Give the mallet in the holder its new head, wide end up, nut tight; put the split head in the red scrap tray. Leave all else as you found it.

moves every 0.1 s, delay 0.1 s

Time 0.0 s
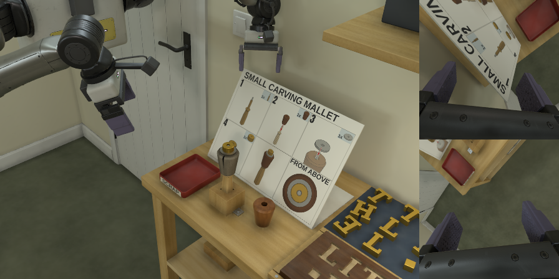C534 R458615441529594518510515402094e370602445 L538637536497595469401501513094e473545543

hold
B504500500
B516500500
B531501500
B544502501
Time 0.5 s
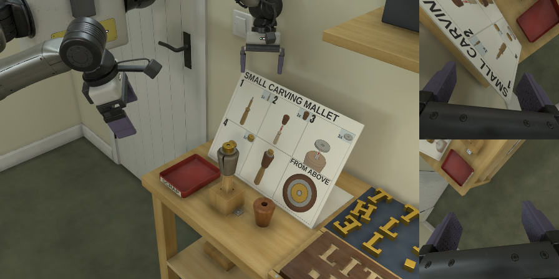C534 R462615436529594518510515402094e375602440 L541637532497595469401501513094e477545538

B553502501
B557501501
B555501501
B548502501
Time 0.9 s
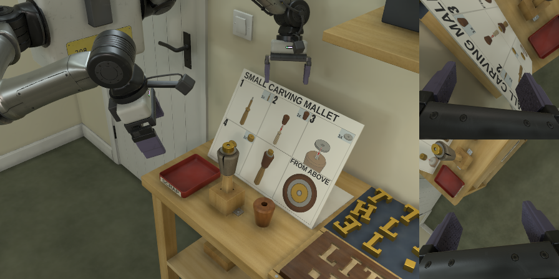C534 R479615418529594518510515402094e391602422 L558637513497595469401501512094e494545520

B538501500
B524500500
B510501500
hold
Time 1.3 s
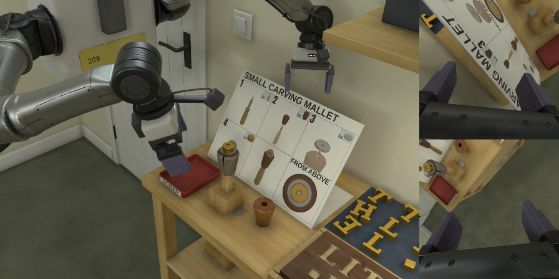C534 R488614409529594518511515402094e399602413 L567637504497595469401501512094e502545511

hold
hold
hold
hold
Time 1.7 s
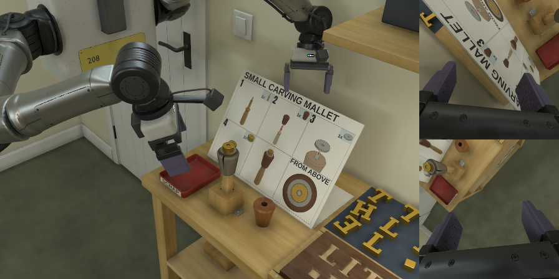C534 R487615410529594518511515402094e399602414 L566637505497595469401501512094e502545512

hold
hold
R505506510500505501466
R510512521499513502500
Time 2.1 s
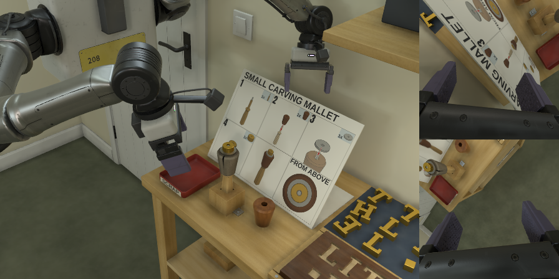C534 R488616411529594517507515401094e399602414 L566637505497595469401501512094e502545512

R513516528499525503500
R513517530498536505500
R513518530499541506500
R513517530500542506500
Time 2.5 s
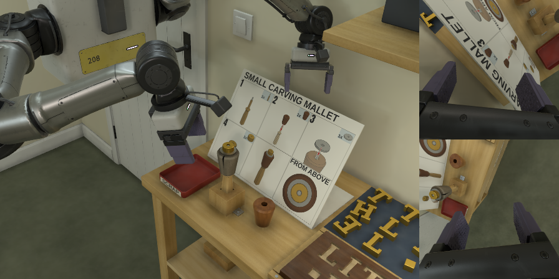C534 R494623424527596500459512410062e405604415 L566637505497595469401501512094e502545511

R513517531501542506500
R513517531502543506500
R512517531504543506500
R512517532504543505500e529498512
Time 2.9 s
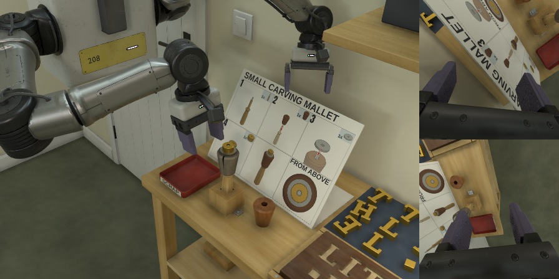C534 R500631438514599490412508454060e418605419 L566637505497595469401501512094e502545511

R512517532505543504500e527495512
R513517532506543504500e527492513
R513517533506542503500e526499514
R513516534506542502500e523506514
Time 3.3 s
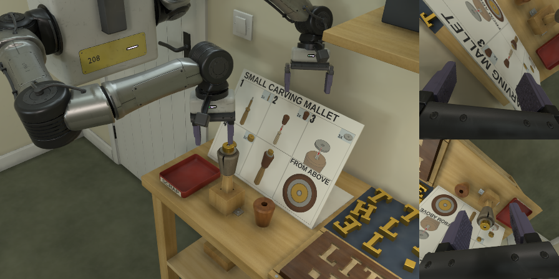C534 R505638452502600493402503517060e430603425 L566637505497595469401501512094e502545511

R513517534506538501500e520514514
R513517532505532500500
R511514527503521499500
R508509519501509499500
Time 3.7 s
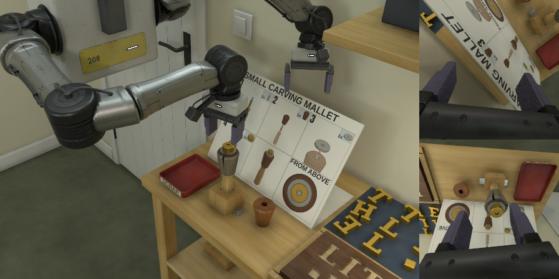C534 R511645466500600499420500561060e438609431 L566637506497595469401501512094e502545511

R504505510
hold
R500500500500500500500
hold
R501501501500500500481
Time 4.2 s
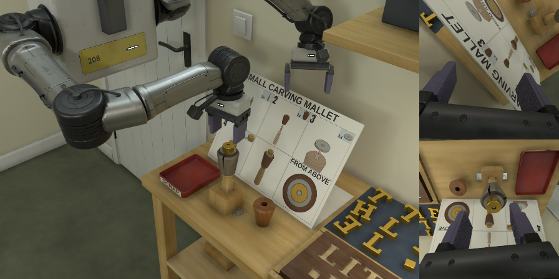C534 R512647469500600500422500562060e439610432 L566637505497595469401501512094e502545512

R502508506
R503516510
R502521509
R501523506500501500500
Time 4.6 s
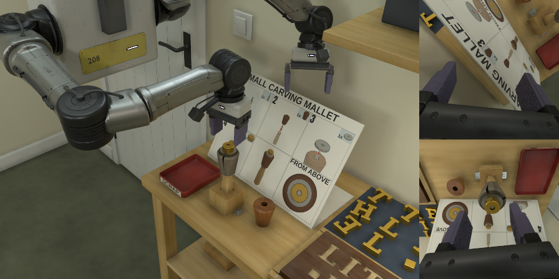C534 R513651472500600500422500562055e441613434 L566637506497595469401501512094e502545512

R500522502
R500517500
R500509500
hold
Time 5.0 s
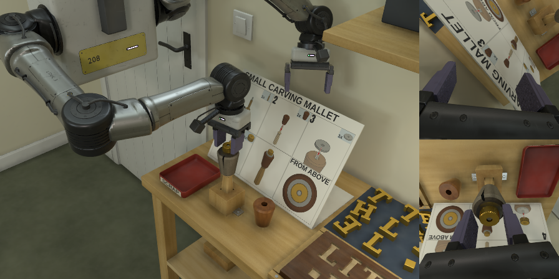C534 R513660473500600500422500563041e441617435 L566637505497595469401501512094e502545512

hold
R500500500500500500460
hold
hold
hold
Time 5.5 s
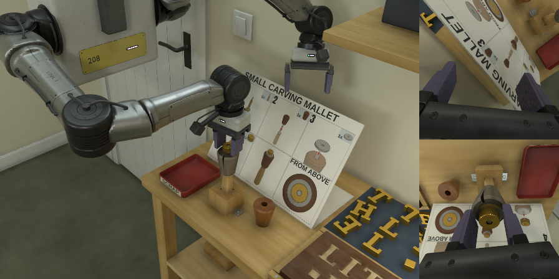C534 R513660473500600500422500563033e441617435 L566637505497595469401501512094e502545512

hold
hold
hold
hold
R500500500500475500500
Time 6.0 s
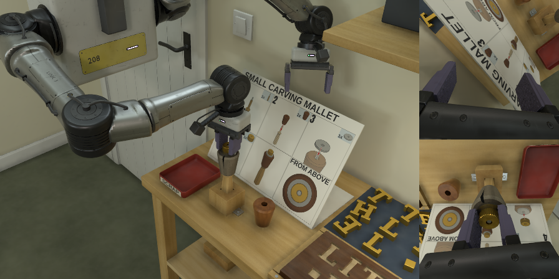C534 R513660473500600500422500563029e441617435 L566637505497595469401501512094e502545512

R500500500500451500500
R500500499500443500500
R500500499500442500500
R500500499500442500500
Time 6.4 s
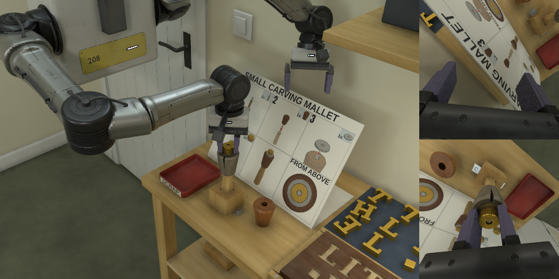C534 R513660473500600500401500487029e441615434 L566637505497595469401501512094e502545512

R500500500500442500500
R500500500500442500500
R500500500500442500500
R500500500500442500500
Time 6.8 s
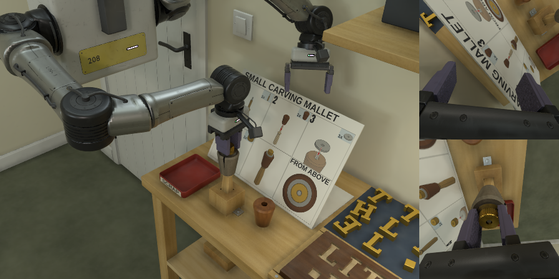C534 R513660473500600500447500415029e441612434 L566637505497595469401501512094e502545512

R500500500500442500500
R500500500500442500500
R500500500500442500500
R500500500500442500500
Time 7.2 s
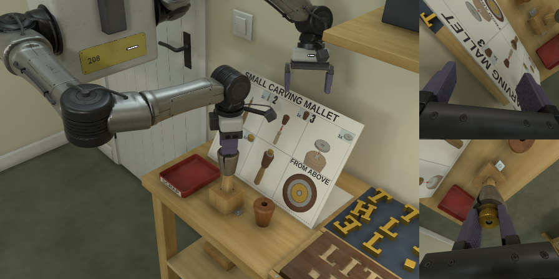C534 R513660473500600500533500405029e441610434 L566637505497595469401501512094e502545512

R500500500500442500500
R500500500500442500500
R500500500500442500500
R500500500500442500500
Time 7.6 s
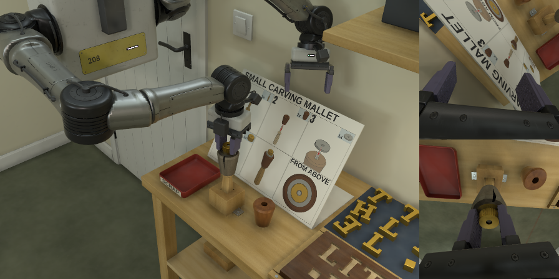C534 R513660473500600500594500466029e441608434 L566637505497595469401501512094e502545512

R500500500500442500500
R500500500500442500500
R500500500500443500500
R500500500500442500500
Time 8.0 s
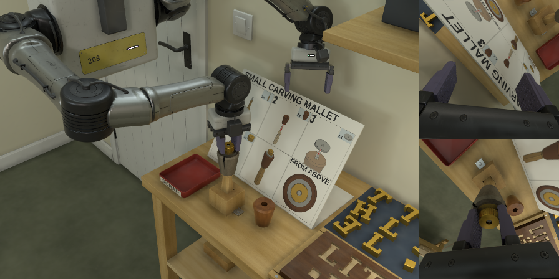C534 R513660473500600500586500550029e442607434 L566637505497595469401501512094e502545512

R500500499500442500500
R500500499500442500500
R500500500500442500500
R500500500500442500500
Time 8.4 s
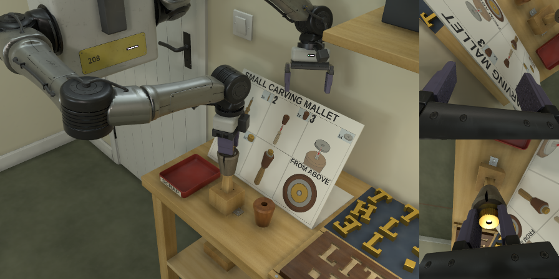C534 R513660473500600500515500599029e442606434 L566637506497595469401501512094e502545512

R500500500500446500510
R500500500500467500509
R500500500500488500500
hold
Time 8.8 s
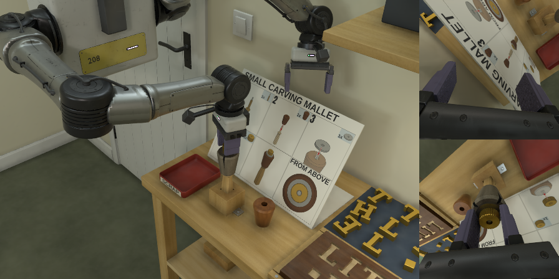C534 R513660473500600500464500593038e442605434 L566637505497595469401501512094e502545512

R500500500500504500500
R500500500500525500500
R500500500500547500500
R500500500500557500500
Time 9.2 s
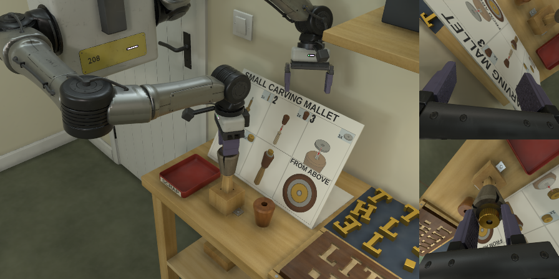C534 R513660473500600500500500600038e442605434 L566637505497595469401501512094e502545512

R500500500500558500500
R500500500500558500500
R500500500500558500500
R500500500500558500500
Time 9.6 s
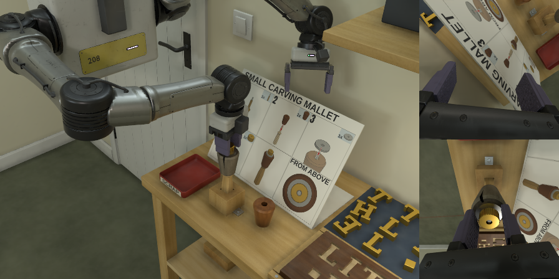C534 R513660473500600500578500563038e442607434 L566637505497595469401501512094e502545512

R500500499500558500500
R500500499500558500500
R500500500500557500500
R500500501500558500500
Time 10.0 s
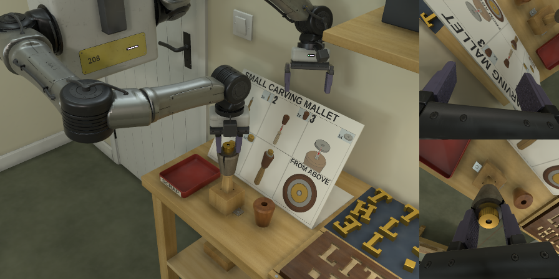C534 R513660472500600500598500480038e441608434 L566637505497595469401501512094e502545512

R500500500500558500500
R500500500500558500500
R500500500500558500500
R500500500500558500500
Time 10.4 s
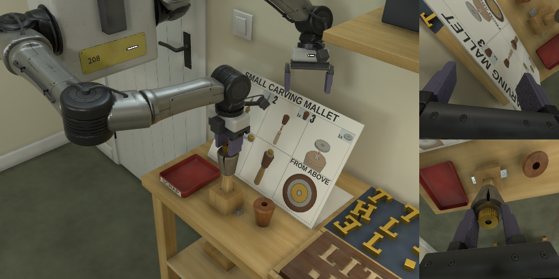C534 R513660472500600500546500411038e441610434 L566637505497595469401501512094e502545512

R500500500500557500500
R500500500500558500500
R500500500500558500500
R500500500500558500500
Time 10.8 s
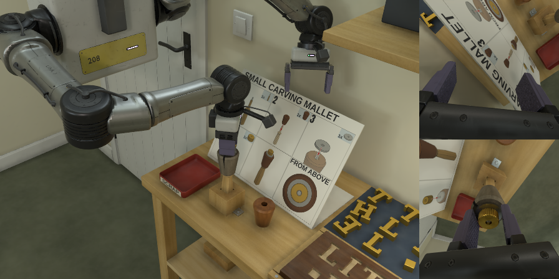C534 R513660472500600500461500408038e441612434 L566637505497595469401501512094e502545512

R500500500500558500500
R500500500500558500500
R500500500500557501500
R500500500500558501500
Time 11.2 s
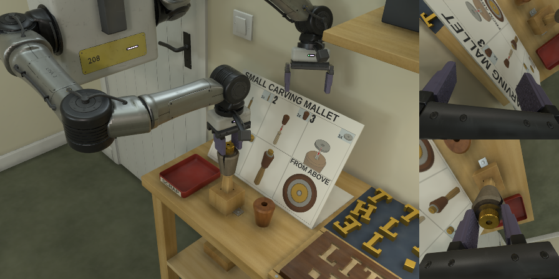C534 R513660472500600500404500472038e441614434 L566637505497595469401501512094e502545512

R501500500500558500500
R500500500500558500500
R500500500500554500463
R500500500500533500500
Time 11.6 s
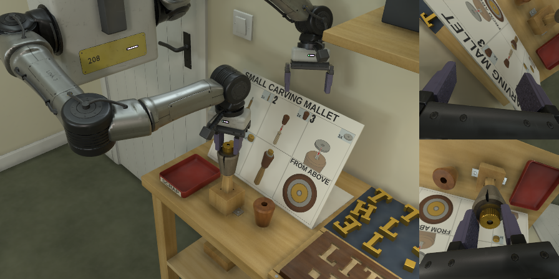C534 R513660472500600500416500555038e441617435 L566637505497595469401501512094e502545512

R500501500500511500500
hold
R500500500
hold
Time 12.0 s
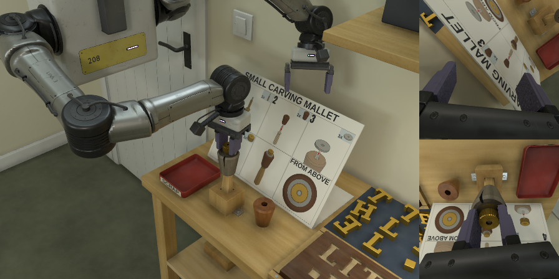C534 R513660472500600500422500563029e441618435 L566637505497595469401501512094e502545512

hold
hold
R500500500500476500500
R500500500500451500500
R500500500499443500500
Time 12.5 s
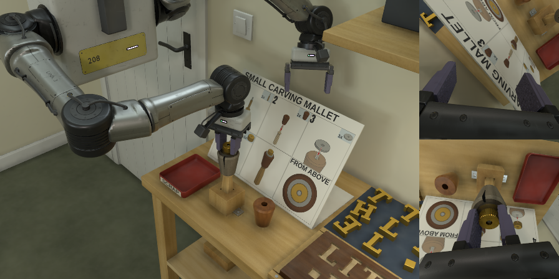C534 R513660472500600500405500530028e441616435 L566637505497595469401501512094e502545512

R500499500499443500500
R500499500500442500500
R500499499500442500500
R500499500499442500500
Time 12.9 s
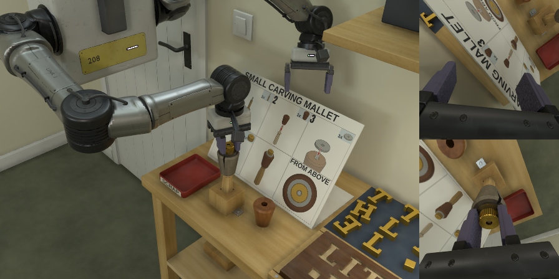C534 R513660472500600501416500446028e441613434 L566637505497595469401501512094e502545512

R500499500499442500500
R500499499500442500500
R500499499500442500500
R500499500499442500500
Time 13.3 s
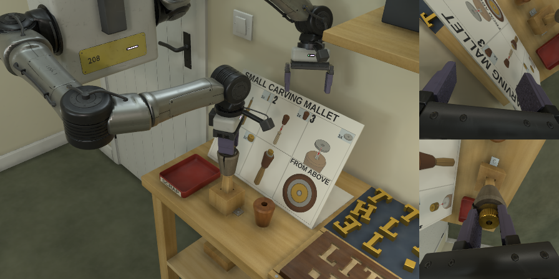C534 R513660473500600501489501401028e441611434 L566637506497595469401501512094e502545512

R500499500499442500500
R500499499500442500500
R500499499500442500500
R500499499500443499500
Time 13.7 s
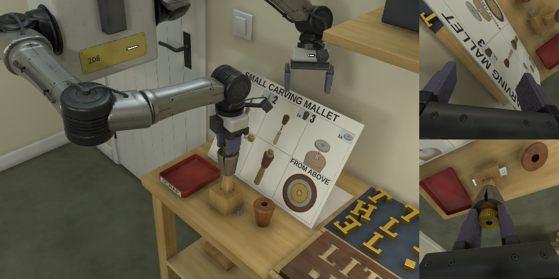C534 R513660473500600500570501429028e441609434 L566637506497595469401501512094e502545512

R500499500500442499500
R501499500500442500500
R501499500500442500500
R500499500500442499500
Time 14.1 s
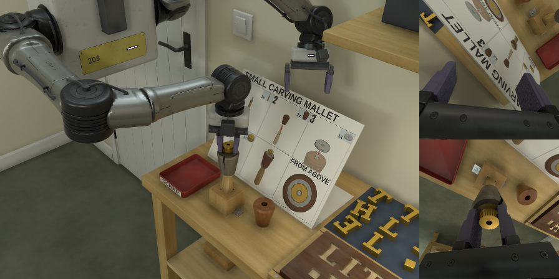C534 R513660473499600500600501509028e442607434 L566637505497595469401501512094e502545512

R500499500500442499500
R501499500500442500500
R501499500500442500500
R500499500500442500500
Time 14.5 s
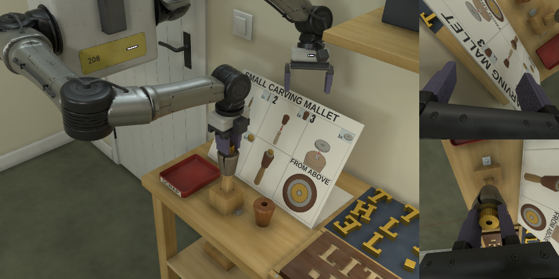C534 R513660473500600500556500583028e442606434 L566637505497595469401501512094e502545512

R500499500500442500500
R500499500500442500500
R500499500500446500510
R500499500500467500509
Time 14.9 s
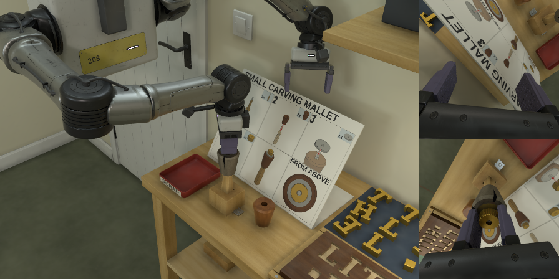C534 R513660473500600500473500596028e442605434 L566637505497595469401501512094e502545512

R501499500500489500500
hold
R500500500
hold
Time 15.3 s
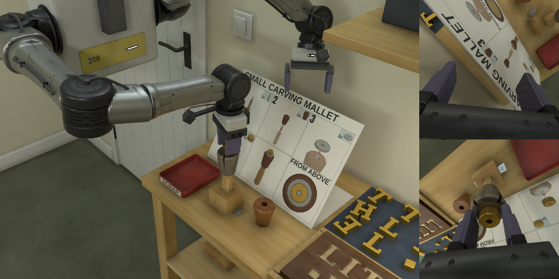C534 R513659473500600500464500593037e442605434 L566637505497595469401501512094e502545512

R499501500500504500500
R500500499500525500500
R500500499500547500500
R500500500500556500500
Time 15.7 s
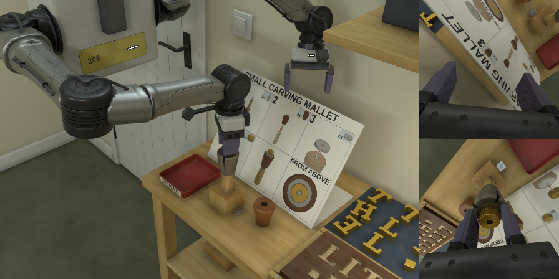C534 R513659472500600500501500600037e442605434 L566637505497595469401501512094e502545512

R500500501500557500500
R500500500500558500500
R500500500500558500500
R500500500500558500500
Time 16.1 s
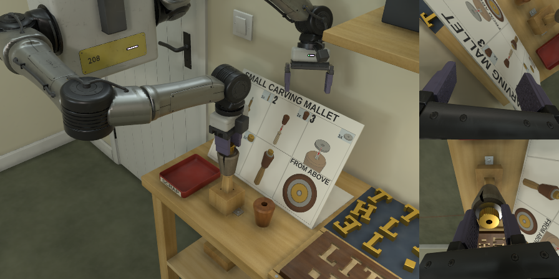C534 R513660472500600500578500563037e442607434 L566637505497595469401501512094e502545512

R500500500500557500500
R500500500500558500500
R500500500500558500500
R500500500500558499500
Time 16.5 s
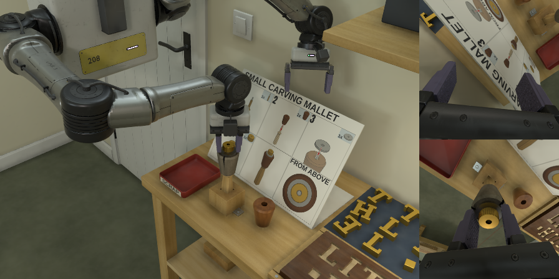C534 R513659472499600500598501480037e442608434 L566637505497595469401501512094e502545512

R500500500500558499500
R500500500500558500500
R500500500500558500500
R500500500500557500500
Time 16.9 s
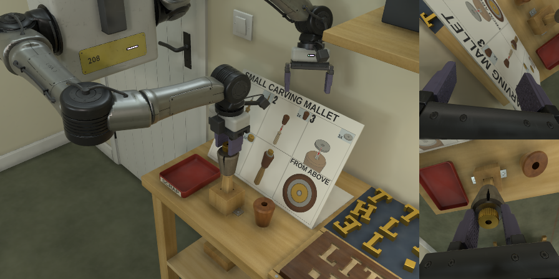C534 R513660473500600500546500411037e441610434 L566637505497595469401501512094e502545512

R500500500500557500500e500501500
R500500500500558500500
R500500500500558500500
R500500500500558500500
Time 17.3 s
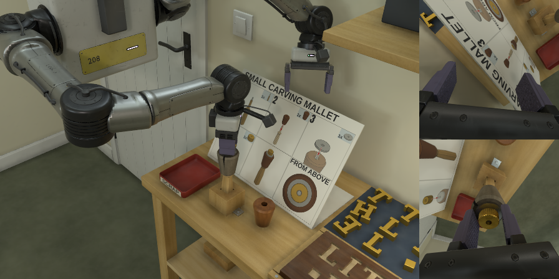C534 R513659472500600500461500408037e441611434 L566637505497595469401501512094e502545512

R500500500500558500500
R500500500500557500500
R500500500500557500500
R500500500500558500500
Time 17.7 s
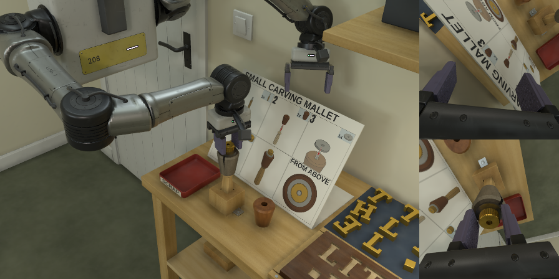C534 R513659472500600500404500472037e441613434 L566637505497595469401501512094e502545512

R500500500500558500500
R500500500500558500500
R500500500500554500463
R500500500500533500500
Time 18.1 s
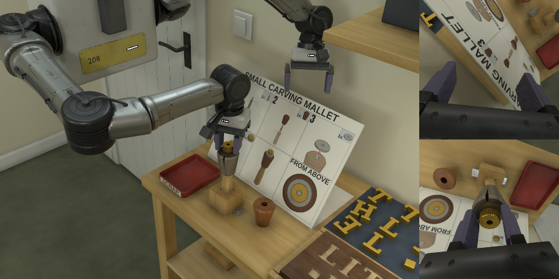C534 R513659472500600500417500555037e441616434 L566637505497595469401501512094e502545512

R500500500500511500500
hold
hold
hold
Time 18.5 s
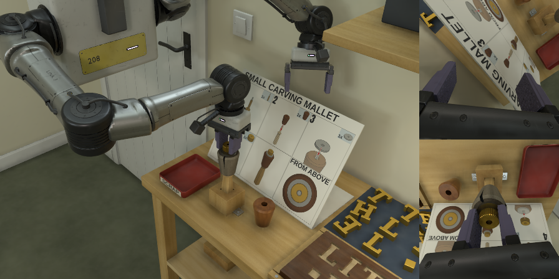C534 R513659472500600500422500563028e441616435 L566637505497595469401501512094e502545512

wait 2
R500500500500475500500
R500500500500451500500
R500500500500443500500
R500500500500442500500
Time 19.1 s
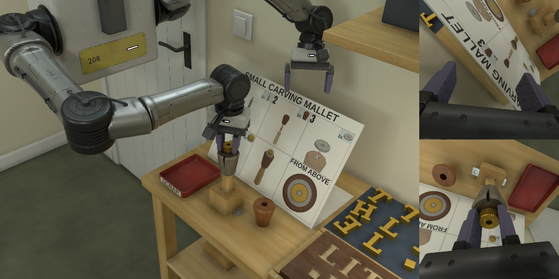C534 R513659472500600500400500509028e441614434 L566637505497595469401501512094e502545512

R500500500500442500500
R500500500500442500500
R500500500499442500500
R500500500499443500500
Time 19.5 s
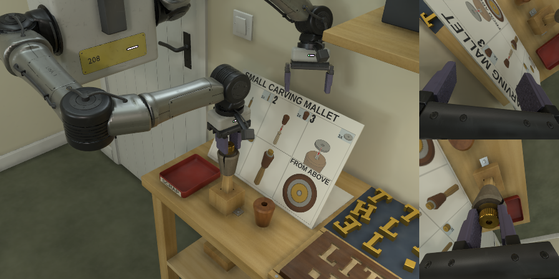C534 R513659473500600500430500428028e441612434 L566637505497595469401501512094e502545512

R500500500500443500500
R500500499500442500500
R500500499499442500500
R500500500499442500500
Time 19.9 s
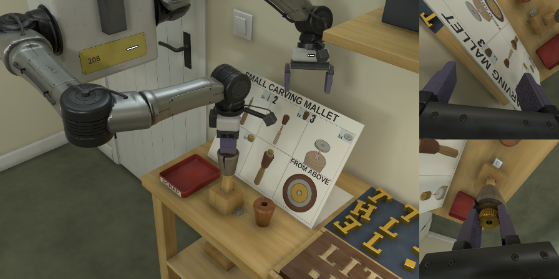C534 R513659473500600501511501401028e441610434 L566637506497595469401501512094e502545512

R500500500499442500500
R500500499500442500500
R500500499500442500500
R500500499500442499500
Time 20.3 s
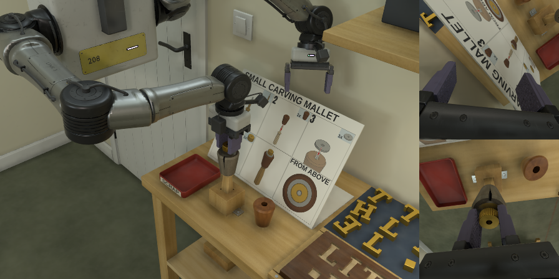C534 R513659473500600501584501446028e441608434 L566637506497595469401501512094e502545512

R500500500500442499500
R500500500499442500500
R501500500499442500500
R501500499500442500500
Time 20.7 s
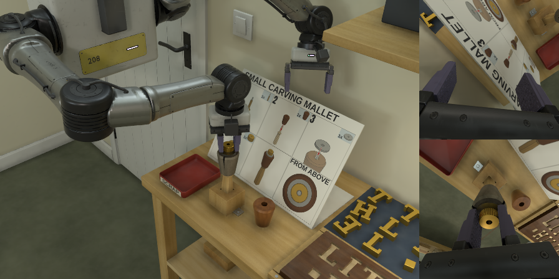C534 R513659473499600500595501531028e442607434 L566637505497595469401501512094e502545512

R500500499500442499500
R500500499500442499500
R500500500500442500500
R501500500500442500500
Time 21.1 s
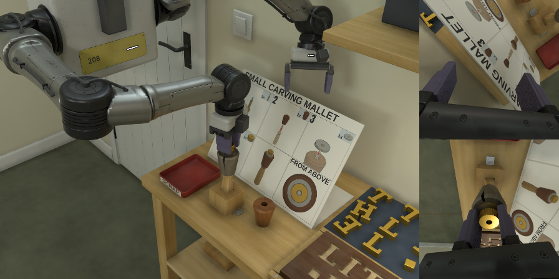C534 R513659472500600500537500593028e442605434 L566637505497595469401501512094e502545512

R501500500500442500500
R500500500500446500510
R500500500500467500509
R500500500500489500500
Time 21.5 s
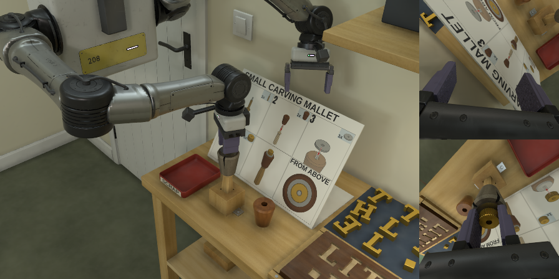C534 R513659472500600500466500594028e442605434 L566637505497595469401501512094e502545512

hold
hold
R500500500500500500500
R500500500500504500500
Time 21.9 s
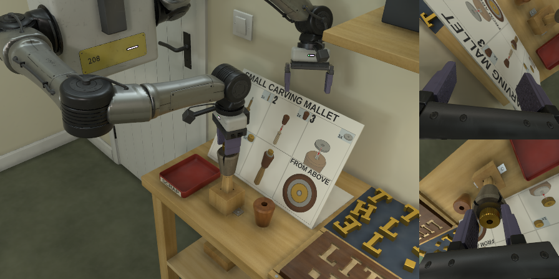C534 R513659472500600500464500593037e442605434 L566637505497595469401501512094e502545512

R500500500500524500500
R500500500500546500500
R500500500500556500500
R500500500500558500500
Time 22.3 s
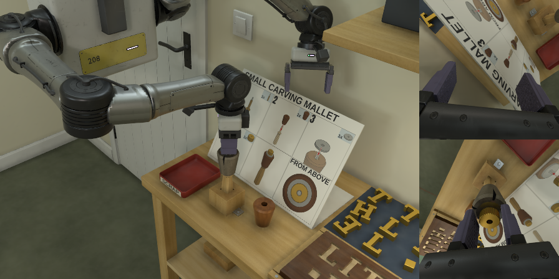C534 R513659472500600500521500598037e442605434 L566637505497595469401501512094e502545512

R500500500500559500500
R500500500500558500500
R500500500500558500500
R500500500500558500500
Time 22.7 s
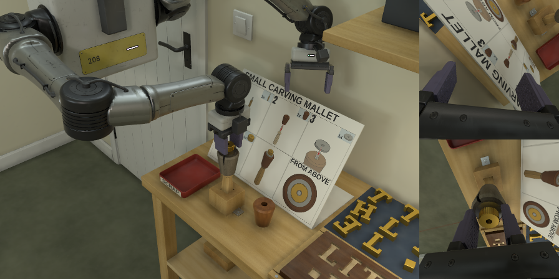C534 R513659472500600500589500545037e442607434 L566637505497595469401501512094e502545512

R500500500500558500500
R500500500500558500500
R500500500500558500500
R500500500500557500500
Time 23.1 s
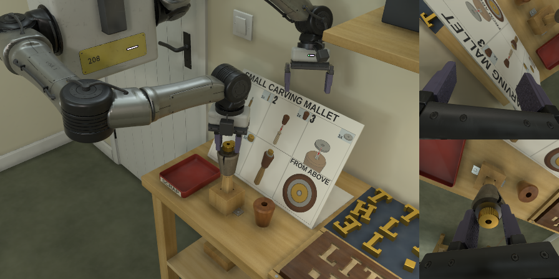C534 R513659472500600500591500459037e441608434 L566637505497595469401501512094e502545512

R500500500500557500500
R500501500500558500500
R500500500500558500500
R500500500500558500500
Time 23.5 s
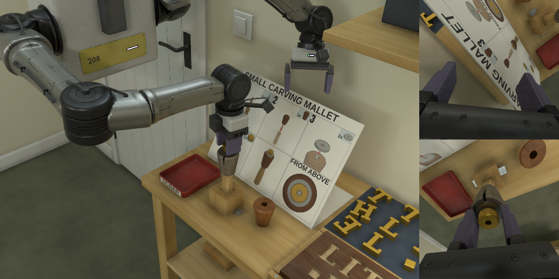C534 R513659472500600500526500403037e441610434 L566637505497595469401501512094e502545512

R500500500500558500500
R500500500500558500500
R500500500500558500500
R500500500500558500500
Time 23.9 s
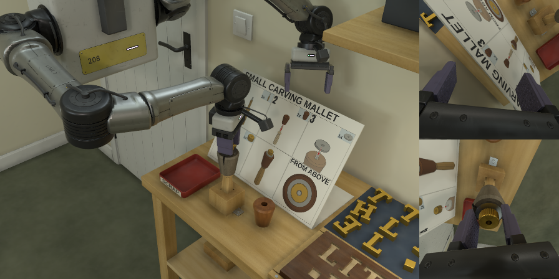C534 R513659472500600500442500419037e441612434 L566637505497595469401501512094e502545512

R500500500500558500500
R500500500500558500500
R500500500500558501500
R500500500500558501500
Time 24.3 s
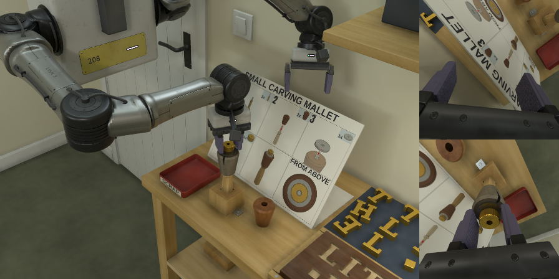C534 R513659472500600500400500494037e441614434 L566637505497595469401501512094e502545512

R500500500500557500500
R500500500500553500463
R500500500500533500500e500500500
R500500500500511500500
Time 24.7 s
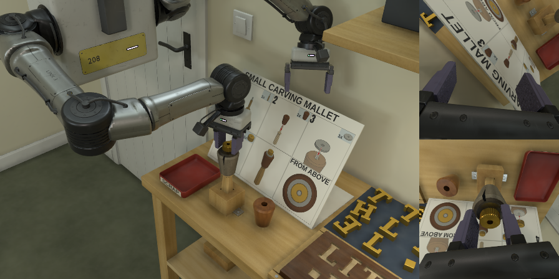C534 R513659472500600500421500562036e441616435 L566637505497595469401501512094e502545512

R500500500500502500500
hold
hold
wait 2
R500500500500475500500
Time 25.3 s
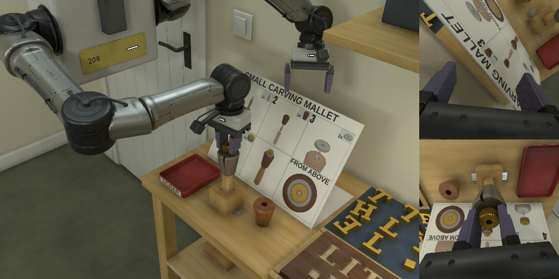C534 R513659472500600500422500563028e441615434 L566637505497595469401501512094e502545512

R500500500500451500500
R500500500500443500500
R500500500500442500500
R500500500500442500500
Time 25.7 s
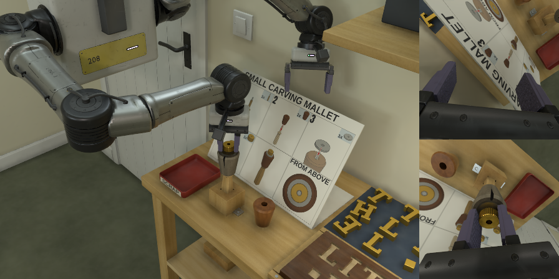C534 R513659473500600500401500487028e441613434 L566637505497595469401501512094e502545512

R500500500500442500500
R500500500500442500500
R500500500500442500500
R500500500500442500500
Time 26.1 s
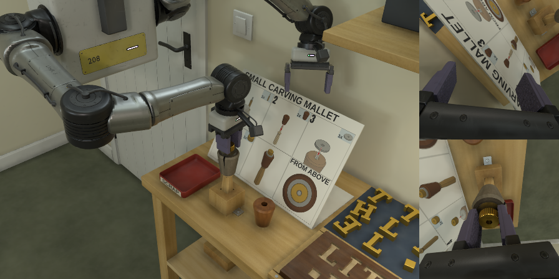C534 R513659473500600500448500415028e441611434 L566637505497595469401501512094e502545512

R500500499500442500500
R500500499500442499500
R500500500500443499500
R500500500499442500500
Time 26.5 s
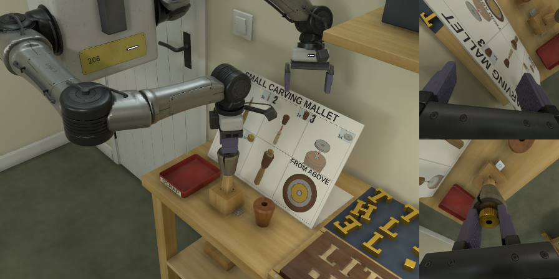C534 R513659473500600501532501405028e441609434 L566637505497595469401501512094e502545512

R500500500499442500500
R500500499500442499500
R500500499500442499500
R501500500500442500500
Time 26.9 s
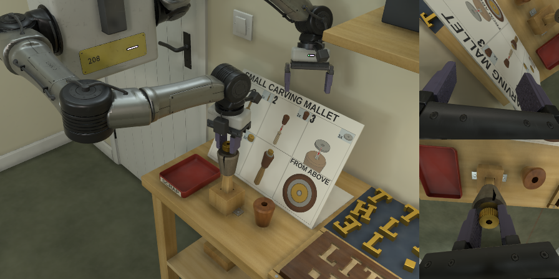C534 R513659473500600501594500465028e441607434 L566637505497595469401501512094e502545512

R501500500500442500500
R500500500500442499500
R500500500500442499500
R500500500500442499500
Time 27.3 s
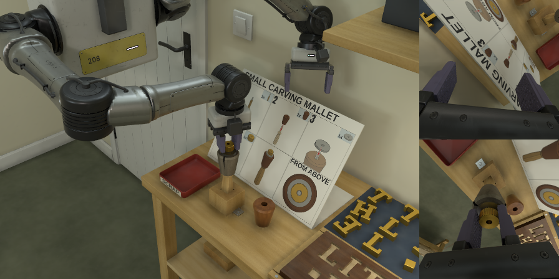C534 R513659473500600500586500551028e442606434 L566637505497595469401501512094e502545512

R501500500500442500500
R501500500500442500500
R500500500500442500500
R500500500500442499500
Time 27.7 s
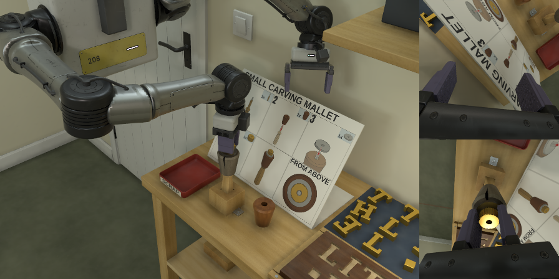C534 R513659473500600500515500599028e442605434 L566637505497595469401501512094e502545512

R500500500500446500510
R500500500500467500509
R500500500500489500500
hold
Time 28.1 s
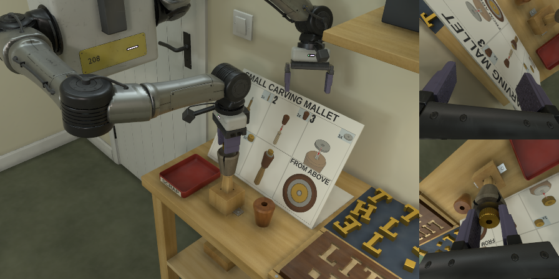C534 R513659473500600500464500593039e442605434 L566637505497595469401501512094e502545512

R500500500500504500500
R501500500500524500500
R500500500500546500500
R500500500500556500500
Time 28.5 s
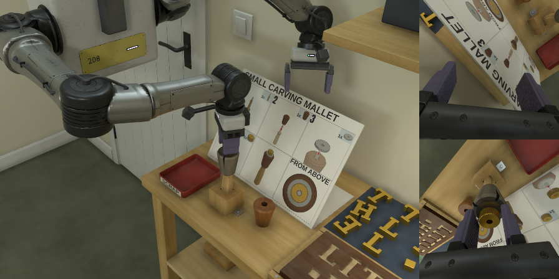C534 R513659472500600500499500600037e442605434 L566637505497595469401501512094e502545512

R500500500500557500500
R500500500500557500500
R500500500500557500500
R500500500500557500500
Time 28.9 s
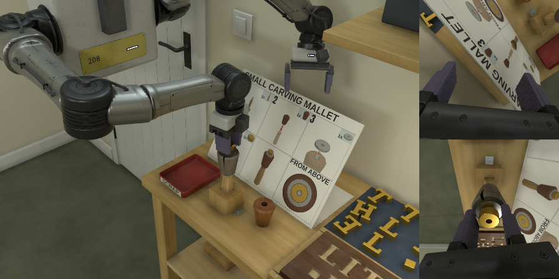C534 R513659472500600500576500565037e442606434 L566637505497595469401501512094e502545512

R500500500500557500500
R500500500500557500500
R500500500500557500500
R500500500500557500500
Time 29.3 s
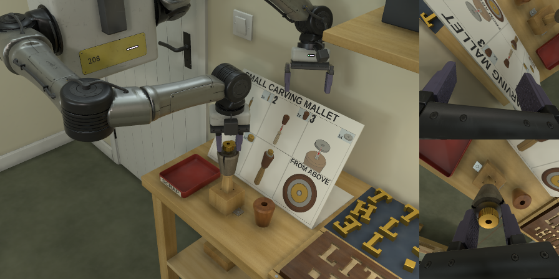C534 R513659473500600500599500483037e442607434 L566637505497595469401501512094e502545512

R500500500500557500500
R500500500500557500500
R500500500500557500500
R500500500500557500500
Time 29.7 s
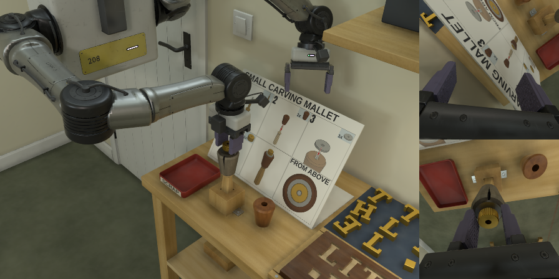C534 R513659472500600501550501414037e441609434 L566637505497595469401501512094e502545512

R500500500500557500500
R500500500499557500500
R500500500499557500500
R500500500500556500500
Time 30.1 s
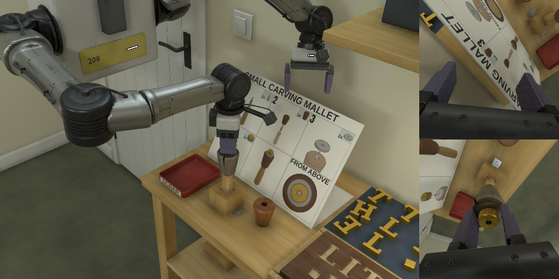C534 R513659472500600500466500406037e441610434 L566637505497595469401501512094e502545512

R500501500500556500500
R500501500500557500500
R500500500500557500500
R500499500500557500500
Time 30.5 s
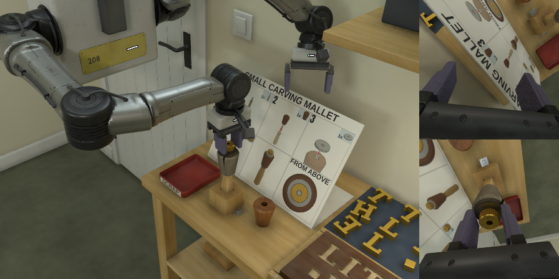C534 R513659472500600500406500465037e441613434 L566637505497595469401501512094e502545512

R500500500500553500463
R500500500500533500500
R500500500500512500500
hold
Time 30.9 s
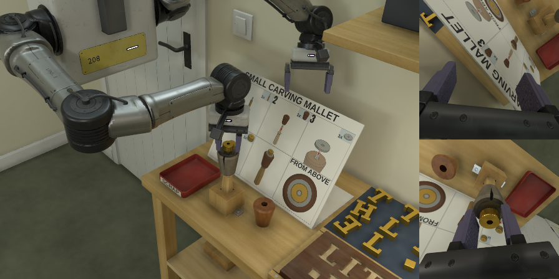C534 R513659472500600500401500516037e441614434 L566637505497595469401501512094e502545512

hold
hold
hold
hold
R500500500500496500500
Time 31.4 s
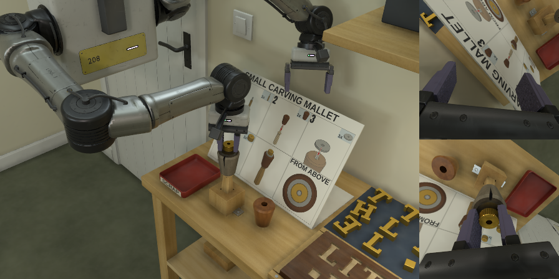C534 R513659472500600500401500516029e441614434 L566637505497595469401501512094e502545512

R500500500500475500500
R500500500500453500500
R500500500500444500500
R500500500500442500500
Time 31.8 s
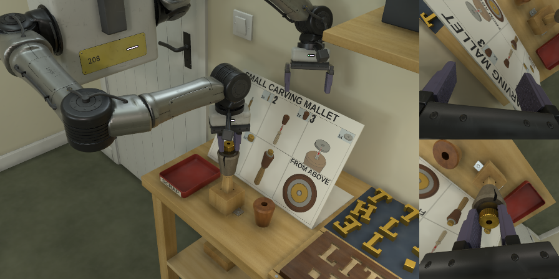C534 R513659472500600500405500468029e441612434 L566637505497595469401501512094e502545512

R500500500500442500500
R500500500500442500500
R500500500500443500500
R500500500500442500500
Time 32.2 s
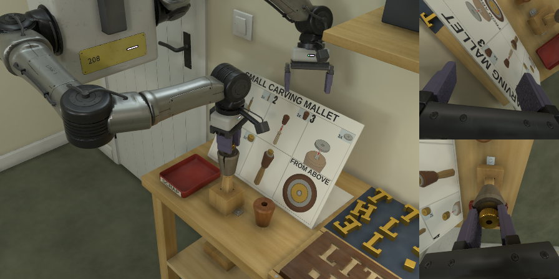C534 R513659473500600500465500407029e441610434 L566637505497595469401501512094e502545512

R500500500499441500500
R500500499499442500500
R500500499500442500500
R500500499500442500500
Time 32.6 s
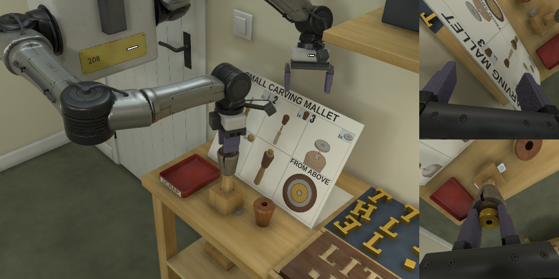C534 R513659473500600500550501413029e441608434 L566637506497595469401501512094e502545512

R500500500500442499500
R500499500500446499500
R500494500500466500500
R500489500
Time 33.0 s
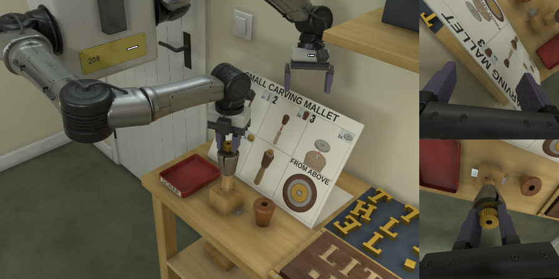C534 R513658473500600500597500477029e441607434 L566637505497595469401501512094e502546512

R500488500
R500489500
R500493500
hold
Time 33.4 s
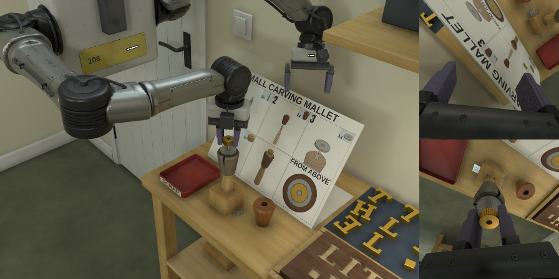C534 R513653473500600500598500481029e441604433 L566637505497595469401501512094e502545512

hold
R501492492500503500500
R503487483500507500500
R505497472500516500500
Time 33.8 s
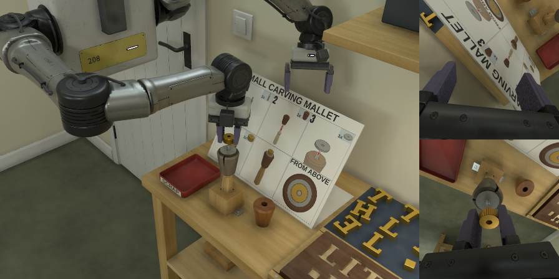C534 R514650469500600500597500476029e441603433 L566637506497595469401501512094e502545512

R506513464500524500500
R505526463500528500500
R505532465499530500500
R505537471499531500500
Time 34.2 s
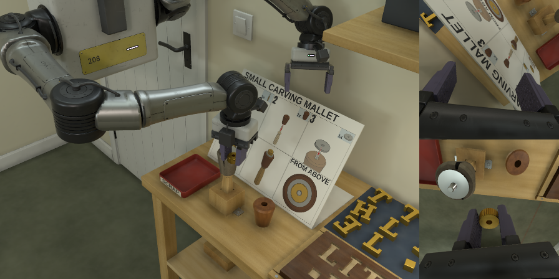C534 R516660453499600500579501439029e438608431 L566637505497595469401501512094e502545512

R504541476500531499500
R503544481500530499500
R502546485499530500500
R502547490499530500500
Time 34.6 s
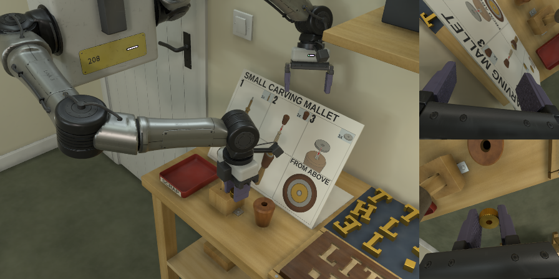C534 R517679444500600500543500410029e438619433 L566637505497595469401501512094e502545512

R501548493500529500500
R501544496500522499500
R501539499500514499500
R501532500500507500500
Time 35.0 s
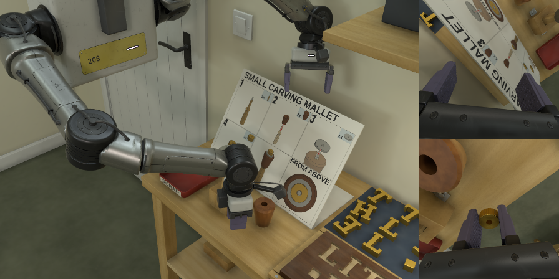C534 R518699442500600501510501400029e439629438 L566637505497595469401501512094e502545512

R500525501
R500517501
R500512500499500500515
hold
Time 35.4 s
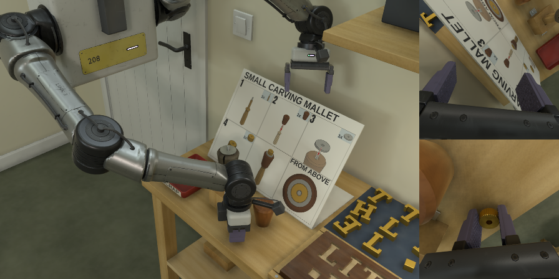C534 R518707442500600500508500400029e441634441 L566637505497595469401501512094e502545512

hold
R500501500
hold
hold
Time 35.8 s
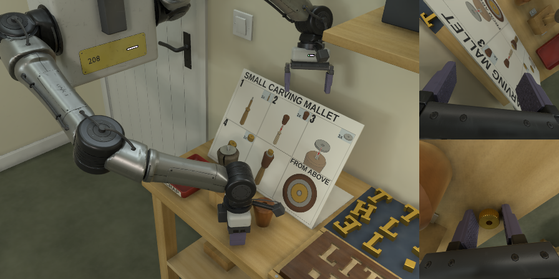C534 R518708442500600500508500400044e441634442 L566637505497595469401501512094e502546512

hold
hold
R500486500500500499539
R498471500
R490462500501502495500
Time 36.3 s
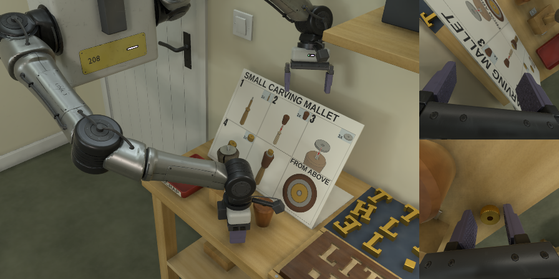C534 R518701442501600500508500400044e439631438 L566637506497595469401501512094e502545512

R480461503501505490500
R470464506501507486500
R465468511501508483500
R464470518500508482500
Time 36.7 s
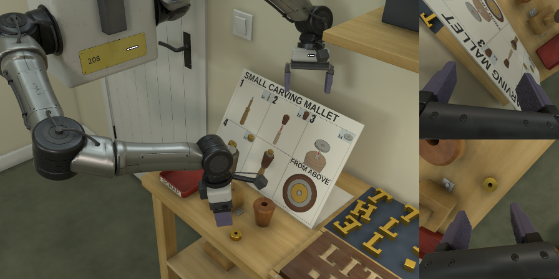C534 R506685445521598499498499400071e419625423 L566637505497595469401501512094e502545512

R466472524500508481500
R474474532499509481500
R484475538499509482500
R500478543498508482500e503512505
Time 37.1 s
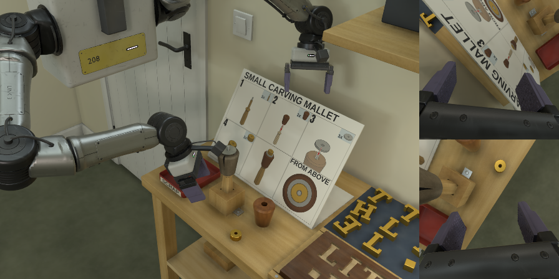C534 R494673458547588493485500401083e403626419 L566637505497595469401501512094e502545512

R515482543497508482500e521517512
R528488536498506486500e533517517
R534494526499504491500e536513518
R533500511499502495500e528506514
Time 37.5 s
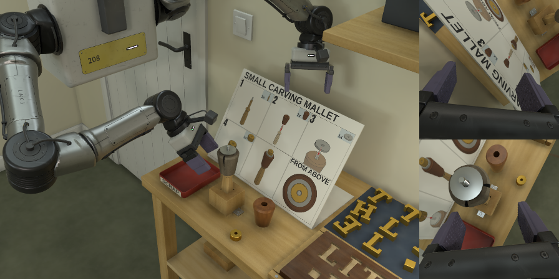C534 R505667473563576484476500403083e416632425 L566637506497595469401501512094e502545511

R528505499
R523507494
R519506494500500500460
R512503497500500500460
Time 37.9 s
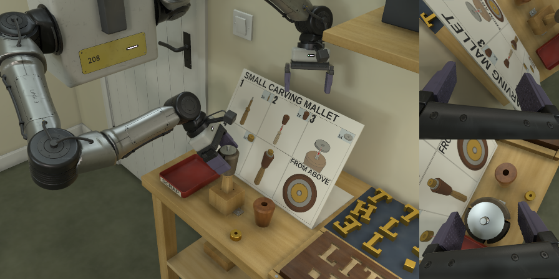C534 R516670472564575484475500403083e422633428 L566637505497595469401501512094e502545511

R504501499500500500460
hold
hold
R500500500500500500460
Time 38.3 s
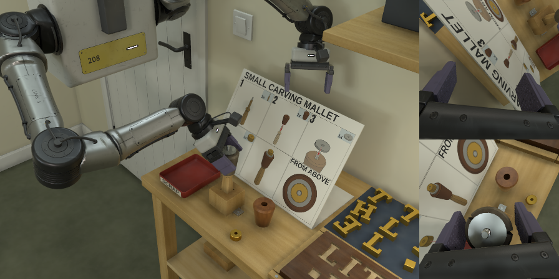C534 R517670472564575484475500403065e423633429 L566637505497595469401501512094e502545511

R500500500500500500460
R500500500500500500460
R500500500500500500490
R500500500500500500490
R500500500500500500490
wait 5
R500489500
R500477500
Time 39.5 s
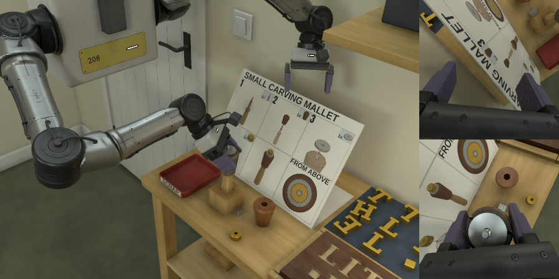C534 R517670472564575484475500403057e423633428 L566637505497595469401501512094e502545511

R500470499
R500467499e505479495
R500467500e505478495
R500468500e504481496
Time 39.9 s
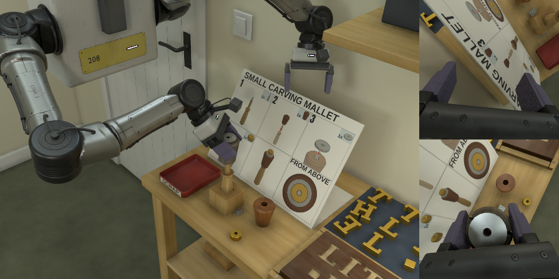C534 R517656471564575484475500403057e425624426 L566637505497595469401501512094e502545512

R500474500e504485498
R500479500e503487498
R500488501
hold
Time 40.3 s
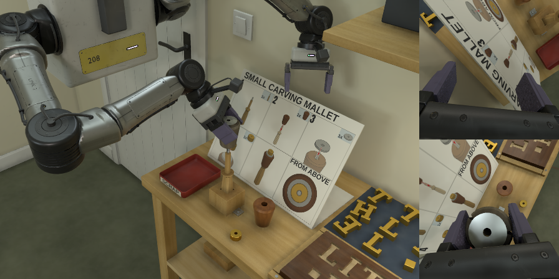C534 R517646471564575484475500403057e426619425 L566637505497595469401501512094e502545512

hold
hold
R494493506500498500500
R486489515500495500500
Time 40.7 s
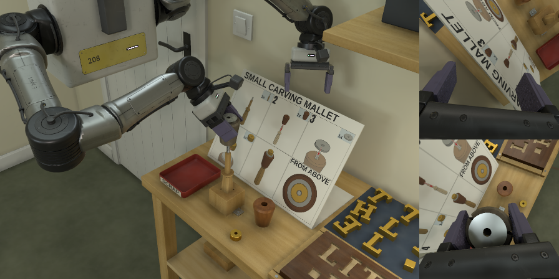C534 R516645472564575484475500403057e426619425 L566637505497595469401501512094e502545512

R478499524500489500500
R472513531500484501500
R470524533500482501500
R472529531500481500500e486517499
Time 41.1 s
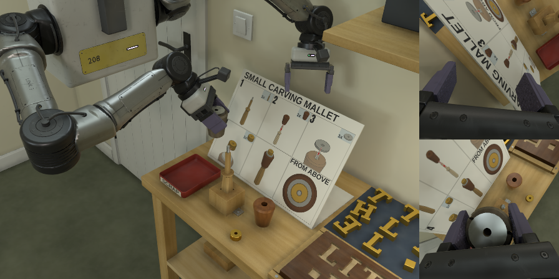C534 R506647484566575496494500400057e422622424 L566637505497595469401501512094e502545512

R475534528500481500500e485518499
R477537526501481500500e485520500
R480541522501482500500e485520501
R484544518500482500500e486519502
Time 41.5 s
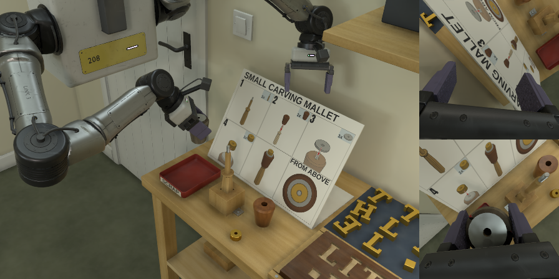C534 R495663496565575515523500403057e415631424 L566637505497595469401501512094e502545512

R489546512500484500500e488518503
R493544508500487500500e490516503
R496535504500492500500e493514504
R498525501e495512504
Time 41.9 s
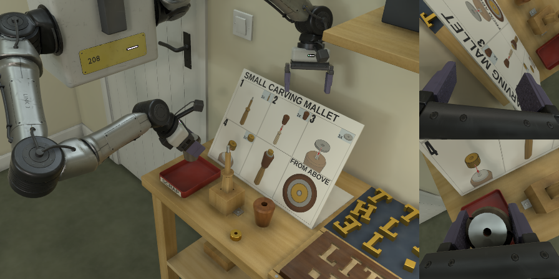C534 R491682501560575529543500410057e411638426 L566637505497595469401501512094e502545512

R499514500
hold
hold
hold
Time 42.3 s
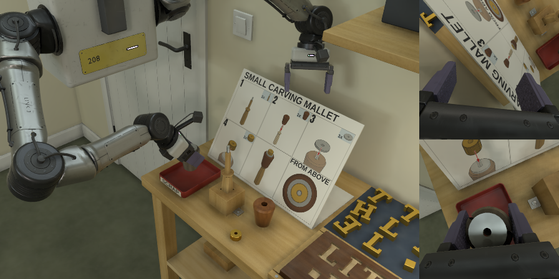C534 R491687501560575529544500410057e410641426 L566637505497595469401501512094e502545512

R500508500
R500517500
R500520500
R500518500
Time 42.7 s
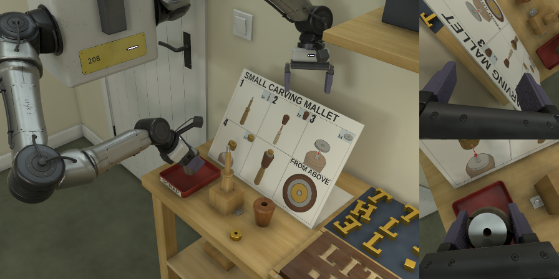C534 R491693501559575529544500410057e409644428 L566637506497595469401501512094e502545512

R500514499
R500510500500500500515e500502502
R500505500
hold
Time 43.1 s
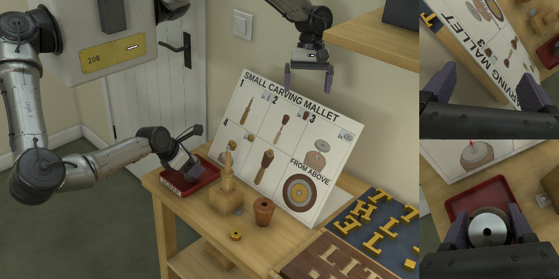C534 R491698501560575530544500410057e409646429 L566637505497595469401501512094e502545511

hold
hold
hold
hold
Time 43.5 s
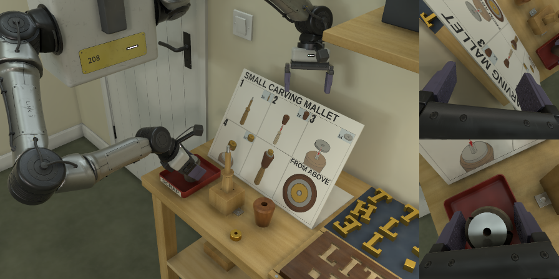C534 R491698501559575529544500410072e408646429 L566637505497595469401501512094e502545511

hold
R492489496
R483479491500500500512
R480476485
R482478482
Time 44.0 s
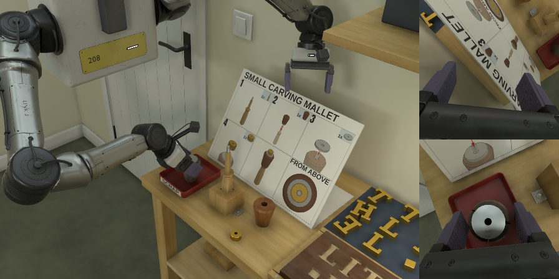C534 R486692498559575529544500410072e403642425 L566637505497595469401501512094e502545512

R487482472500502500500e477475483
R492486460500503500500
R497489453501503499500
R503490451501504499500
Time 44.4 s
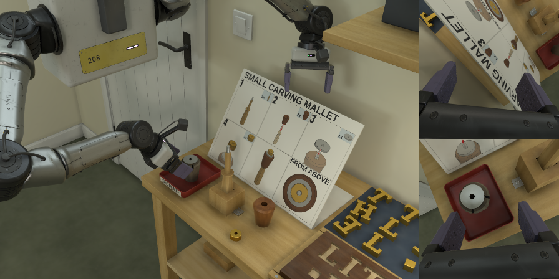C534 R481684484561575528542500409084e391630418 L566637505497595469401501512094e502545512

R510492452501505499500e490473491
R517493454500505499500
R526493457500505499500
R533494463500504499500e518483498
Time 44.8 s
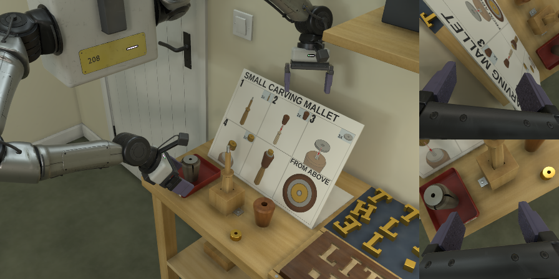C534 R486681463564573524535500406084e390620415 L566637505497595469401501512094e502545512

R540496471500504499500e529487501
R544497478500505499500e533494504
R547499487500505499500e538500508
R549500494500505499500e540503511
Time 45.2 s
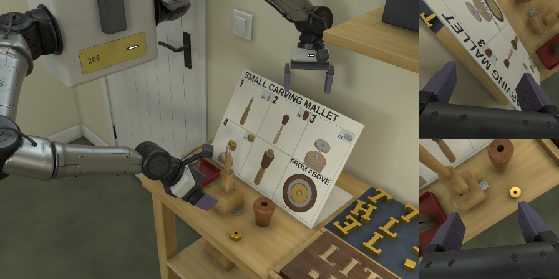C534 R504679451566572520529500404084e404616416 L566637505497595469401501512094e502545511

R551502500500505499500e543507515
R550505505500505499500e542509518
R545508510500504499500e539510520
R539510511
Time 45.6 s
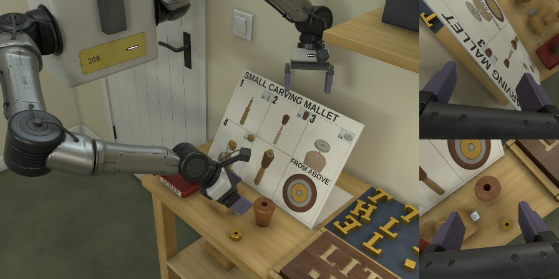C534 R526681451568571516522500402084e423619424 L566637505497595469401501512094e502545511

R527512509
R516512507500501500500
R506508504
hold
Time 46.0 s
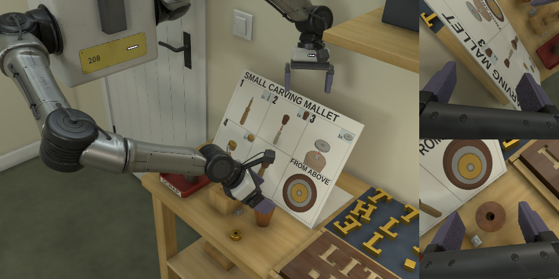C534 R537685455569571515520501402084e431623429 L566637505497595469401501512094e502545511

R500500500
hold
hold
hold
hold
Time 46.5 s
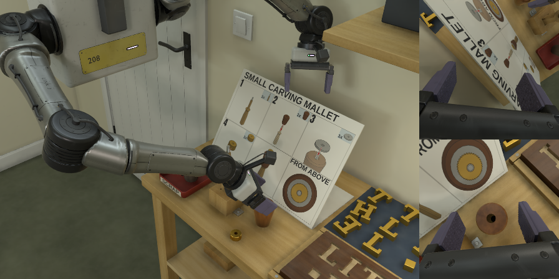C534 R537686455569571514520500402084e431623430 L566637505497595469401501512094e502545512

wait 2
R506507502500500500492
R512514503
R510520503
R503523501
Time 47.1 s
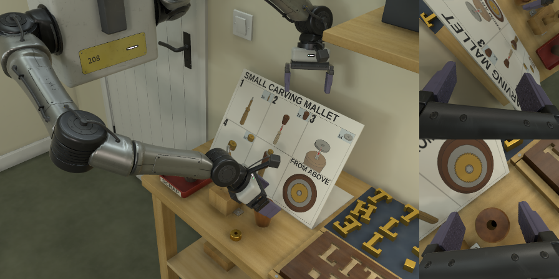C534 R540691456569571515520501402077e435626433 L566637506497595469401501512094e502545512

R499522499
R499519499
R501511500
hold
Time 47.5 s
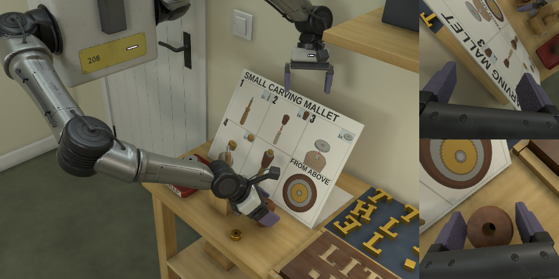C534 R540699456569571515520501402076e436631436 L566637506497595469401501512094e502545512

hold
R499500499500500500460
R500500500500500500460
R500500500500500500460
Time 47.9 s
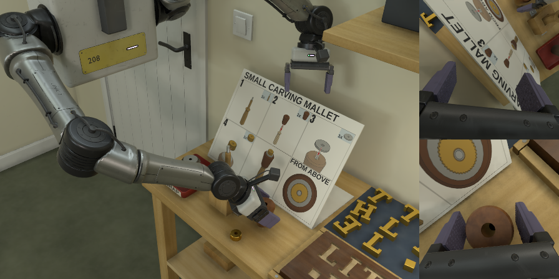C534 R540699456569571515520500402072e436631436 L566637505497595469401501512094e502545511

R500500500500500500460
R500500500500500500460
R500500500500500500490
R500500500500500500490
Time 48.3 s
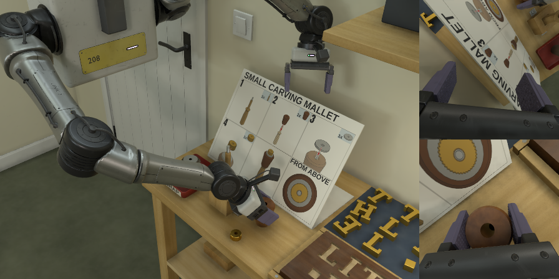C534 R540699456569571515520501402056e436631436 L566637505497595469401501512094e502545511

R500500500500500500490
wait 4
R500487500e499490495
R500473500499501500500e496481490
R499461499499504500500
R498455501500506500500
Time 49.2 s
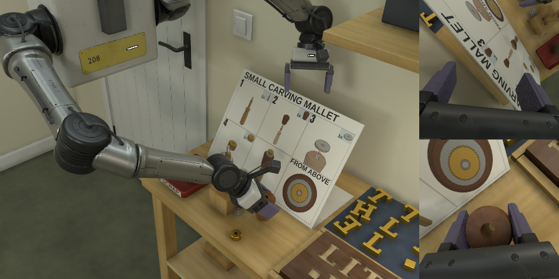C534 R540689455569571512518500402056e434625432 L566637505497595469401501512094e502545512

R497451502501508500500
R495452503501510500500
R492453505500511500500e493481491
R489454508500511500500e495478492
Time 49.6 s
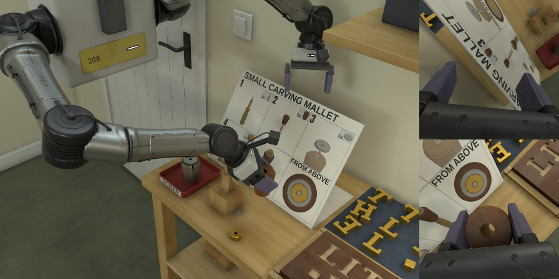C534 R537667457570571502503500400056e430617427 L566637505497595469401501512094e502545512

R485456510500511500500
R481459513500511500500
R477463517500510500500
R474468520500510500500
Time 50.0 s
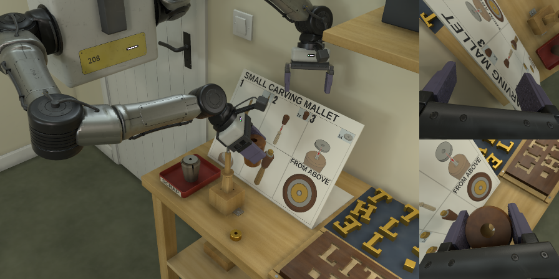C534 R529649463570571490486500401056e427610424 L566637505497595469401501512094e502545512

R471478522500509500500e497488497
R471489521500507501500e498491498
R480503515500504501500
R490511508
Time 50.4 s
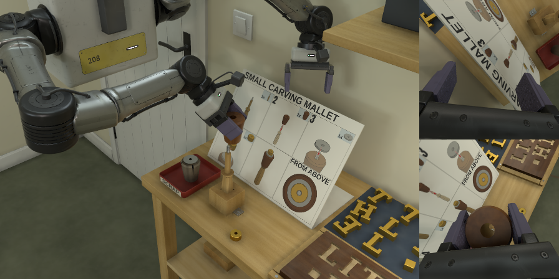C534 R518643471569571483476500403056e426607423 L566637505497595469401501512094e502545512

R497510503
hold
hold
hold
R500510500
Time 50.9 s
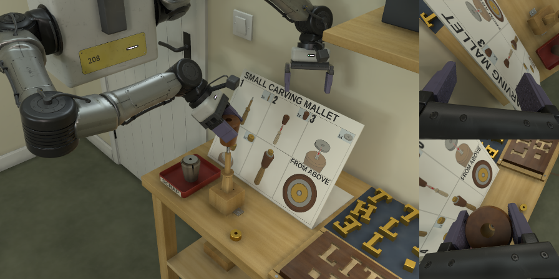C534 R517646472568571483476500403056e426609423 L566637505497595469401501512094e502545512

R500520500
R500524501
R500524500
R500524500500501500500e500514503
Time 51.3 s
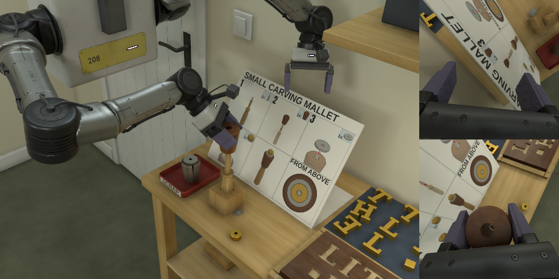C534 R517654472568571483476500403056e425616424 L566637506497595469401501512094e502545512

R500524500e500513503
R500525500e499514503
R499524500
R499519500
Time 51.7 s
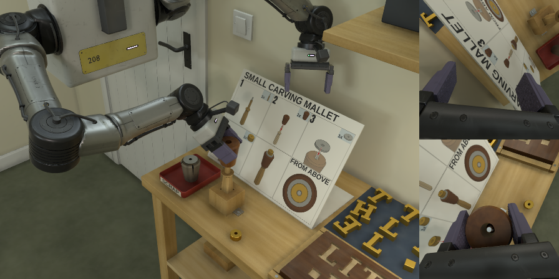C534 R517665472568571482475500403056e425622426 L566637505497595469401501512094e502545511

R500514500500500500516
hold
R500502500
hold
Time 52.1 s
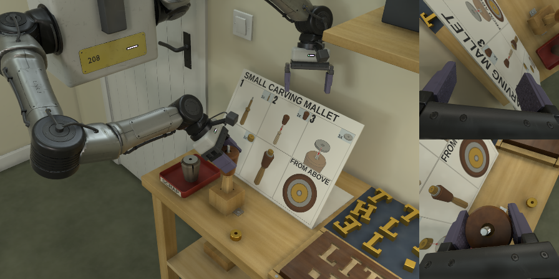C534 R517670472568571482475500403061e425625426 L566637505497595469401501512094e502545511

hold
hold
hold
hold
R488497503
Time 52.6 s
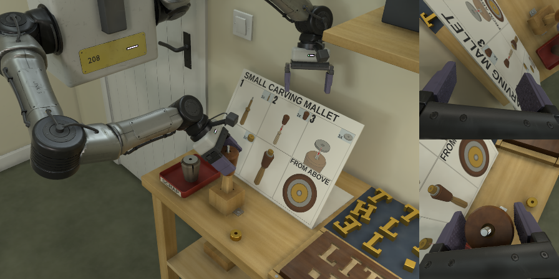C534 R517670472568571482475500403072e425625426 L566637505497595469401501512094e502545511

R475494506
R467494508500498500500e482497490
R465495512500495500500e481496490
R469500519500487501500e482496491
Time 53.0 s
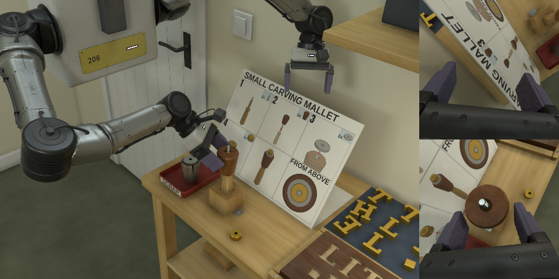C534 R506668475569571484477500403072e418624423 L566637505497595469401501512094e502545512

R474507526500477502500e485494492
R479513531500472503500e491495495
R484516534500471503490e500494498
R488517535500472503500e508492501
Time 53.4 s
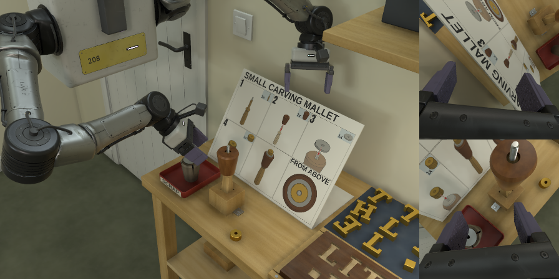C534 R495672487568573507511500401072e414622421 L566637505497595469401501512094e502545512

R491518533500474502500e514491503
R493515526500482501500e514496505
R495511519500490501500e510503505
R498506510
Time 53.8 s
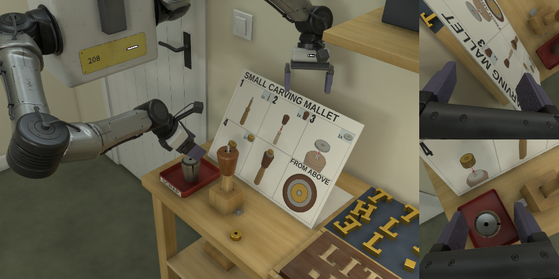C534 R491679500560575528542500409072e419621422 L566637505497595469401501512094e502545512

hold
hold
R500500500
hold
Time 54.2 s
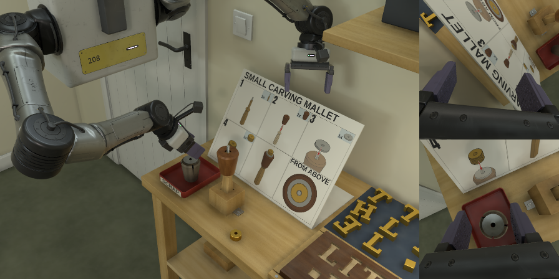C534 R491680501560575529544500410062e420621423 L566637505497595469401501512094e502545512

hold
R500509500500500500490
R500518500
R499518500
R500513500
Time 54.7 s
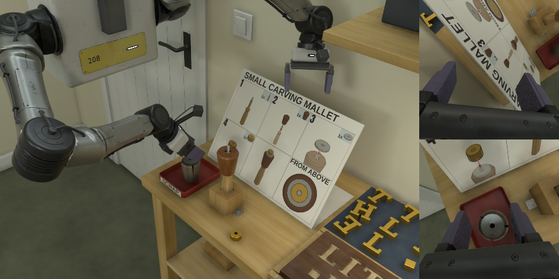C534 R491685501559575529544500410062e419626424 L566637505497595469401501512094e502545512

R500507499
hold
hold
R500500500500500500483
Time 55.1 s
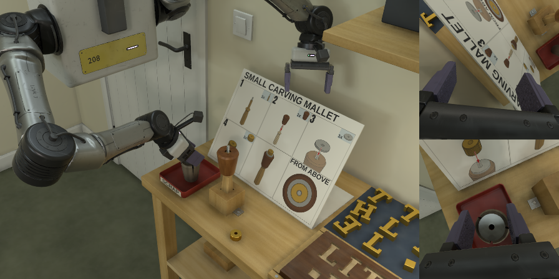C534 R491687501560575529544500410052e418627424 L566637505497595469401501512094e502545512

hold
hold
hold
hold
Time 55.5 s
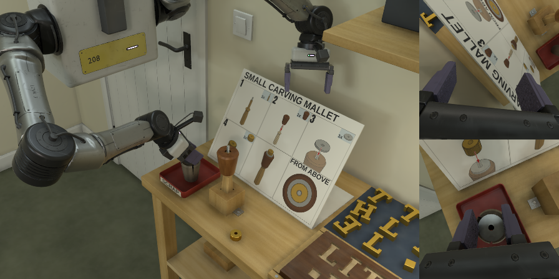C534 R491687501560575529544500410038e418627424 L566637505497595469401501512094e502545512

hold
R500486500500501500500e504488498
R502471498500503500500
R507463493500508500500
R511460488500514500500e504480497
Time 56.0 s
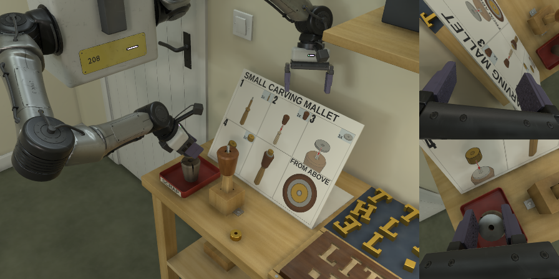C534 R492677500561575526538500408038e419621423 L566637505497595469401501512094e502545512

R515461483500517500500e506480499
R519464479500518500500e506481499
R522468476500518500500e507482500
R524471474500519500500e508483501
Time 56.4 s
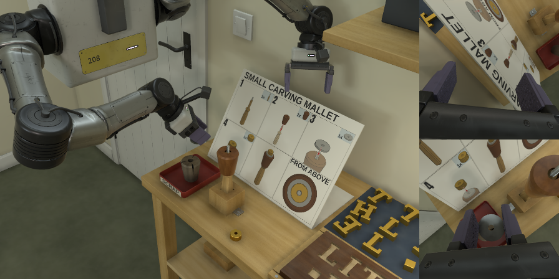C534 R500661491566575509513500401038e422612422 L566637505497595469401501512094e502545512

R525474472500519500500e509483502
R526477471500518500500
R527482470499517500500
R526488471499515500500
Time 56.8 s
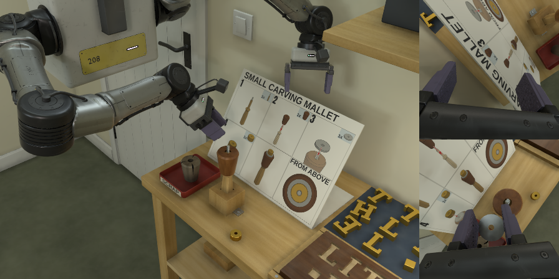C534 R511651478565575490485500401038e426606423 L566637505497595469401501512094e502546512

R519500479500510499500
R511509488500505499500e503504502
R504509495
hold
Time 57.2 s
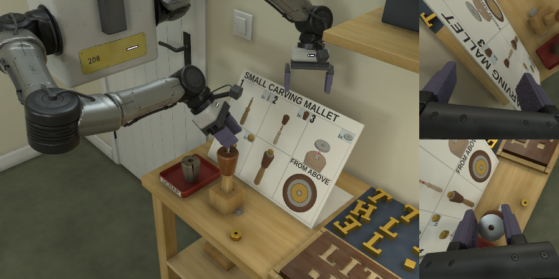C534 R517652472564575484475500403038e428607424 L566637505497595469401501512094e502545512

hold
hold
R500504500
R500508500
R500510500
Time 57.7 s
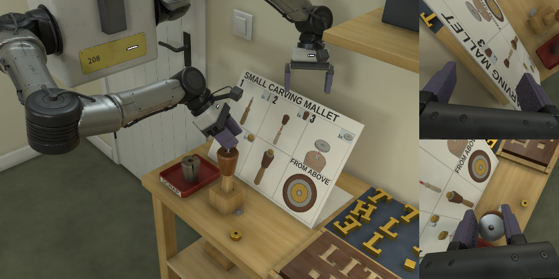C534 R517654471564575484475500403038e427609424 L566637505497595469401501512094e502545512

R500510500
R500510500
R500509500500500500512
R500506500
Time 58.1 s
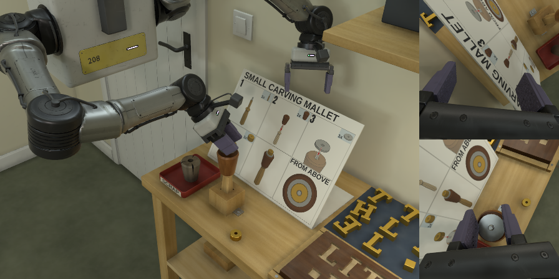C534 R517658471564575484475500403038e427612425 L566637505497595469401501512094e502545512

hold
hold
hold
hold
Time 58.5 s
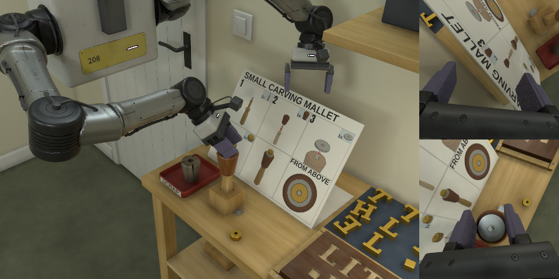C534 R517659471564575484475500403050e427612425 L566637505497595469401501512094e502545512

hold
hold
R500489500
R503480499500500501500
R514485495501498504500e509481503
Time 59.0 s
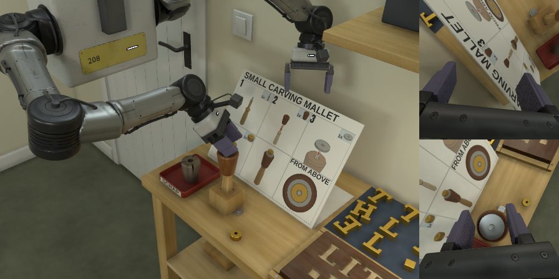C534 R517655471564575484475500403050e428609425 L566637505497595469401501512094e502545512

R525497491501497507500
R530512485502495511500
R528524480503492516500
R520533475503492518500
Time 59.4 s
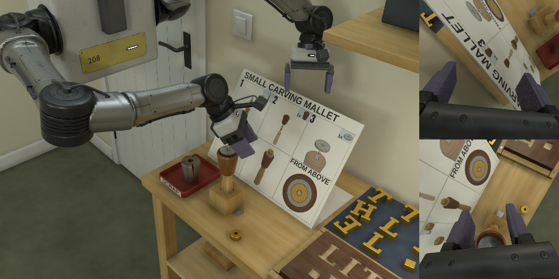C534 R529659465551586491483500401050e436606429 L566637505497595469401501512094e502545511

R511537473503492518500
R500541473502491518500
R491540472501491518500
R482539473500492518500
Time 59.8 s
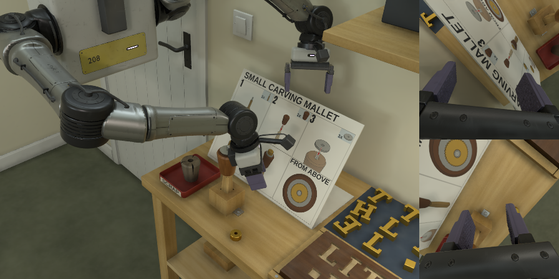C534 R530676453526597499496500400050e441613434 L566637505497595469401501512094e502545511

R477538475500492517500
R475536479499493515500
R476532483499495512500
R483525489499497508500
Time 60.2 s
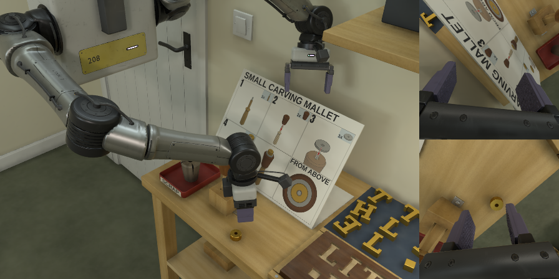C534 R520692443503600501507500400050e441620436 L566637505497595469401501512094e502545511

R491518494
R497510498
R499503499500500500500
hold
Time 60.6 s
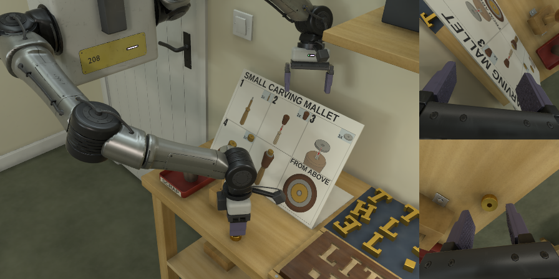C534 R517697442500600500508500400050e441622437 L566637505497595469401501512094e502545512

hold
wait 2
R501511500500500500492
R501522500
R500525501
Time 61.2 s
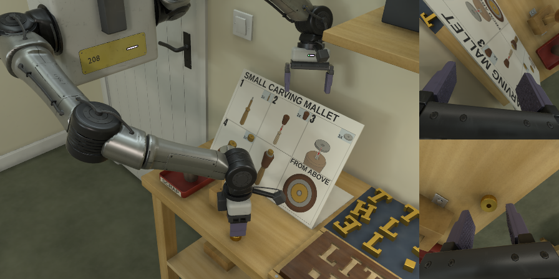C534 R518700442500600500508500400050e442625438 L566637505497595469401501512094e502545511

R500520501
R500511500
hold
hold
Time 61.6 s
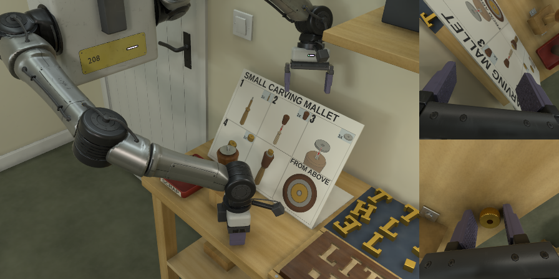C534 R518707442500600500508500400042e443629441 L566637506497595469401501512094e502545512

R500500500500500500460
R500500500500500500460
R500500500500500500467
hold
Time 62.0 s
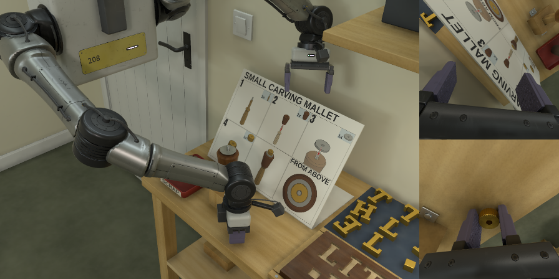C534 R518707442500600500508500400029e443629441 L566637505497595469401501512094e502545512

hold
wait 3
R500486500500498500500
R500471500500493500500
R501462499500479500500
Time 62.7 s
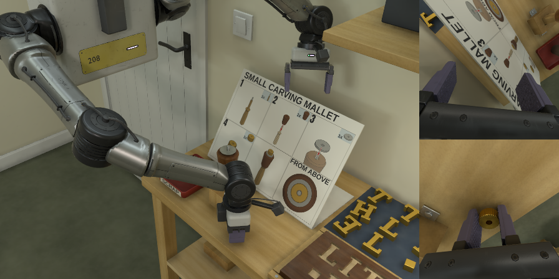C534 R518703442500600500510500401029e442625438 L566637506497595469401501512094e502545512

R500461501500465500500
R500464502500457500500
R500467503500454501500
R499469503500453501500
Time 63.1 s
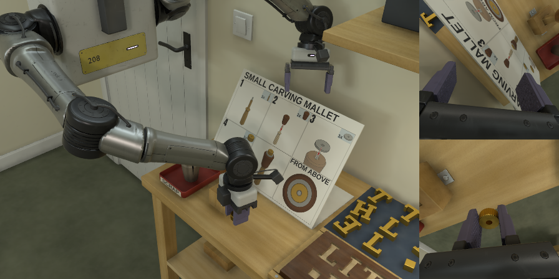C534 R518687442500600500561500421029e440615434 L566637505497595469401501512094e502545512

R500469504500452500500
R499470505500453500500
R499470506500453500500
R499471507500453501500
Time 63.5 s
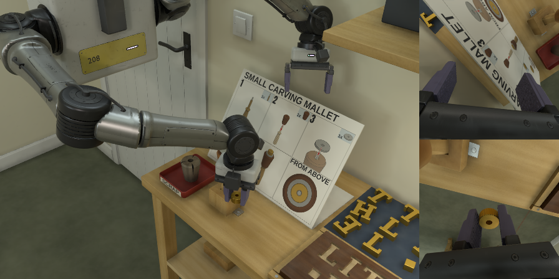C534 R517673445500600500598500481029e439607431 L566637505497595469401501512094e502545512

R499471509500453501500
R498472512501452500500
R498473514500452500500
R497476517500453500500
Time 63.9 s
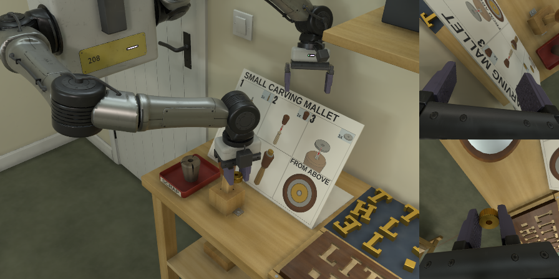C534 R516661449500600500586500551029e438600431 L566637505497595469401501512094e502545512

R497478521500453501500
R496483525500452501500e503487503
R496488528500453500500
R495495531500455500500
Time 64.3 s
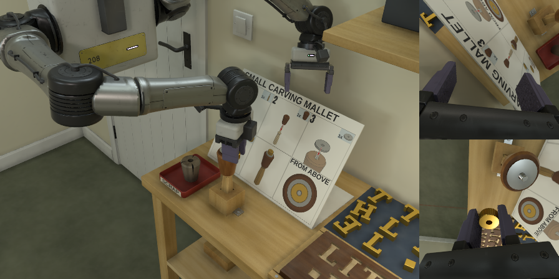C534 R515652459500600499529501596029e439595432 L566637505497595469401501512094e501546512

R495500532500460500500
R496507527500474500500
R497511518501488500500
R498508508
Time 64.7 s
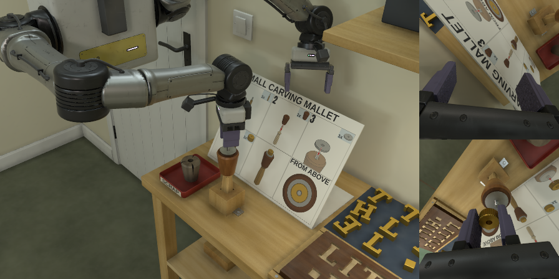C534 R513653471500600499480501598029e442597433 L566637506497595469401501512094e501546512

R500503502500499500500
hold
hold
R499504500500498500500
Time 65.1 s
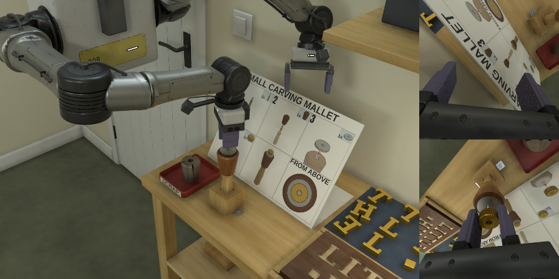C534 R513655473500600500478500598029e442597434 L566637505497595469401501512094e501546512

R499508500500495500500
R500510500
R500509500
R500506500
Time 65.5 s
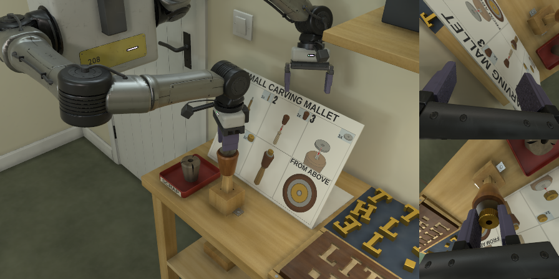C534 R513658473500600500474500597029e442600434 L566637505497595469401501512094e501546512

hold
hold
R500501500500524500500
R500502500500549500500
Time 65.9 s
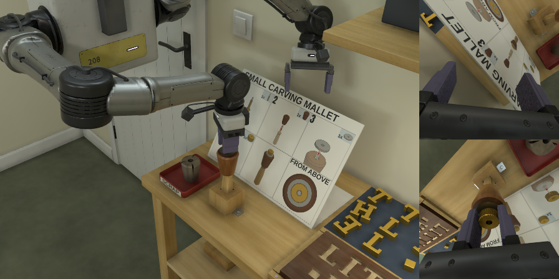C534 R513659473500600500479500598029e442600434 L566637505497595469401501512094e501546512

R500502500500557500500
R500502500500558500500
R499502500500559500500
R499502500500559500500
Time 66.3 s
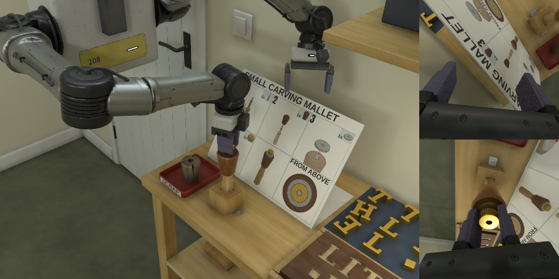C534 R513659473500600500561500580029e442600434 L566637505497595469401501512094e501546512

R500502500500558500500e500496500
R500502500500558500500
R499502500500558500500
R499502500500558500500
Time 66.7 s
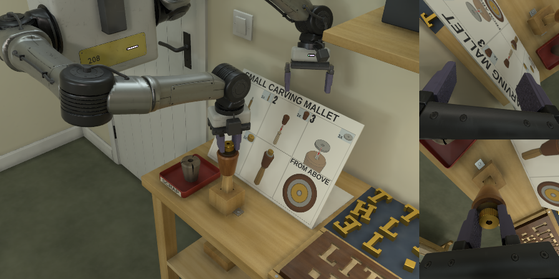C534 R513659473500600500600500503029e442599434 L566637505497595469401501512094e502545511

R499502500500558500500
R500502500500558500500
R500502500500558500500
R499502500500558500500
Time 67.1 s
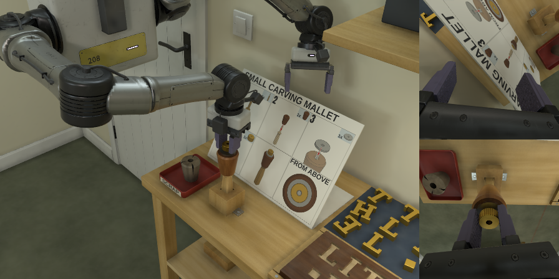C534 R513659473500600500566500425029e442599434 L566637505497595469401501512094e502545512

R499502500500558500500
R500502500500558500500
R500502500500558500500
R499502500500558500500
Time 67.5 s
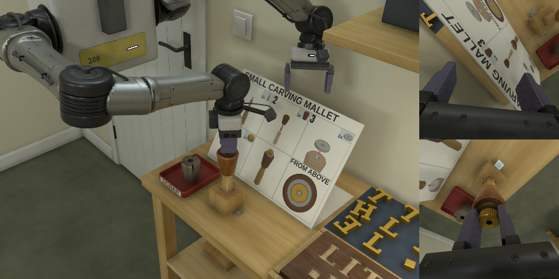C534 R513659473500600500483500401029e442599434 L566637505497595469401501512094e502545512

R499502500500558500500e501498500
R500502500500559500500
R500502500500558500500
R499502500500558500500
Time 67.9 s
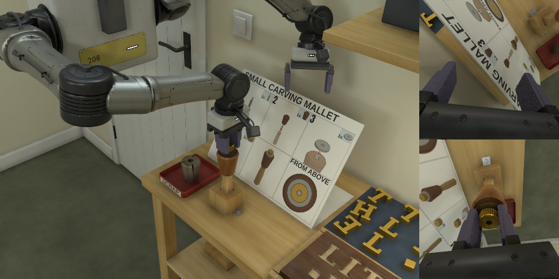C534 R513659473500600500413500451029e442599434 L566637505497595469401501512094e502545511

R499502500500558500500
R500502500500558500500e502498502
R500502500500558500500
R499502500500554500510
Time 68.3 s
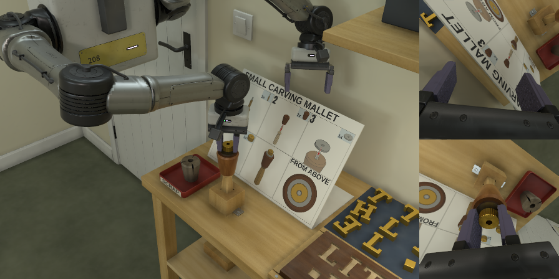C534 R513659473500600500407500537029e442598434 L566637505497595469401501512094e502546512

R499502500500533500509
R500502500500512500500
hold
hold
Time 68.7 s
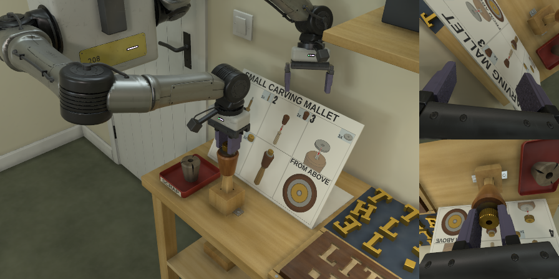C534 R513659472500600500430500571033e442598434 L566637505497595469401501512094e502546512

hold
R500499500500495500500
R500499500500475500500
R500500500500454500500
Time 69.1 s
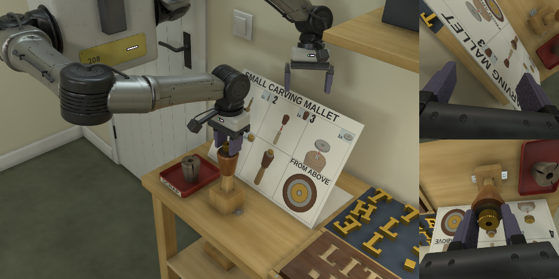C534 R513660473500600500424500565038e442598434 L566637505497595469401501512094e502546512

R500500500500444500500
R500500500500442500500
R500500500500442500500
R500500500500442500500
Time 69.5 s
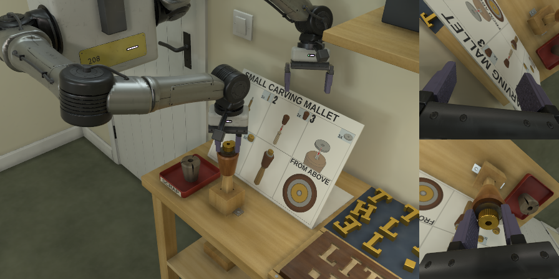C534 R513660473500600500401500486038e442599434 L566637505497595469401501512094e502546512

R500500500500442500500
R500500500500442500500
R500500500500442500500e500498499
R500500500500442500500
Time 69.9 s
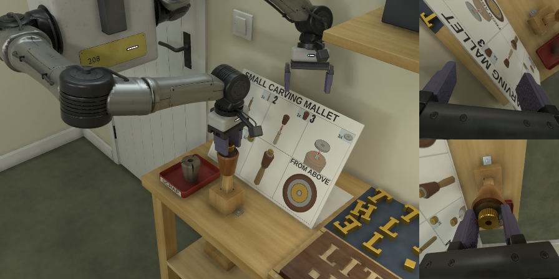C534 R513660473500600500448500414038e442599434 L566637505497595469401501512094e502545512

R500500500500443500500
R500500500500442500500
R500499500500442500500
R500500500500442500500
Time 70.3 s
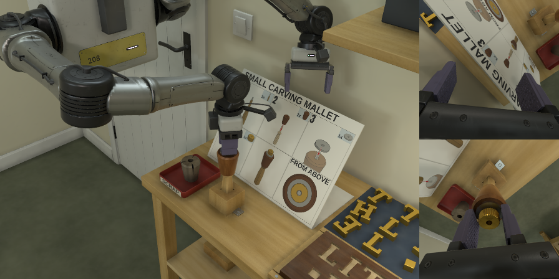C534 R513659473500600500533500406038e442600434 L566637505497595469401501512094e502545512

R500500500500442500500
R500500500500442500500
R500500500500442500500
R500500500500442500500
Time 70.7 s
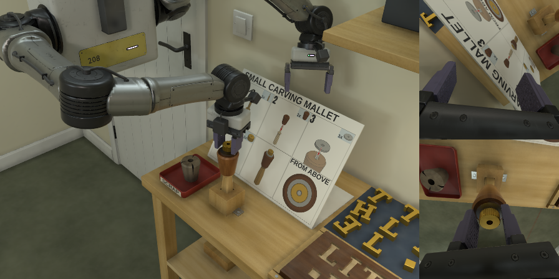C534 R513659473500600500594500466038e442600434 L566637505497595469401501512094e502545512

R500500500500442500500
R500500500500442501500
R500500500500442501500
R500500500500442500500e500497500
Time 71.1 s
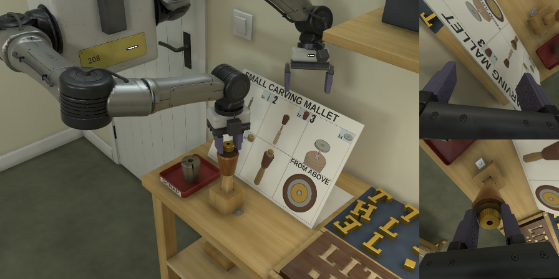C534 R513659473499600500586501552038e442600434 L566637505497595469401501512094e502545512

R500500500500442500500
R500500500500442500500
R500500500500442500500
R500500500500446500463
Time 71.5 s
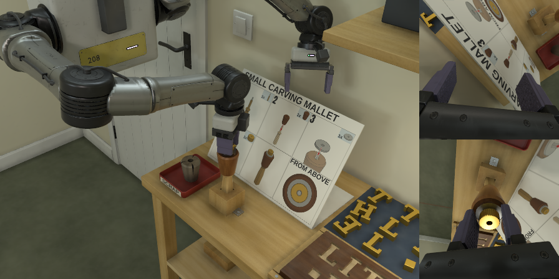C534 R513659473500600500514500599038e442600434 L566637505497595469401501512094e502545511

R500500500500467500500
R500500500500489500500
hold
hold
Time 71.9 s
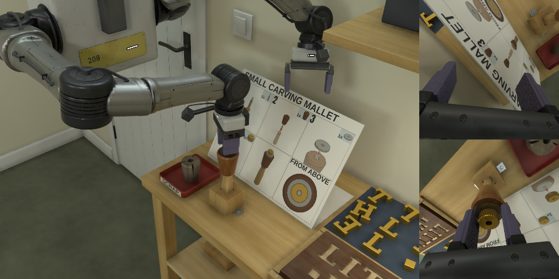C534 R513659473500600500474500596035e442600434 L566637505497595469401501512094e502545511

hold
hold
hold
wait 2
R500500500500525500500
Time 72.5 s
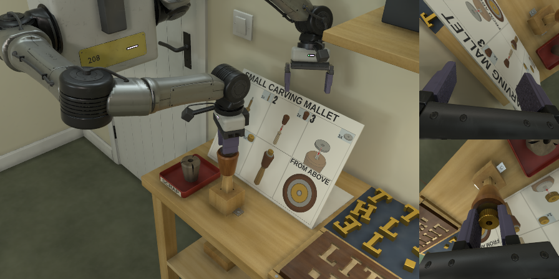C534 R513659473500600500474500597029e442600434 L566637505497595469401501512094e502545511

R500500500500549500500
R500500500500557500500
R500500500500558500500
R500500500500558500500e501496500
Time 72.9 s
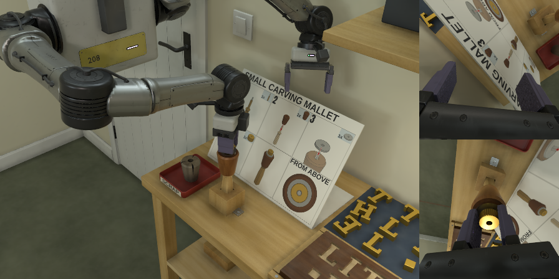C534 R513659473500600500552500585029e442600434 L566637505497595469401501512094e502545511

R500500500500558500500
R500500500500557500500
R500500500500558500500
R500500500500558500500
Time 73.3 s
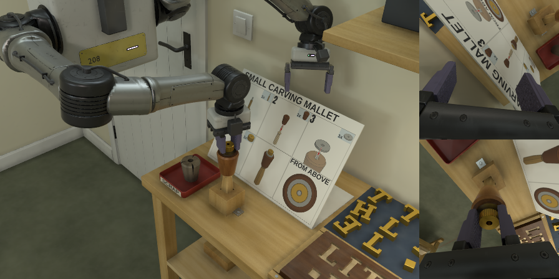C534 R513659473500600500599500514029e442600434 L566637505497595469401501512094e502545512

R500500500500558500500
R499500500500558500500
R499500500500558500500
R500500499500558500500
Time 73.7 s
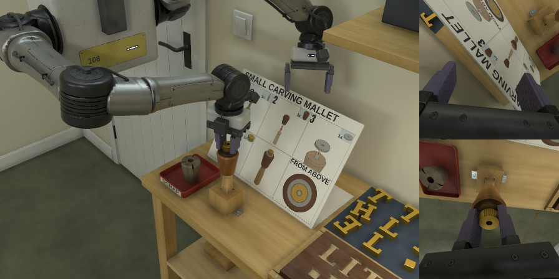C534 R513659473500600500573500432029e442600434 L566637505497595469401501512094e502545512

R500500499500558501500
R499500500500558501500
R499500500500558500500e501497500
R500500500500558500500
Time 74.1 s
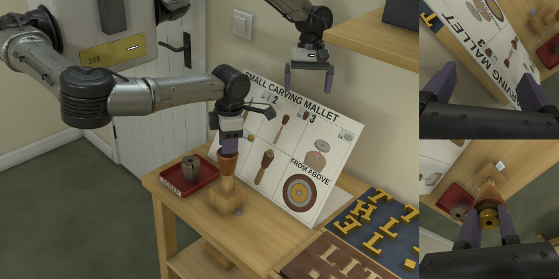C534 R513659473500600500494500400029e442599434 L566637505497595469401501512094e502545512

R500500500500558500500
R500500500500558500500
R500500500500558500500
R500500500500558500500
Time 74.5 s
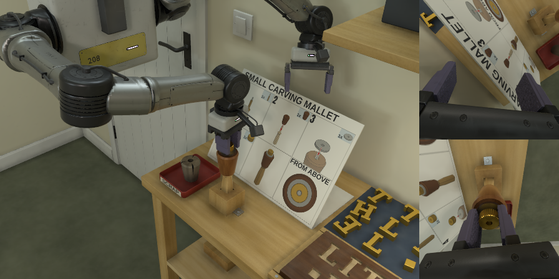C534 R513660473500600500419500442029e442599434 L566637505497595469401501512094e502545512

R500500500500557500500
R500500500500557500500e502496502
R500500500500558500500
R500500500500558500500
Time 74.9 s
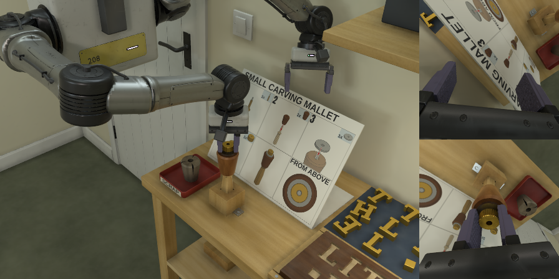C534 R513660473500600500403500526029e442598434 L566637505497595469401501512094e502546512

R500500500500554500510
R500500500500534500509
hold
hold
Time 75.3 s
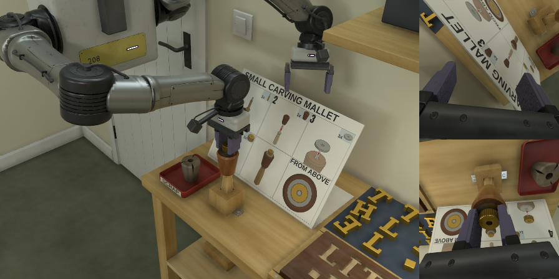C534 R513660473500600500429500571029e442598434 L566637505497595469401501512094e502546512

hold
hold
R500500500500496500500
R500500500500476500500
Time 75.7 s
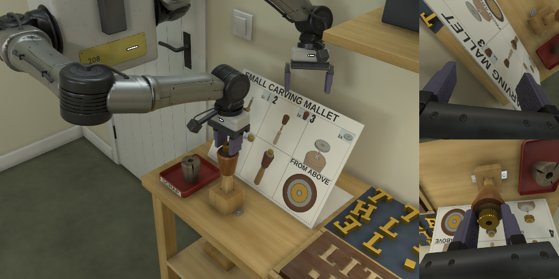C534 R513660473500600500427500569038e442598434 L566637505497595469401501512094e502546512

R500500500500454500500
R500500500500444500500
R500500500500442500500
R500500500500442500500
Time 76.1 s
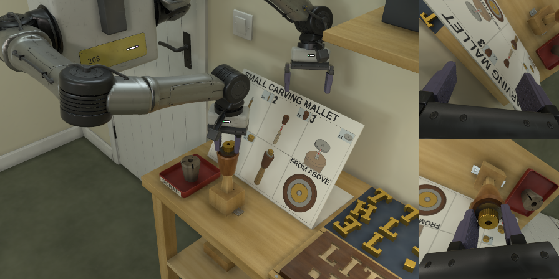C534 R513660473500600500400500497038e442599434 L566637505497595469401501512094e502546512

R500500500500442500500
R500500500500442500500
R500500500500442500500
R500500500500442499500e501498500
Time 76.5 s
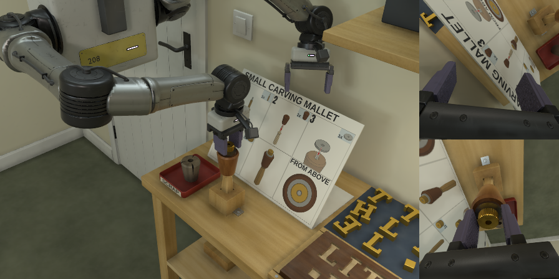C534 R513660473500600500439500421038e442600434 L566637505497595469401501512094e502546512

R500500500500442499500
R500500500500443500500
R500500500500442500500
R500500500500442500500
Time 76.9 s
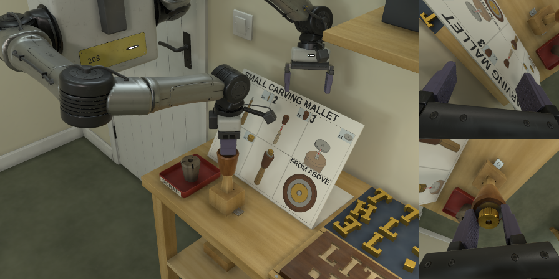C534 R513660473500600500523500403038e442600434 L566637505497595469401501512094e502545512

R500500500500442500500
R500500500500442500500
R500500500500442500500
R500500500500443500500
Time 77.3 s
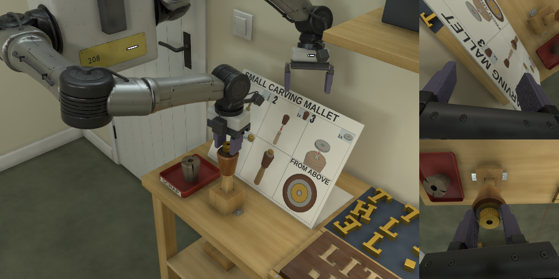C534 R513660473500600500590500456038e442600434 L566637505497595469401501512094e502545512

R500500500500442500500
R500500500500442500500
R500500500500442500500
R500500500500442500500
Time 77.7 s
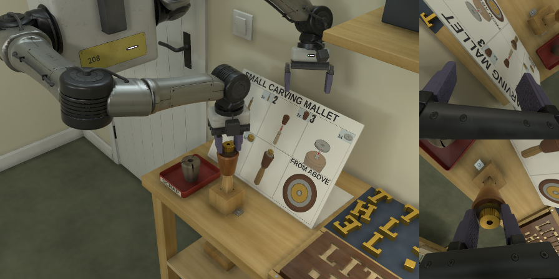C534 R513660473500600500591500542038e442600434 L566637505497595469401501512094e502545512

R500500500500443500500e500497500
R500500500500442500500
R500500500500442500500
R500501500500442500500
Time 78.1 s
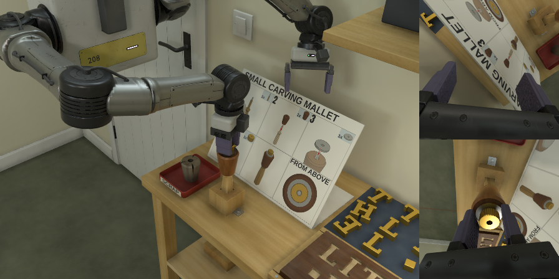C534 R513660473500600500525500597038e442600434 L566637505497595469401501512094e502545511

R500500500500446500463
R500500500500467500500
R500500500500489500500
hold
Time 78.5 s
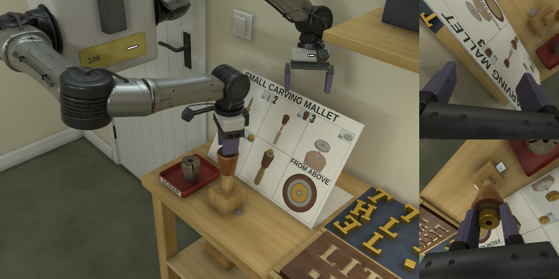C534 R513660473500600500474500596029e442600434 L566637505497595469401501512094e502545512

hold
hold
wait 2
R500500500500524500500
R500500500500549500500
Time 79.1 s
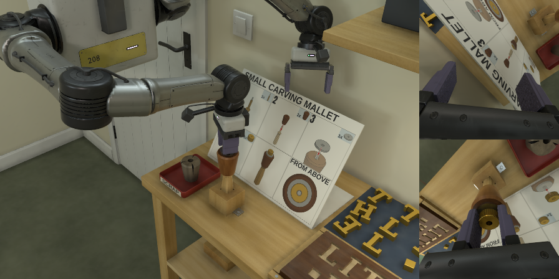C534 R513660473500600500479500598029e442600434 L566637505497595469401501512094e502545512

R500500500500557500500
R500500500500558500500
R500500499500558501500e500497500
R500500499500558501500
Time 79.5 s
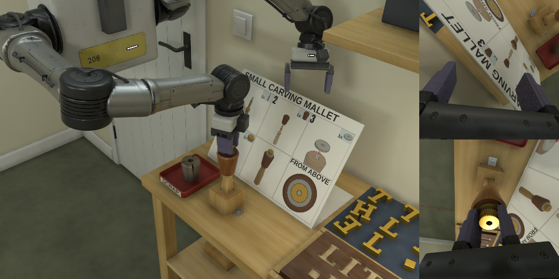C534 R513660473500600500561500579029e442600434 L566637505497595469401501512094e502545512

R500500500500558500500
R499500500500558500500
R499500500500558500500
R500500500500558501500
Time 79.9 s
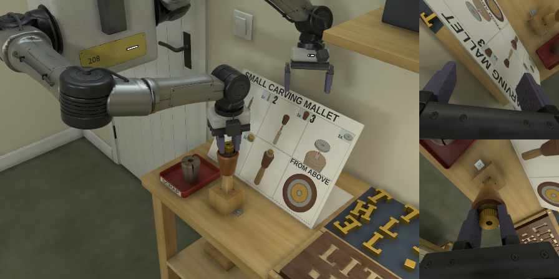C534 R513660473500600500600500503029e442600434 L566637505497595469401501512094e502545512

R500500500500558501500
R499500500500558501500
R499500500500558500500
R499500500500558501500e500496500
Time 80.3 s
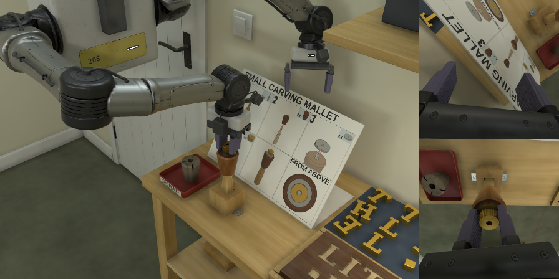C534 R513660473500600500566500425029e442600434 L566637505497595469401501512094e502545512

R500500500500558501500
R500500500500558500500
R499500500500558500500
R500500500500558500500
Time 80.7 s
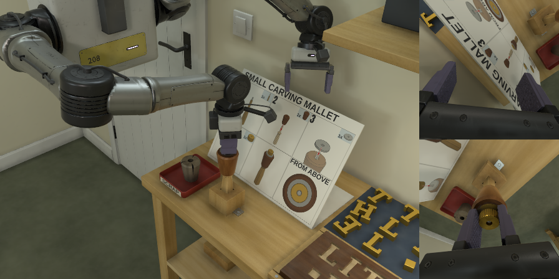C534 R513660473500600500483500401029e442599434 L566637505497595469401501512094e502545512

R500500500500558500500
R500500500500558500500
R500500500500558500500
R500500500500558500500e501497500
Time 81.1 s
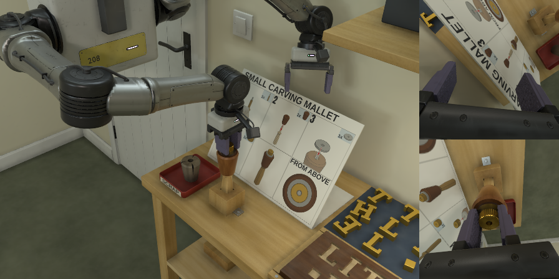C534 R513660473500600500413500451029e442600434 L566637505497595469401501512094e502545512

R500500500500558500500
R500500500500558500500
R500500500500558500500
R500500500500554500510
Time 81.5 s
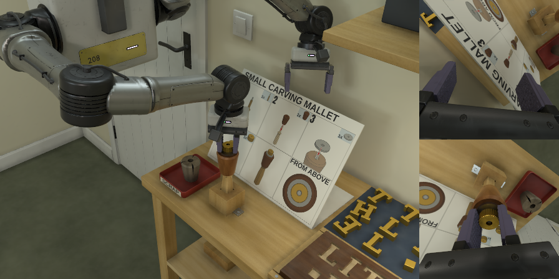C534 R513660473500600500407500536029e442599434 L566637505497595469401501512094e502545511

R500500500500534500509
hold
hold
hold
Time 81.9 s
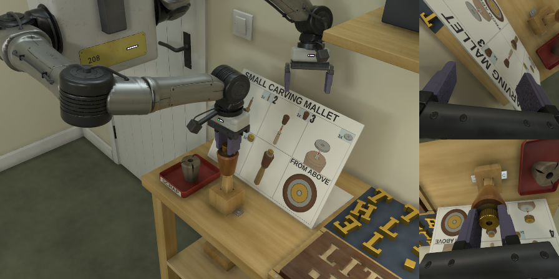C534 R513660473500600500429500570029e442599434 L566637505497595469401501512094e502545511

hold
hold
hold
R500500500500496500500
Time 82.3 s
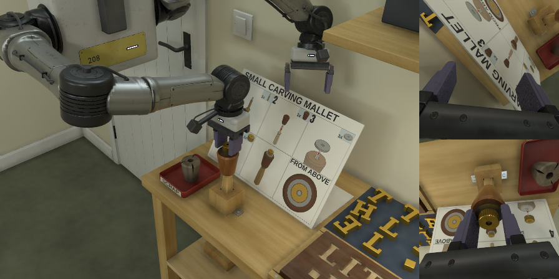C534 R513660473500600500429500570038e442599434 L566637505497595469401501512094e502545511

R500500500500476500500
R500500500500454500500
R500500500500444500500
R500500500500442500500
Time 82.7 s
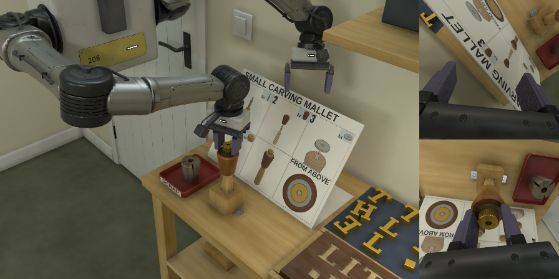C534 R513660473500600500405500530038e442600434 L566637505497595469401501512094e502545511

R500500500500442500500
R500500500500442500500e500497499
R500500500500442500500
R500500500500442500500
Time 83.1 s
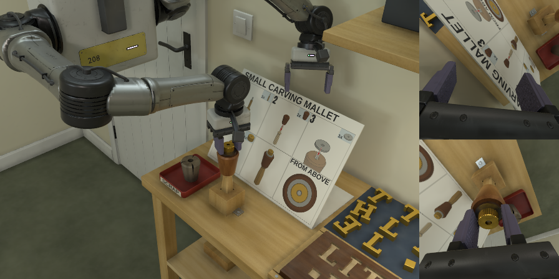C534 R513660473500600500416500445038e442599434 L566637505497595469401501512094e502545512

R500500500500442500500
R500500500500442499500
R500500500500442499500
R500500500500442500500
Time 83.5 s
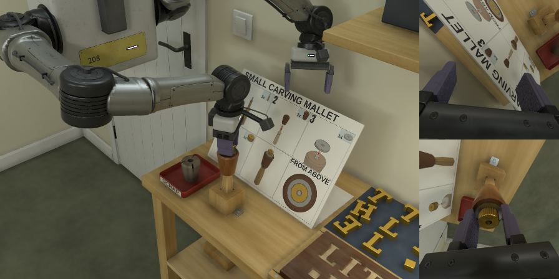C534 R513660473500600500490500401038e442600434 L566637505497595469401501512094e502545512

R500500500500443500500
R500500500500442500500
R500500500500442500500
R500500500500442500500
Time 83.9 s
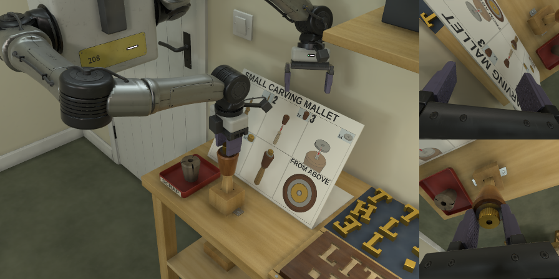C534 R513660473500600500571500429038e442600434 L566637505497595469401501512094e502545512

R500500500500442500500
R500500500500442500500
R500500500500442500500
R500500500500442500500e500497500
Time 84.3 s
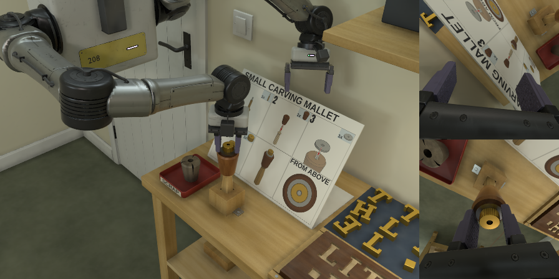C534 R513660473500600500599500510038e442601434 L566637505497595469401501512094e502545512

R500500500500443500500
R500500500500442500500
R500500500500442500500
R500500500500443500500
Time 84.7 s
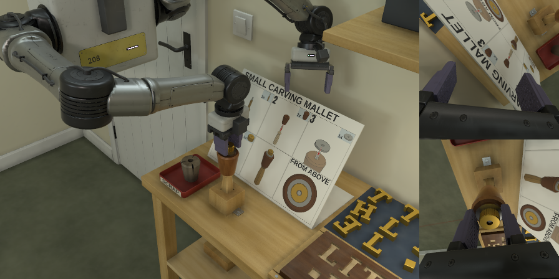C534 R513660473500600500555500583038e442600434 L566637505497595469401501512094e502545512

R500500500500443500500
R500500500500446500463
R500500500500466500500
hold
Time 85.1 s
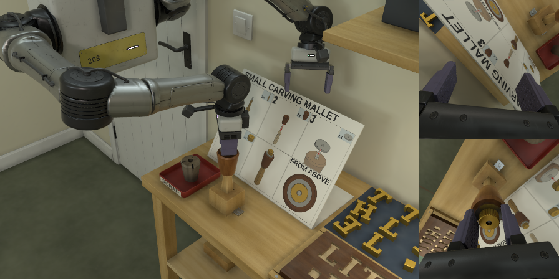C534 R513660473500600500478500598038e442601434 L566637505497595469401501512094e502545512

hold
R500500500500500500500
hold
hold
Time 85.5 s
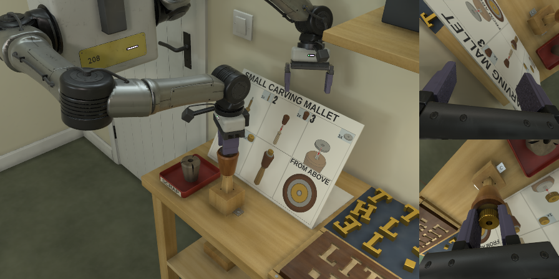C534 R513660473500600500474500597029e442601434 L566637505497595469401501512094e502545512

hold
R500500500500525500500
R500500500500549500500
R500500500500557500500e500497500
R500500500500557500500
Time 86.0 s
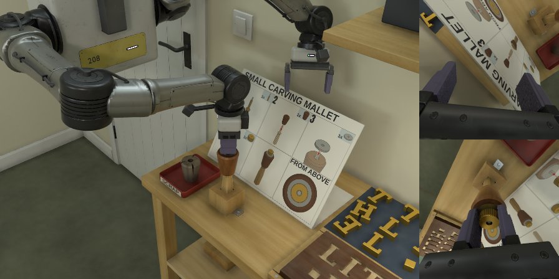C534 R513660473500600500521500598028e442600434 L566637505497595469401501512094e502545511

R500500500500558500500
R500500500500558500500
R500500499500558500500
R500500499500558501500
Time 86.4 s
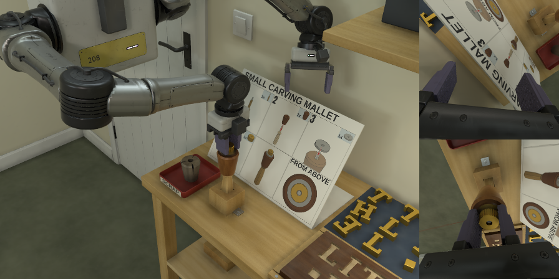C534 R513660473500600500589500546028e442600434 L566637505497595469401501512094e502545511

R499500499500558501500
R499500500500558500500
R499501500500558501500e500497500
R500501500500558501500
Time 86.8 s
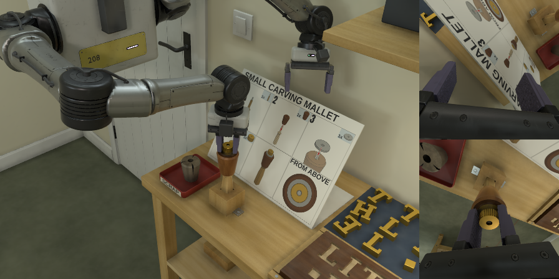C534 R513660473501600500592500460028e442600434 L566637505497595469401501512094e502545511

R499501500500558501500
R499501500500558501500
R499501500500558501500
R499501500500558500500
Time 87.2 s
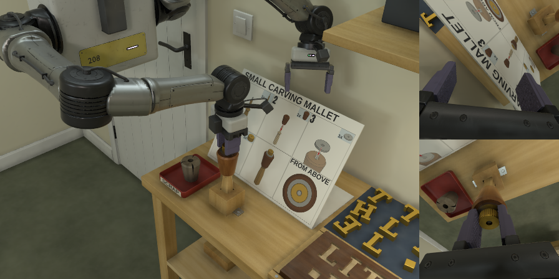C534 R513660473500600500527500404028e442600434 L566637505497595469401501512094e502545512

R499501500500558500500
R500501500500558500500
R500501500500558500500e501496500
R500501500500558500500
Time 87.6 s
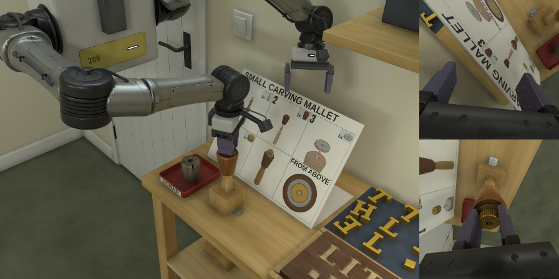C534 R513660472500600500442500418028e442599434 L566637505497595469401501512094e502545512

R500501500500558500500
R500501500500558500500
R500501500500557500500
R500501500500557500500
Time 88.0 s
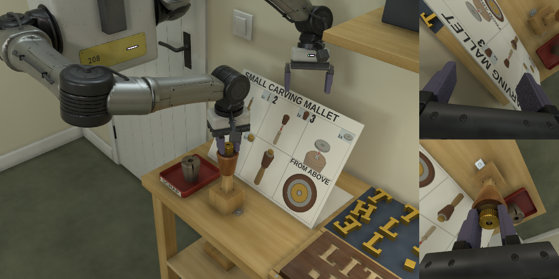C534 R513660472500600500400500493028e442599434 L566637505497595469401501512094e502545512

R500501500500558500500
R500501500500554500510
R500501500500534500509
hold
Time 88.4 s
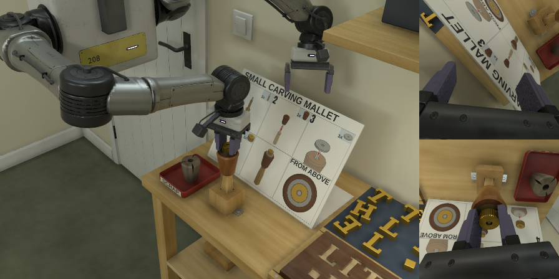C534 R513660473500600500426500567028e442599434 L566637505497595469401501512094e502545512

hold
R500500500500500500500
hold
R500499500500496500500
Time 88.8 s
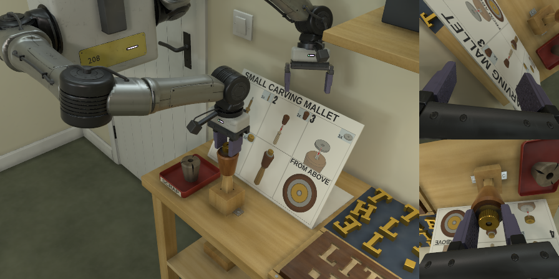C534 R513660472500600500429500571037e442600434 L566637505497595469401501512094e502545512

R500499500500476500500
R500500500500456500500
R500500500500447500500
R500500500500445500500
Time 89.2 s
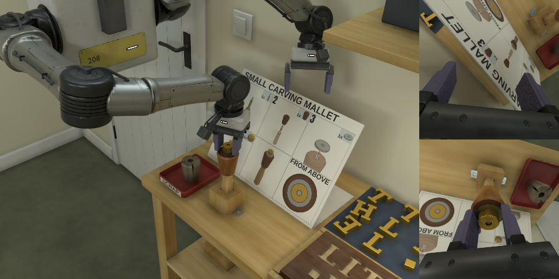C534 R513660473500600500402500522037e442600434 L566637505497595469401501512094e502545512

R500500500500446500500
R500500500500445500500e500497500
R500500500500445499500
R501500500500446499500
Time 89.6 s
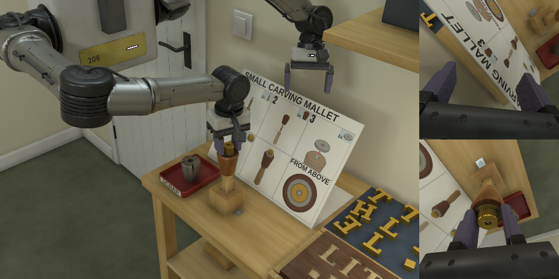C534 R513660473500600500418500442037e442599434 L566637505497595469401501512094e502545511

R500500500500446500500
R500500501500445500500
R500500500500445500500
R500500500500445500500
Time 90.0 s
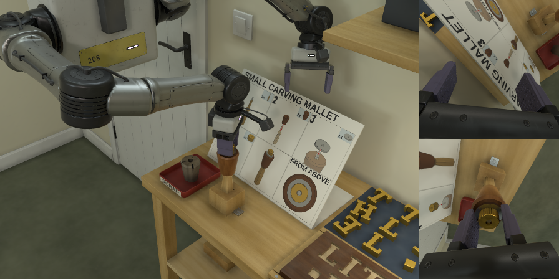C534 R513660473500600500488500401037e442600434 L566637505497595469401501512094e502545511

R500500500500445500500
R500500500500446500500
R500500500500446500500
R500500500500445500500
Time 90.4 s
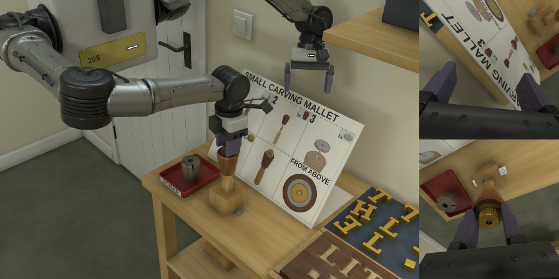C534 R513660473500600500565500424037e442600434 L566637505497595469401501512094e502545511

R500500500500445500500
R500500500500446500500
R500500500500445500500
R500500500500449500463
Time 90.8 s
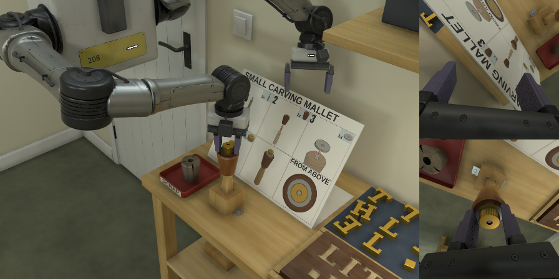C534 R513660473500600500600500499037e442601434 L566637505497595469401501512094e502545511

R500500500500469500500
R500500500500489500500
hold
hold
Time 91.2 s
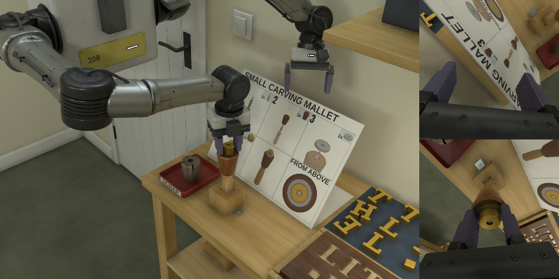C534 R513660473500600500596500527030e442601434 L566637505497595469401501512094e502545511

hold
R500500500500504500500
R500500500500525500500e500497500
R500501500500547500500
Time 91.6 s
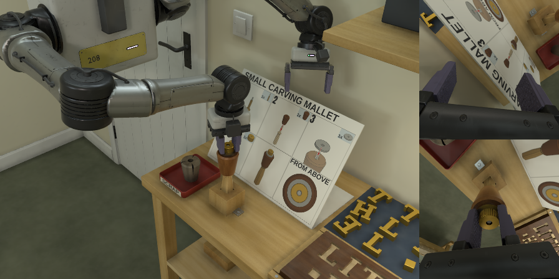C534 R513660473500600500599500511029e442600434 L566637505497595469401501512094e502545511

R500501500500556500500
R499501500500557500500
R499501500500558500500
R500501500500558500500
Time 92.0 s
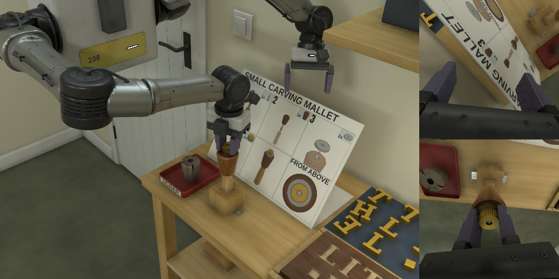C534 R513660473500600500572500431028e442600434 L566637505497595469401501512094e502545511

R500501500500558500500e500497500
R500501500500558500500
R499501500500558500500
R499501500500557500500
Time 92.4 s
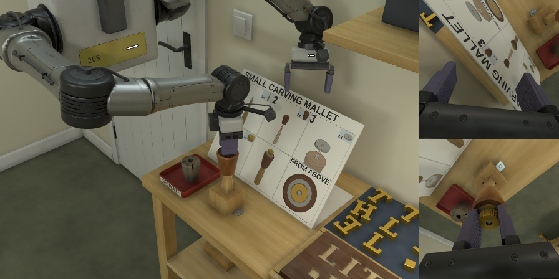C534 R513660473501600500492500400028e442600434 L566637505497595469401501512094e502545511

R500501500500557501500
R500501500500557501500
R499501500500549500500
R499501500500540500500
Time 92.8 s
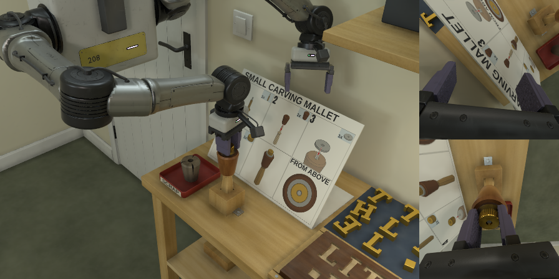C534 R513660473500600500423500437029e442600434 L566637505497595469401501512094e502545511

R500500500500536500500e501496500
R500500500500536500500
R500500499500536500500
R500500499500533500500
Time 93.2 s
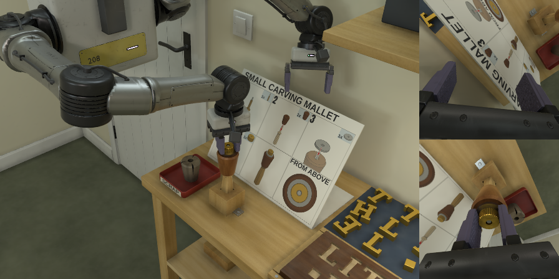C534 R513660473501600500401501485029e442599434 L566637505497595469401501512094e502545512

R499500500500520500500
hold
hold
hold
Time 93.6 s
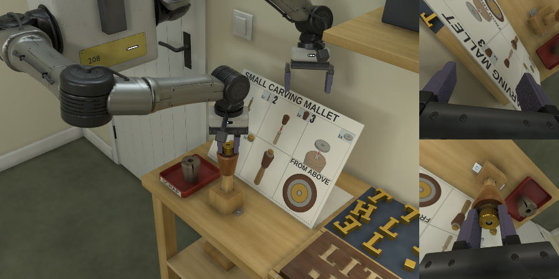C534 R513660473501600500400501502029e442599434 L566637505497595469401501512094e502545512

R500500500500502500517
hold
hold
hold
hold
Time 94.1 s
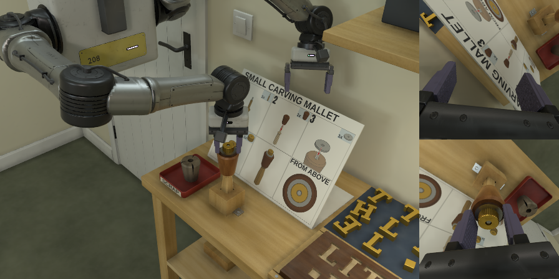C534 R513660473501600500400501503046e442599434 L566637505497595469401501512094e502545512

hold
R500493500500499500540
R500480500500499500540
R497474499496493500539
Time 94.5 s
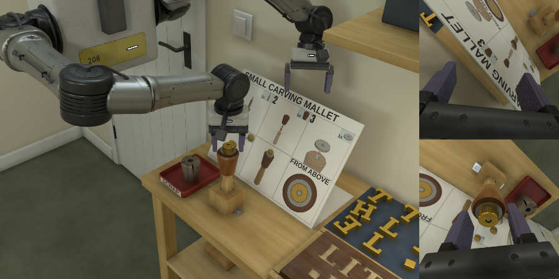C534 R513656473501600500400501503064e442597434 L566637506497595469401501512094e502545512

R492478499490482500500
R489484500486475498500
R489488501484473496500
R489490501484472495500
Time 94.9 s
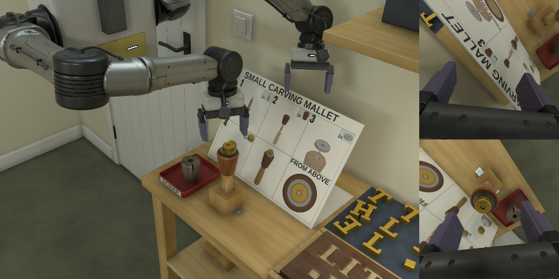C534 R509648473507598481405501469094e441588434 L566637505497595469401501512094e502545512

R488492501485472494500
R488492502486472492500
R489492503487472490500
R489492504489472489500e482487490
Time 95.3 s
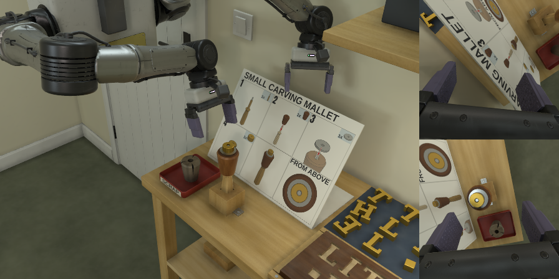C534 R504645474530590468427500432094e436581431 L566637505497595469401501512094e502545512

R489492504490472488500e479488489
R488492504492474488500
R486492505494479490500
R489494505497487493500
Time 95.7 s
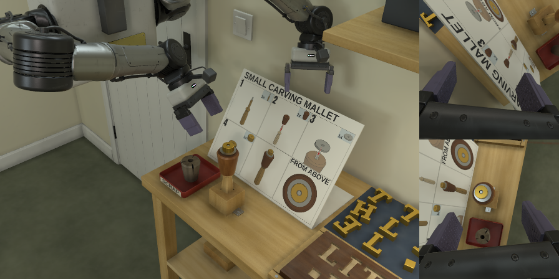C534 R498641476557578474459500409094e426578426 L566637505497595469401501512094e502545512

R495497503499495497500
hold
R500500500500500500500
hold
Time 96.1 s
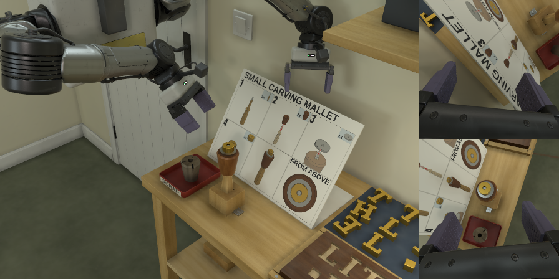C534 R497640476560576476463500407094e424578425 L566637505497595469401501512094e502545512

hold
hold
R501500499
hold
hold
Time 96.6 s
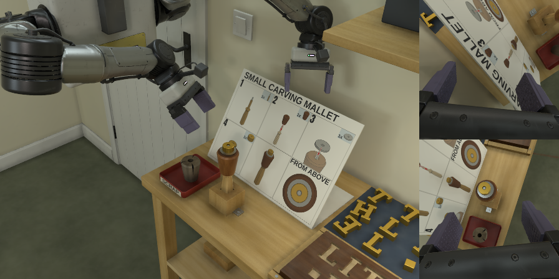C534 R497640476560576476463500407094e424578425 L566637505497595469401501512094e502545512

hold
hold
hold
hold
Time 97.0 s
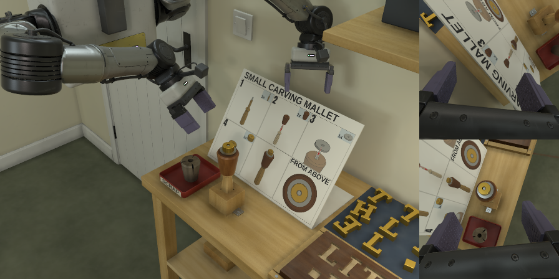C534 R497640476560576476463500407094e424578425 L566637505497595469401501512094e502545512

hold
hold
hold
hold
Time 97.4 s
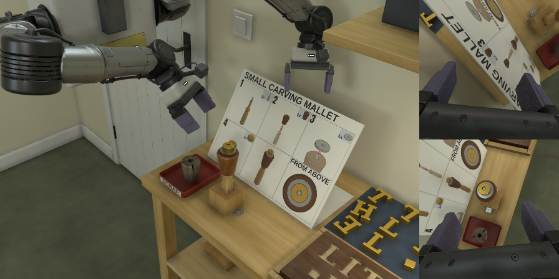C534 R497640476560576476463500407094e424578425 L566637505497595469401501512094e502545512

done
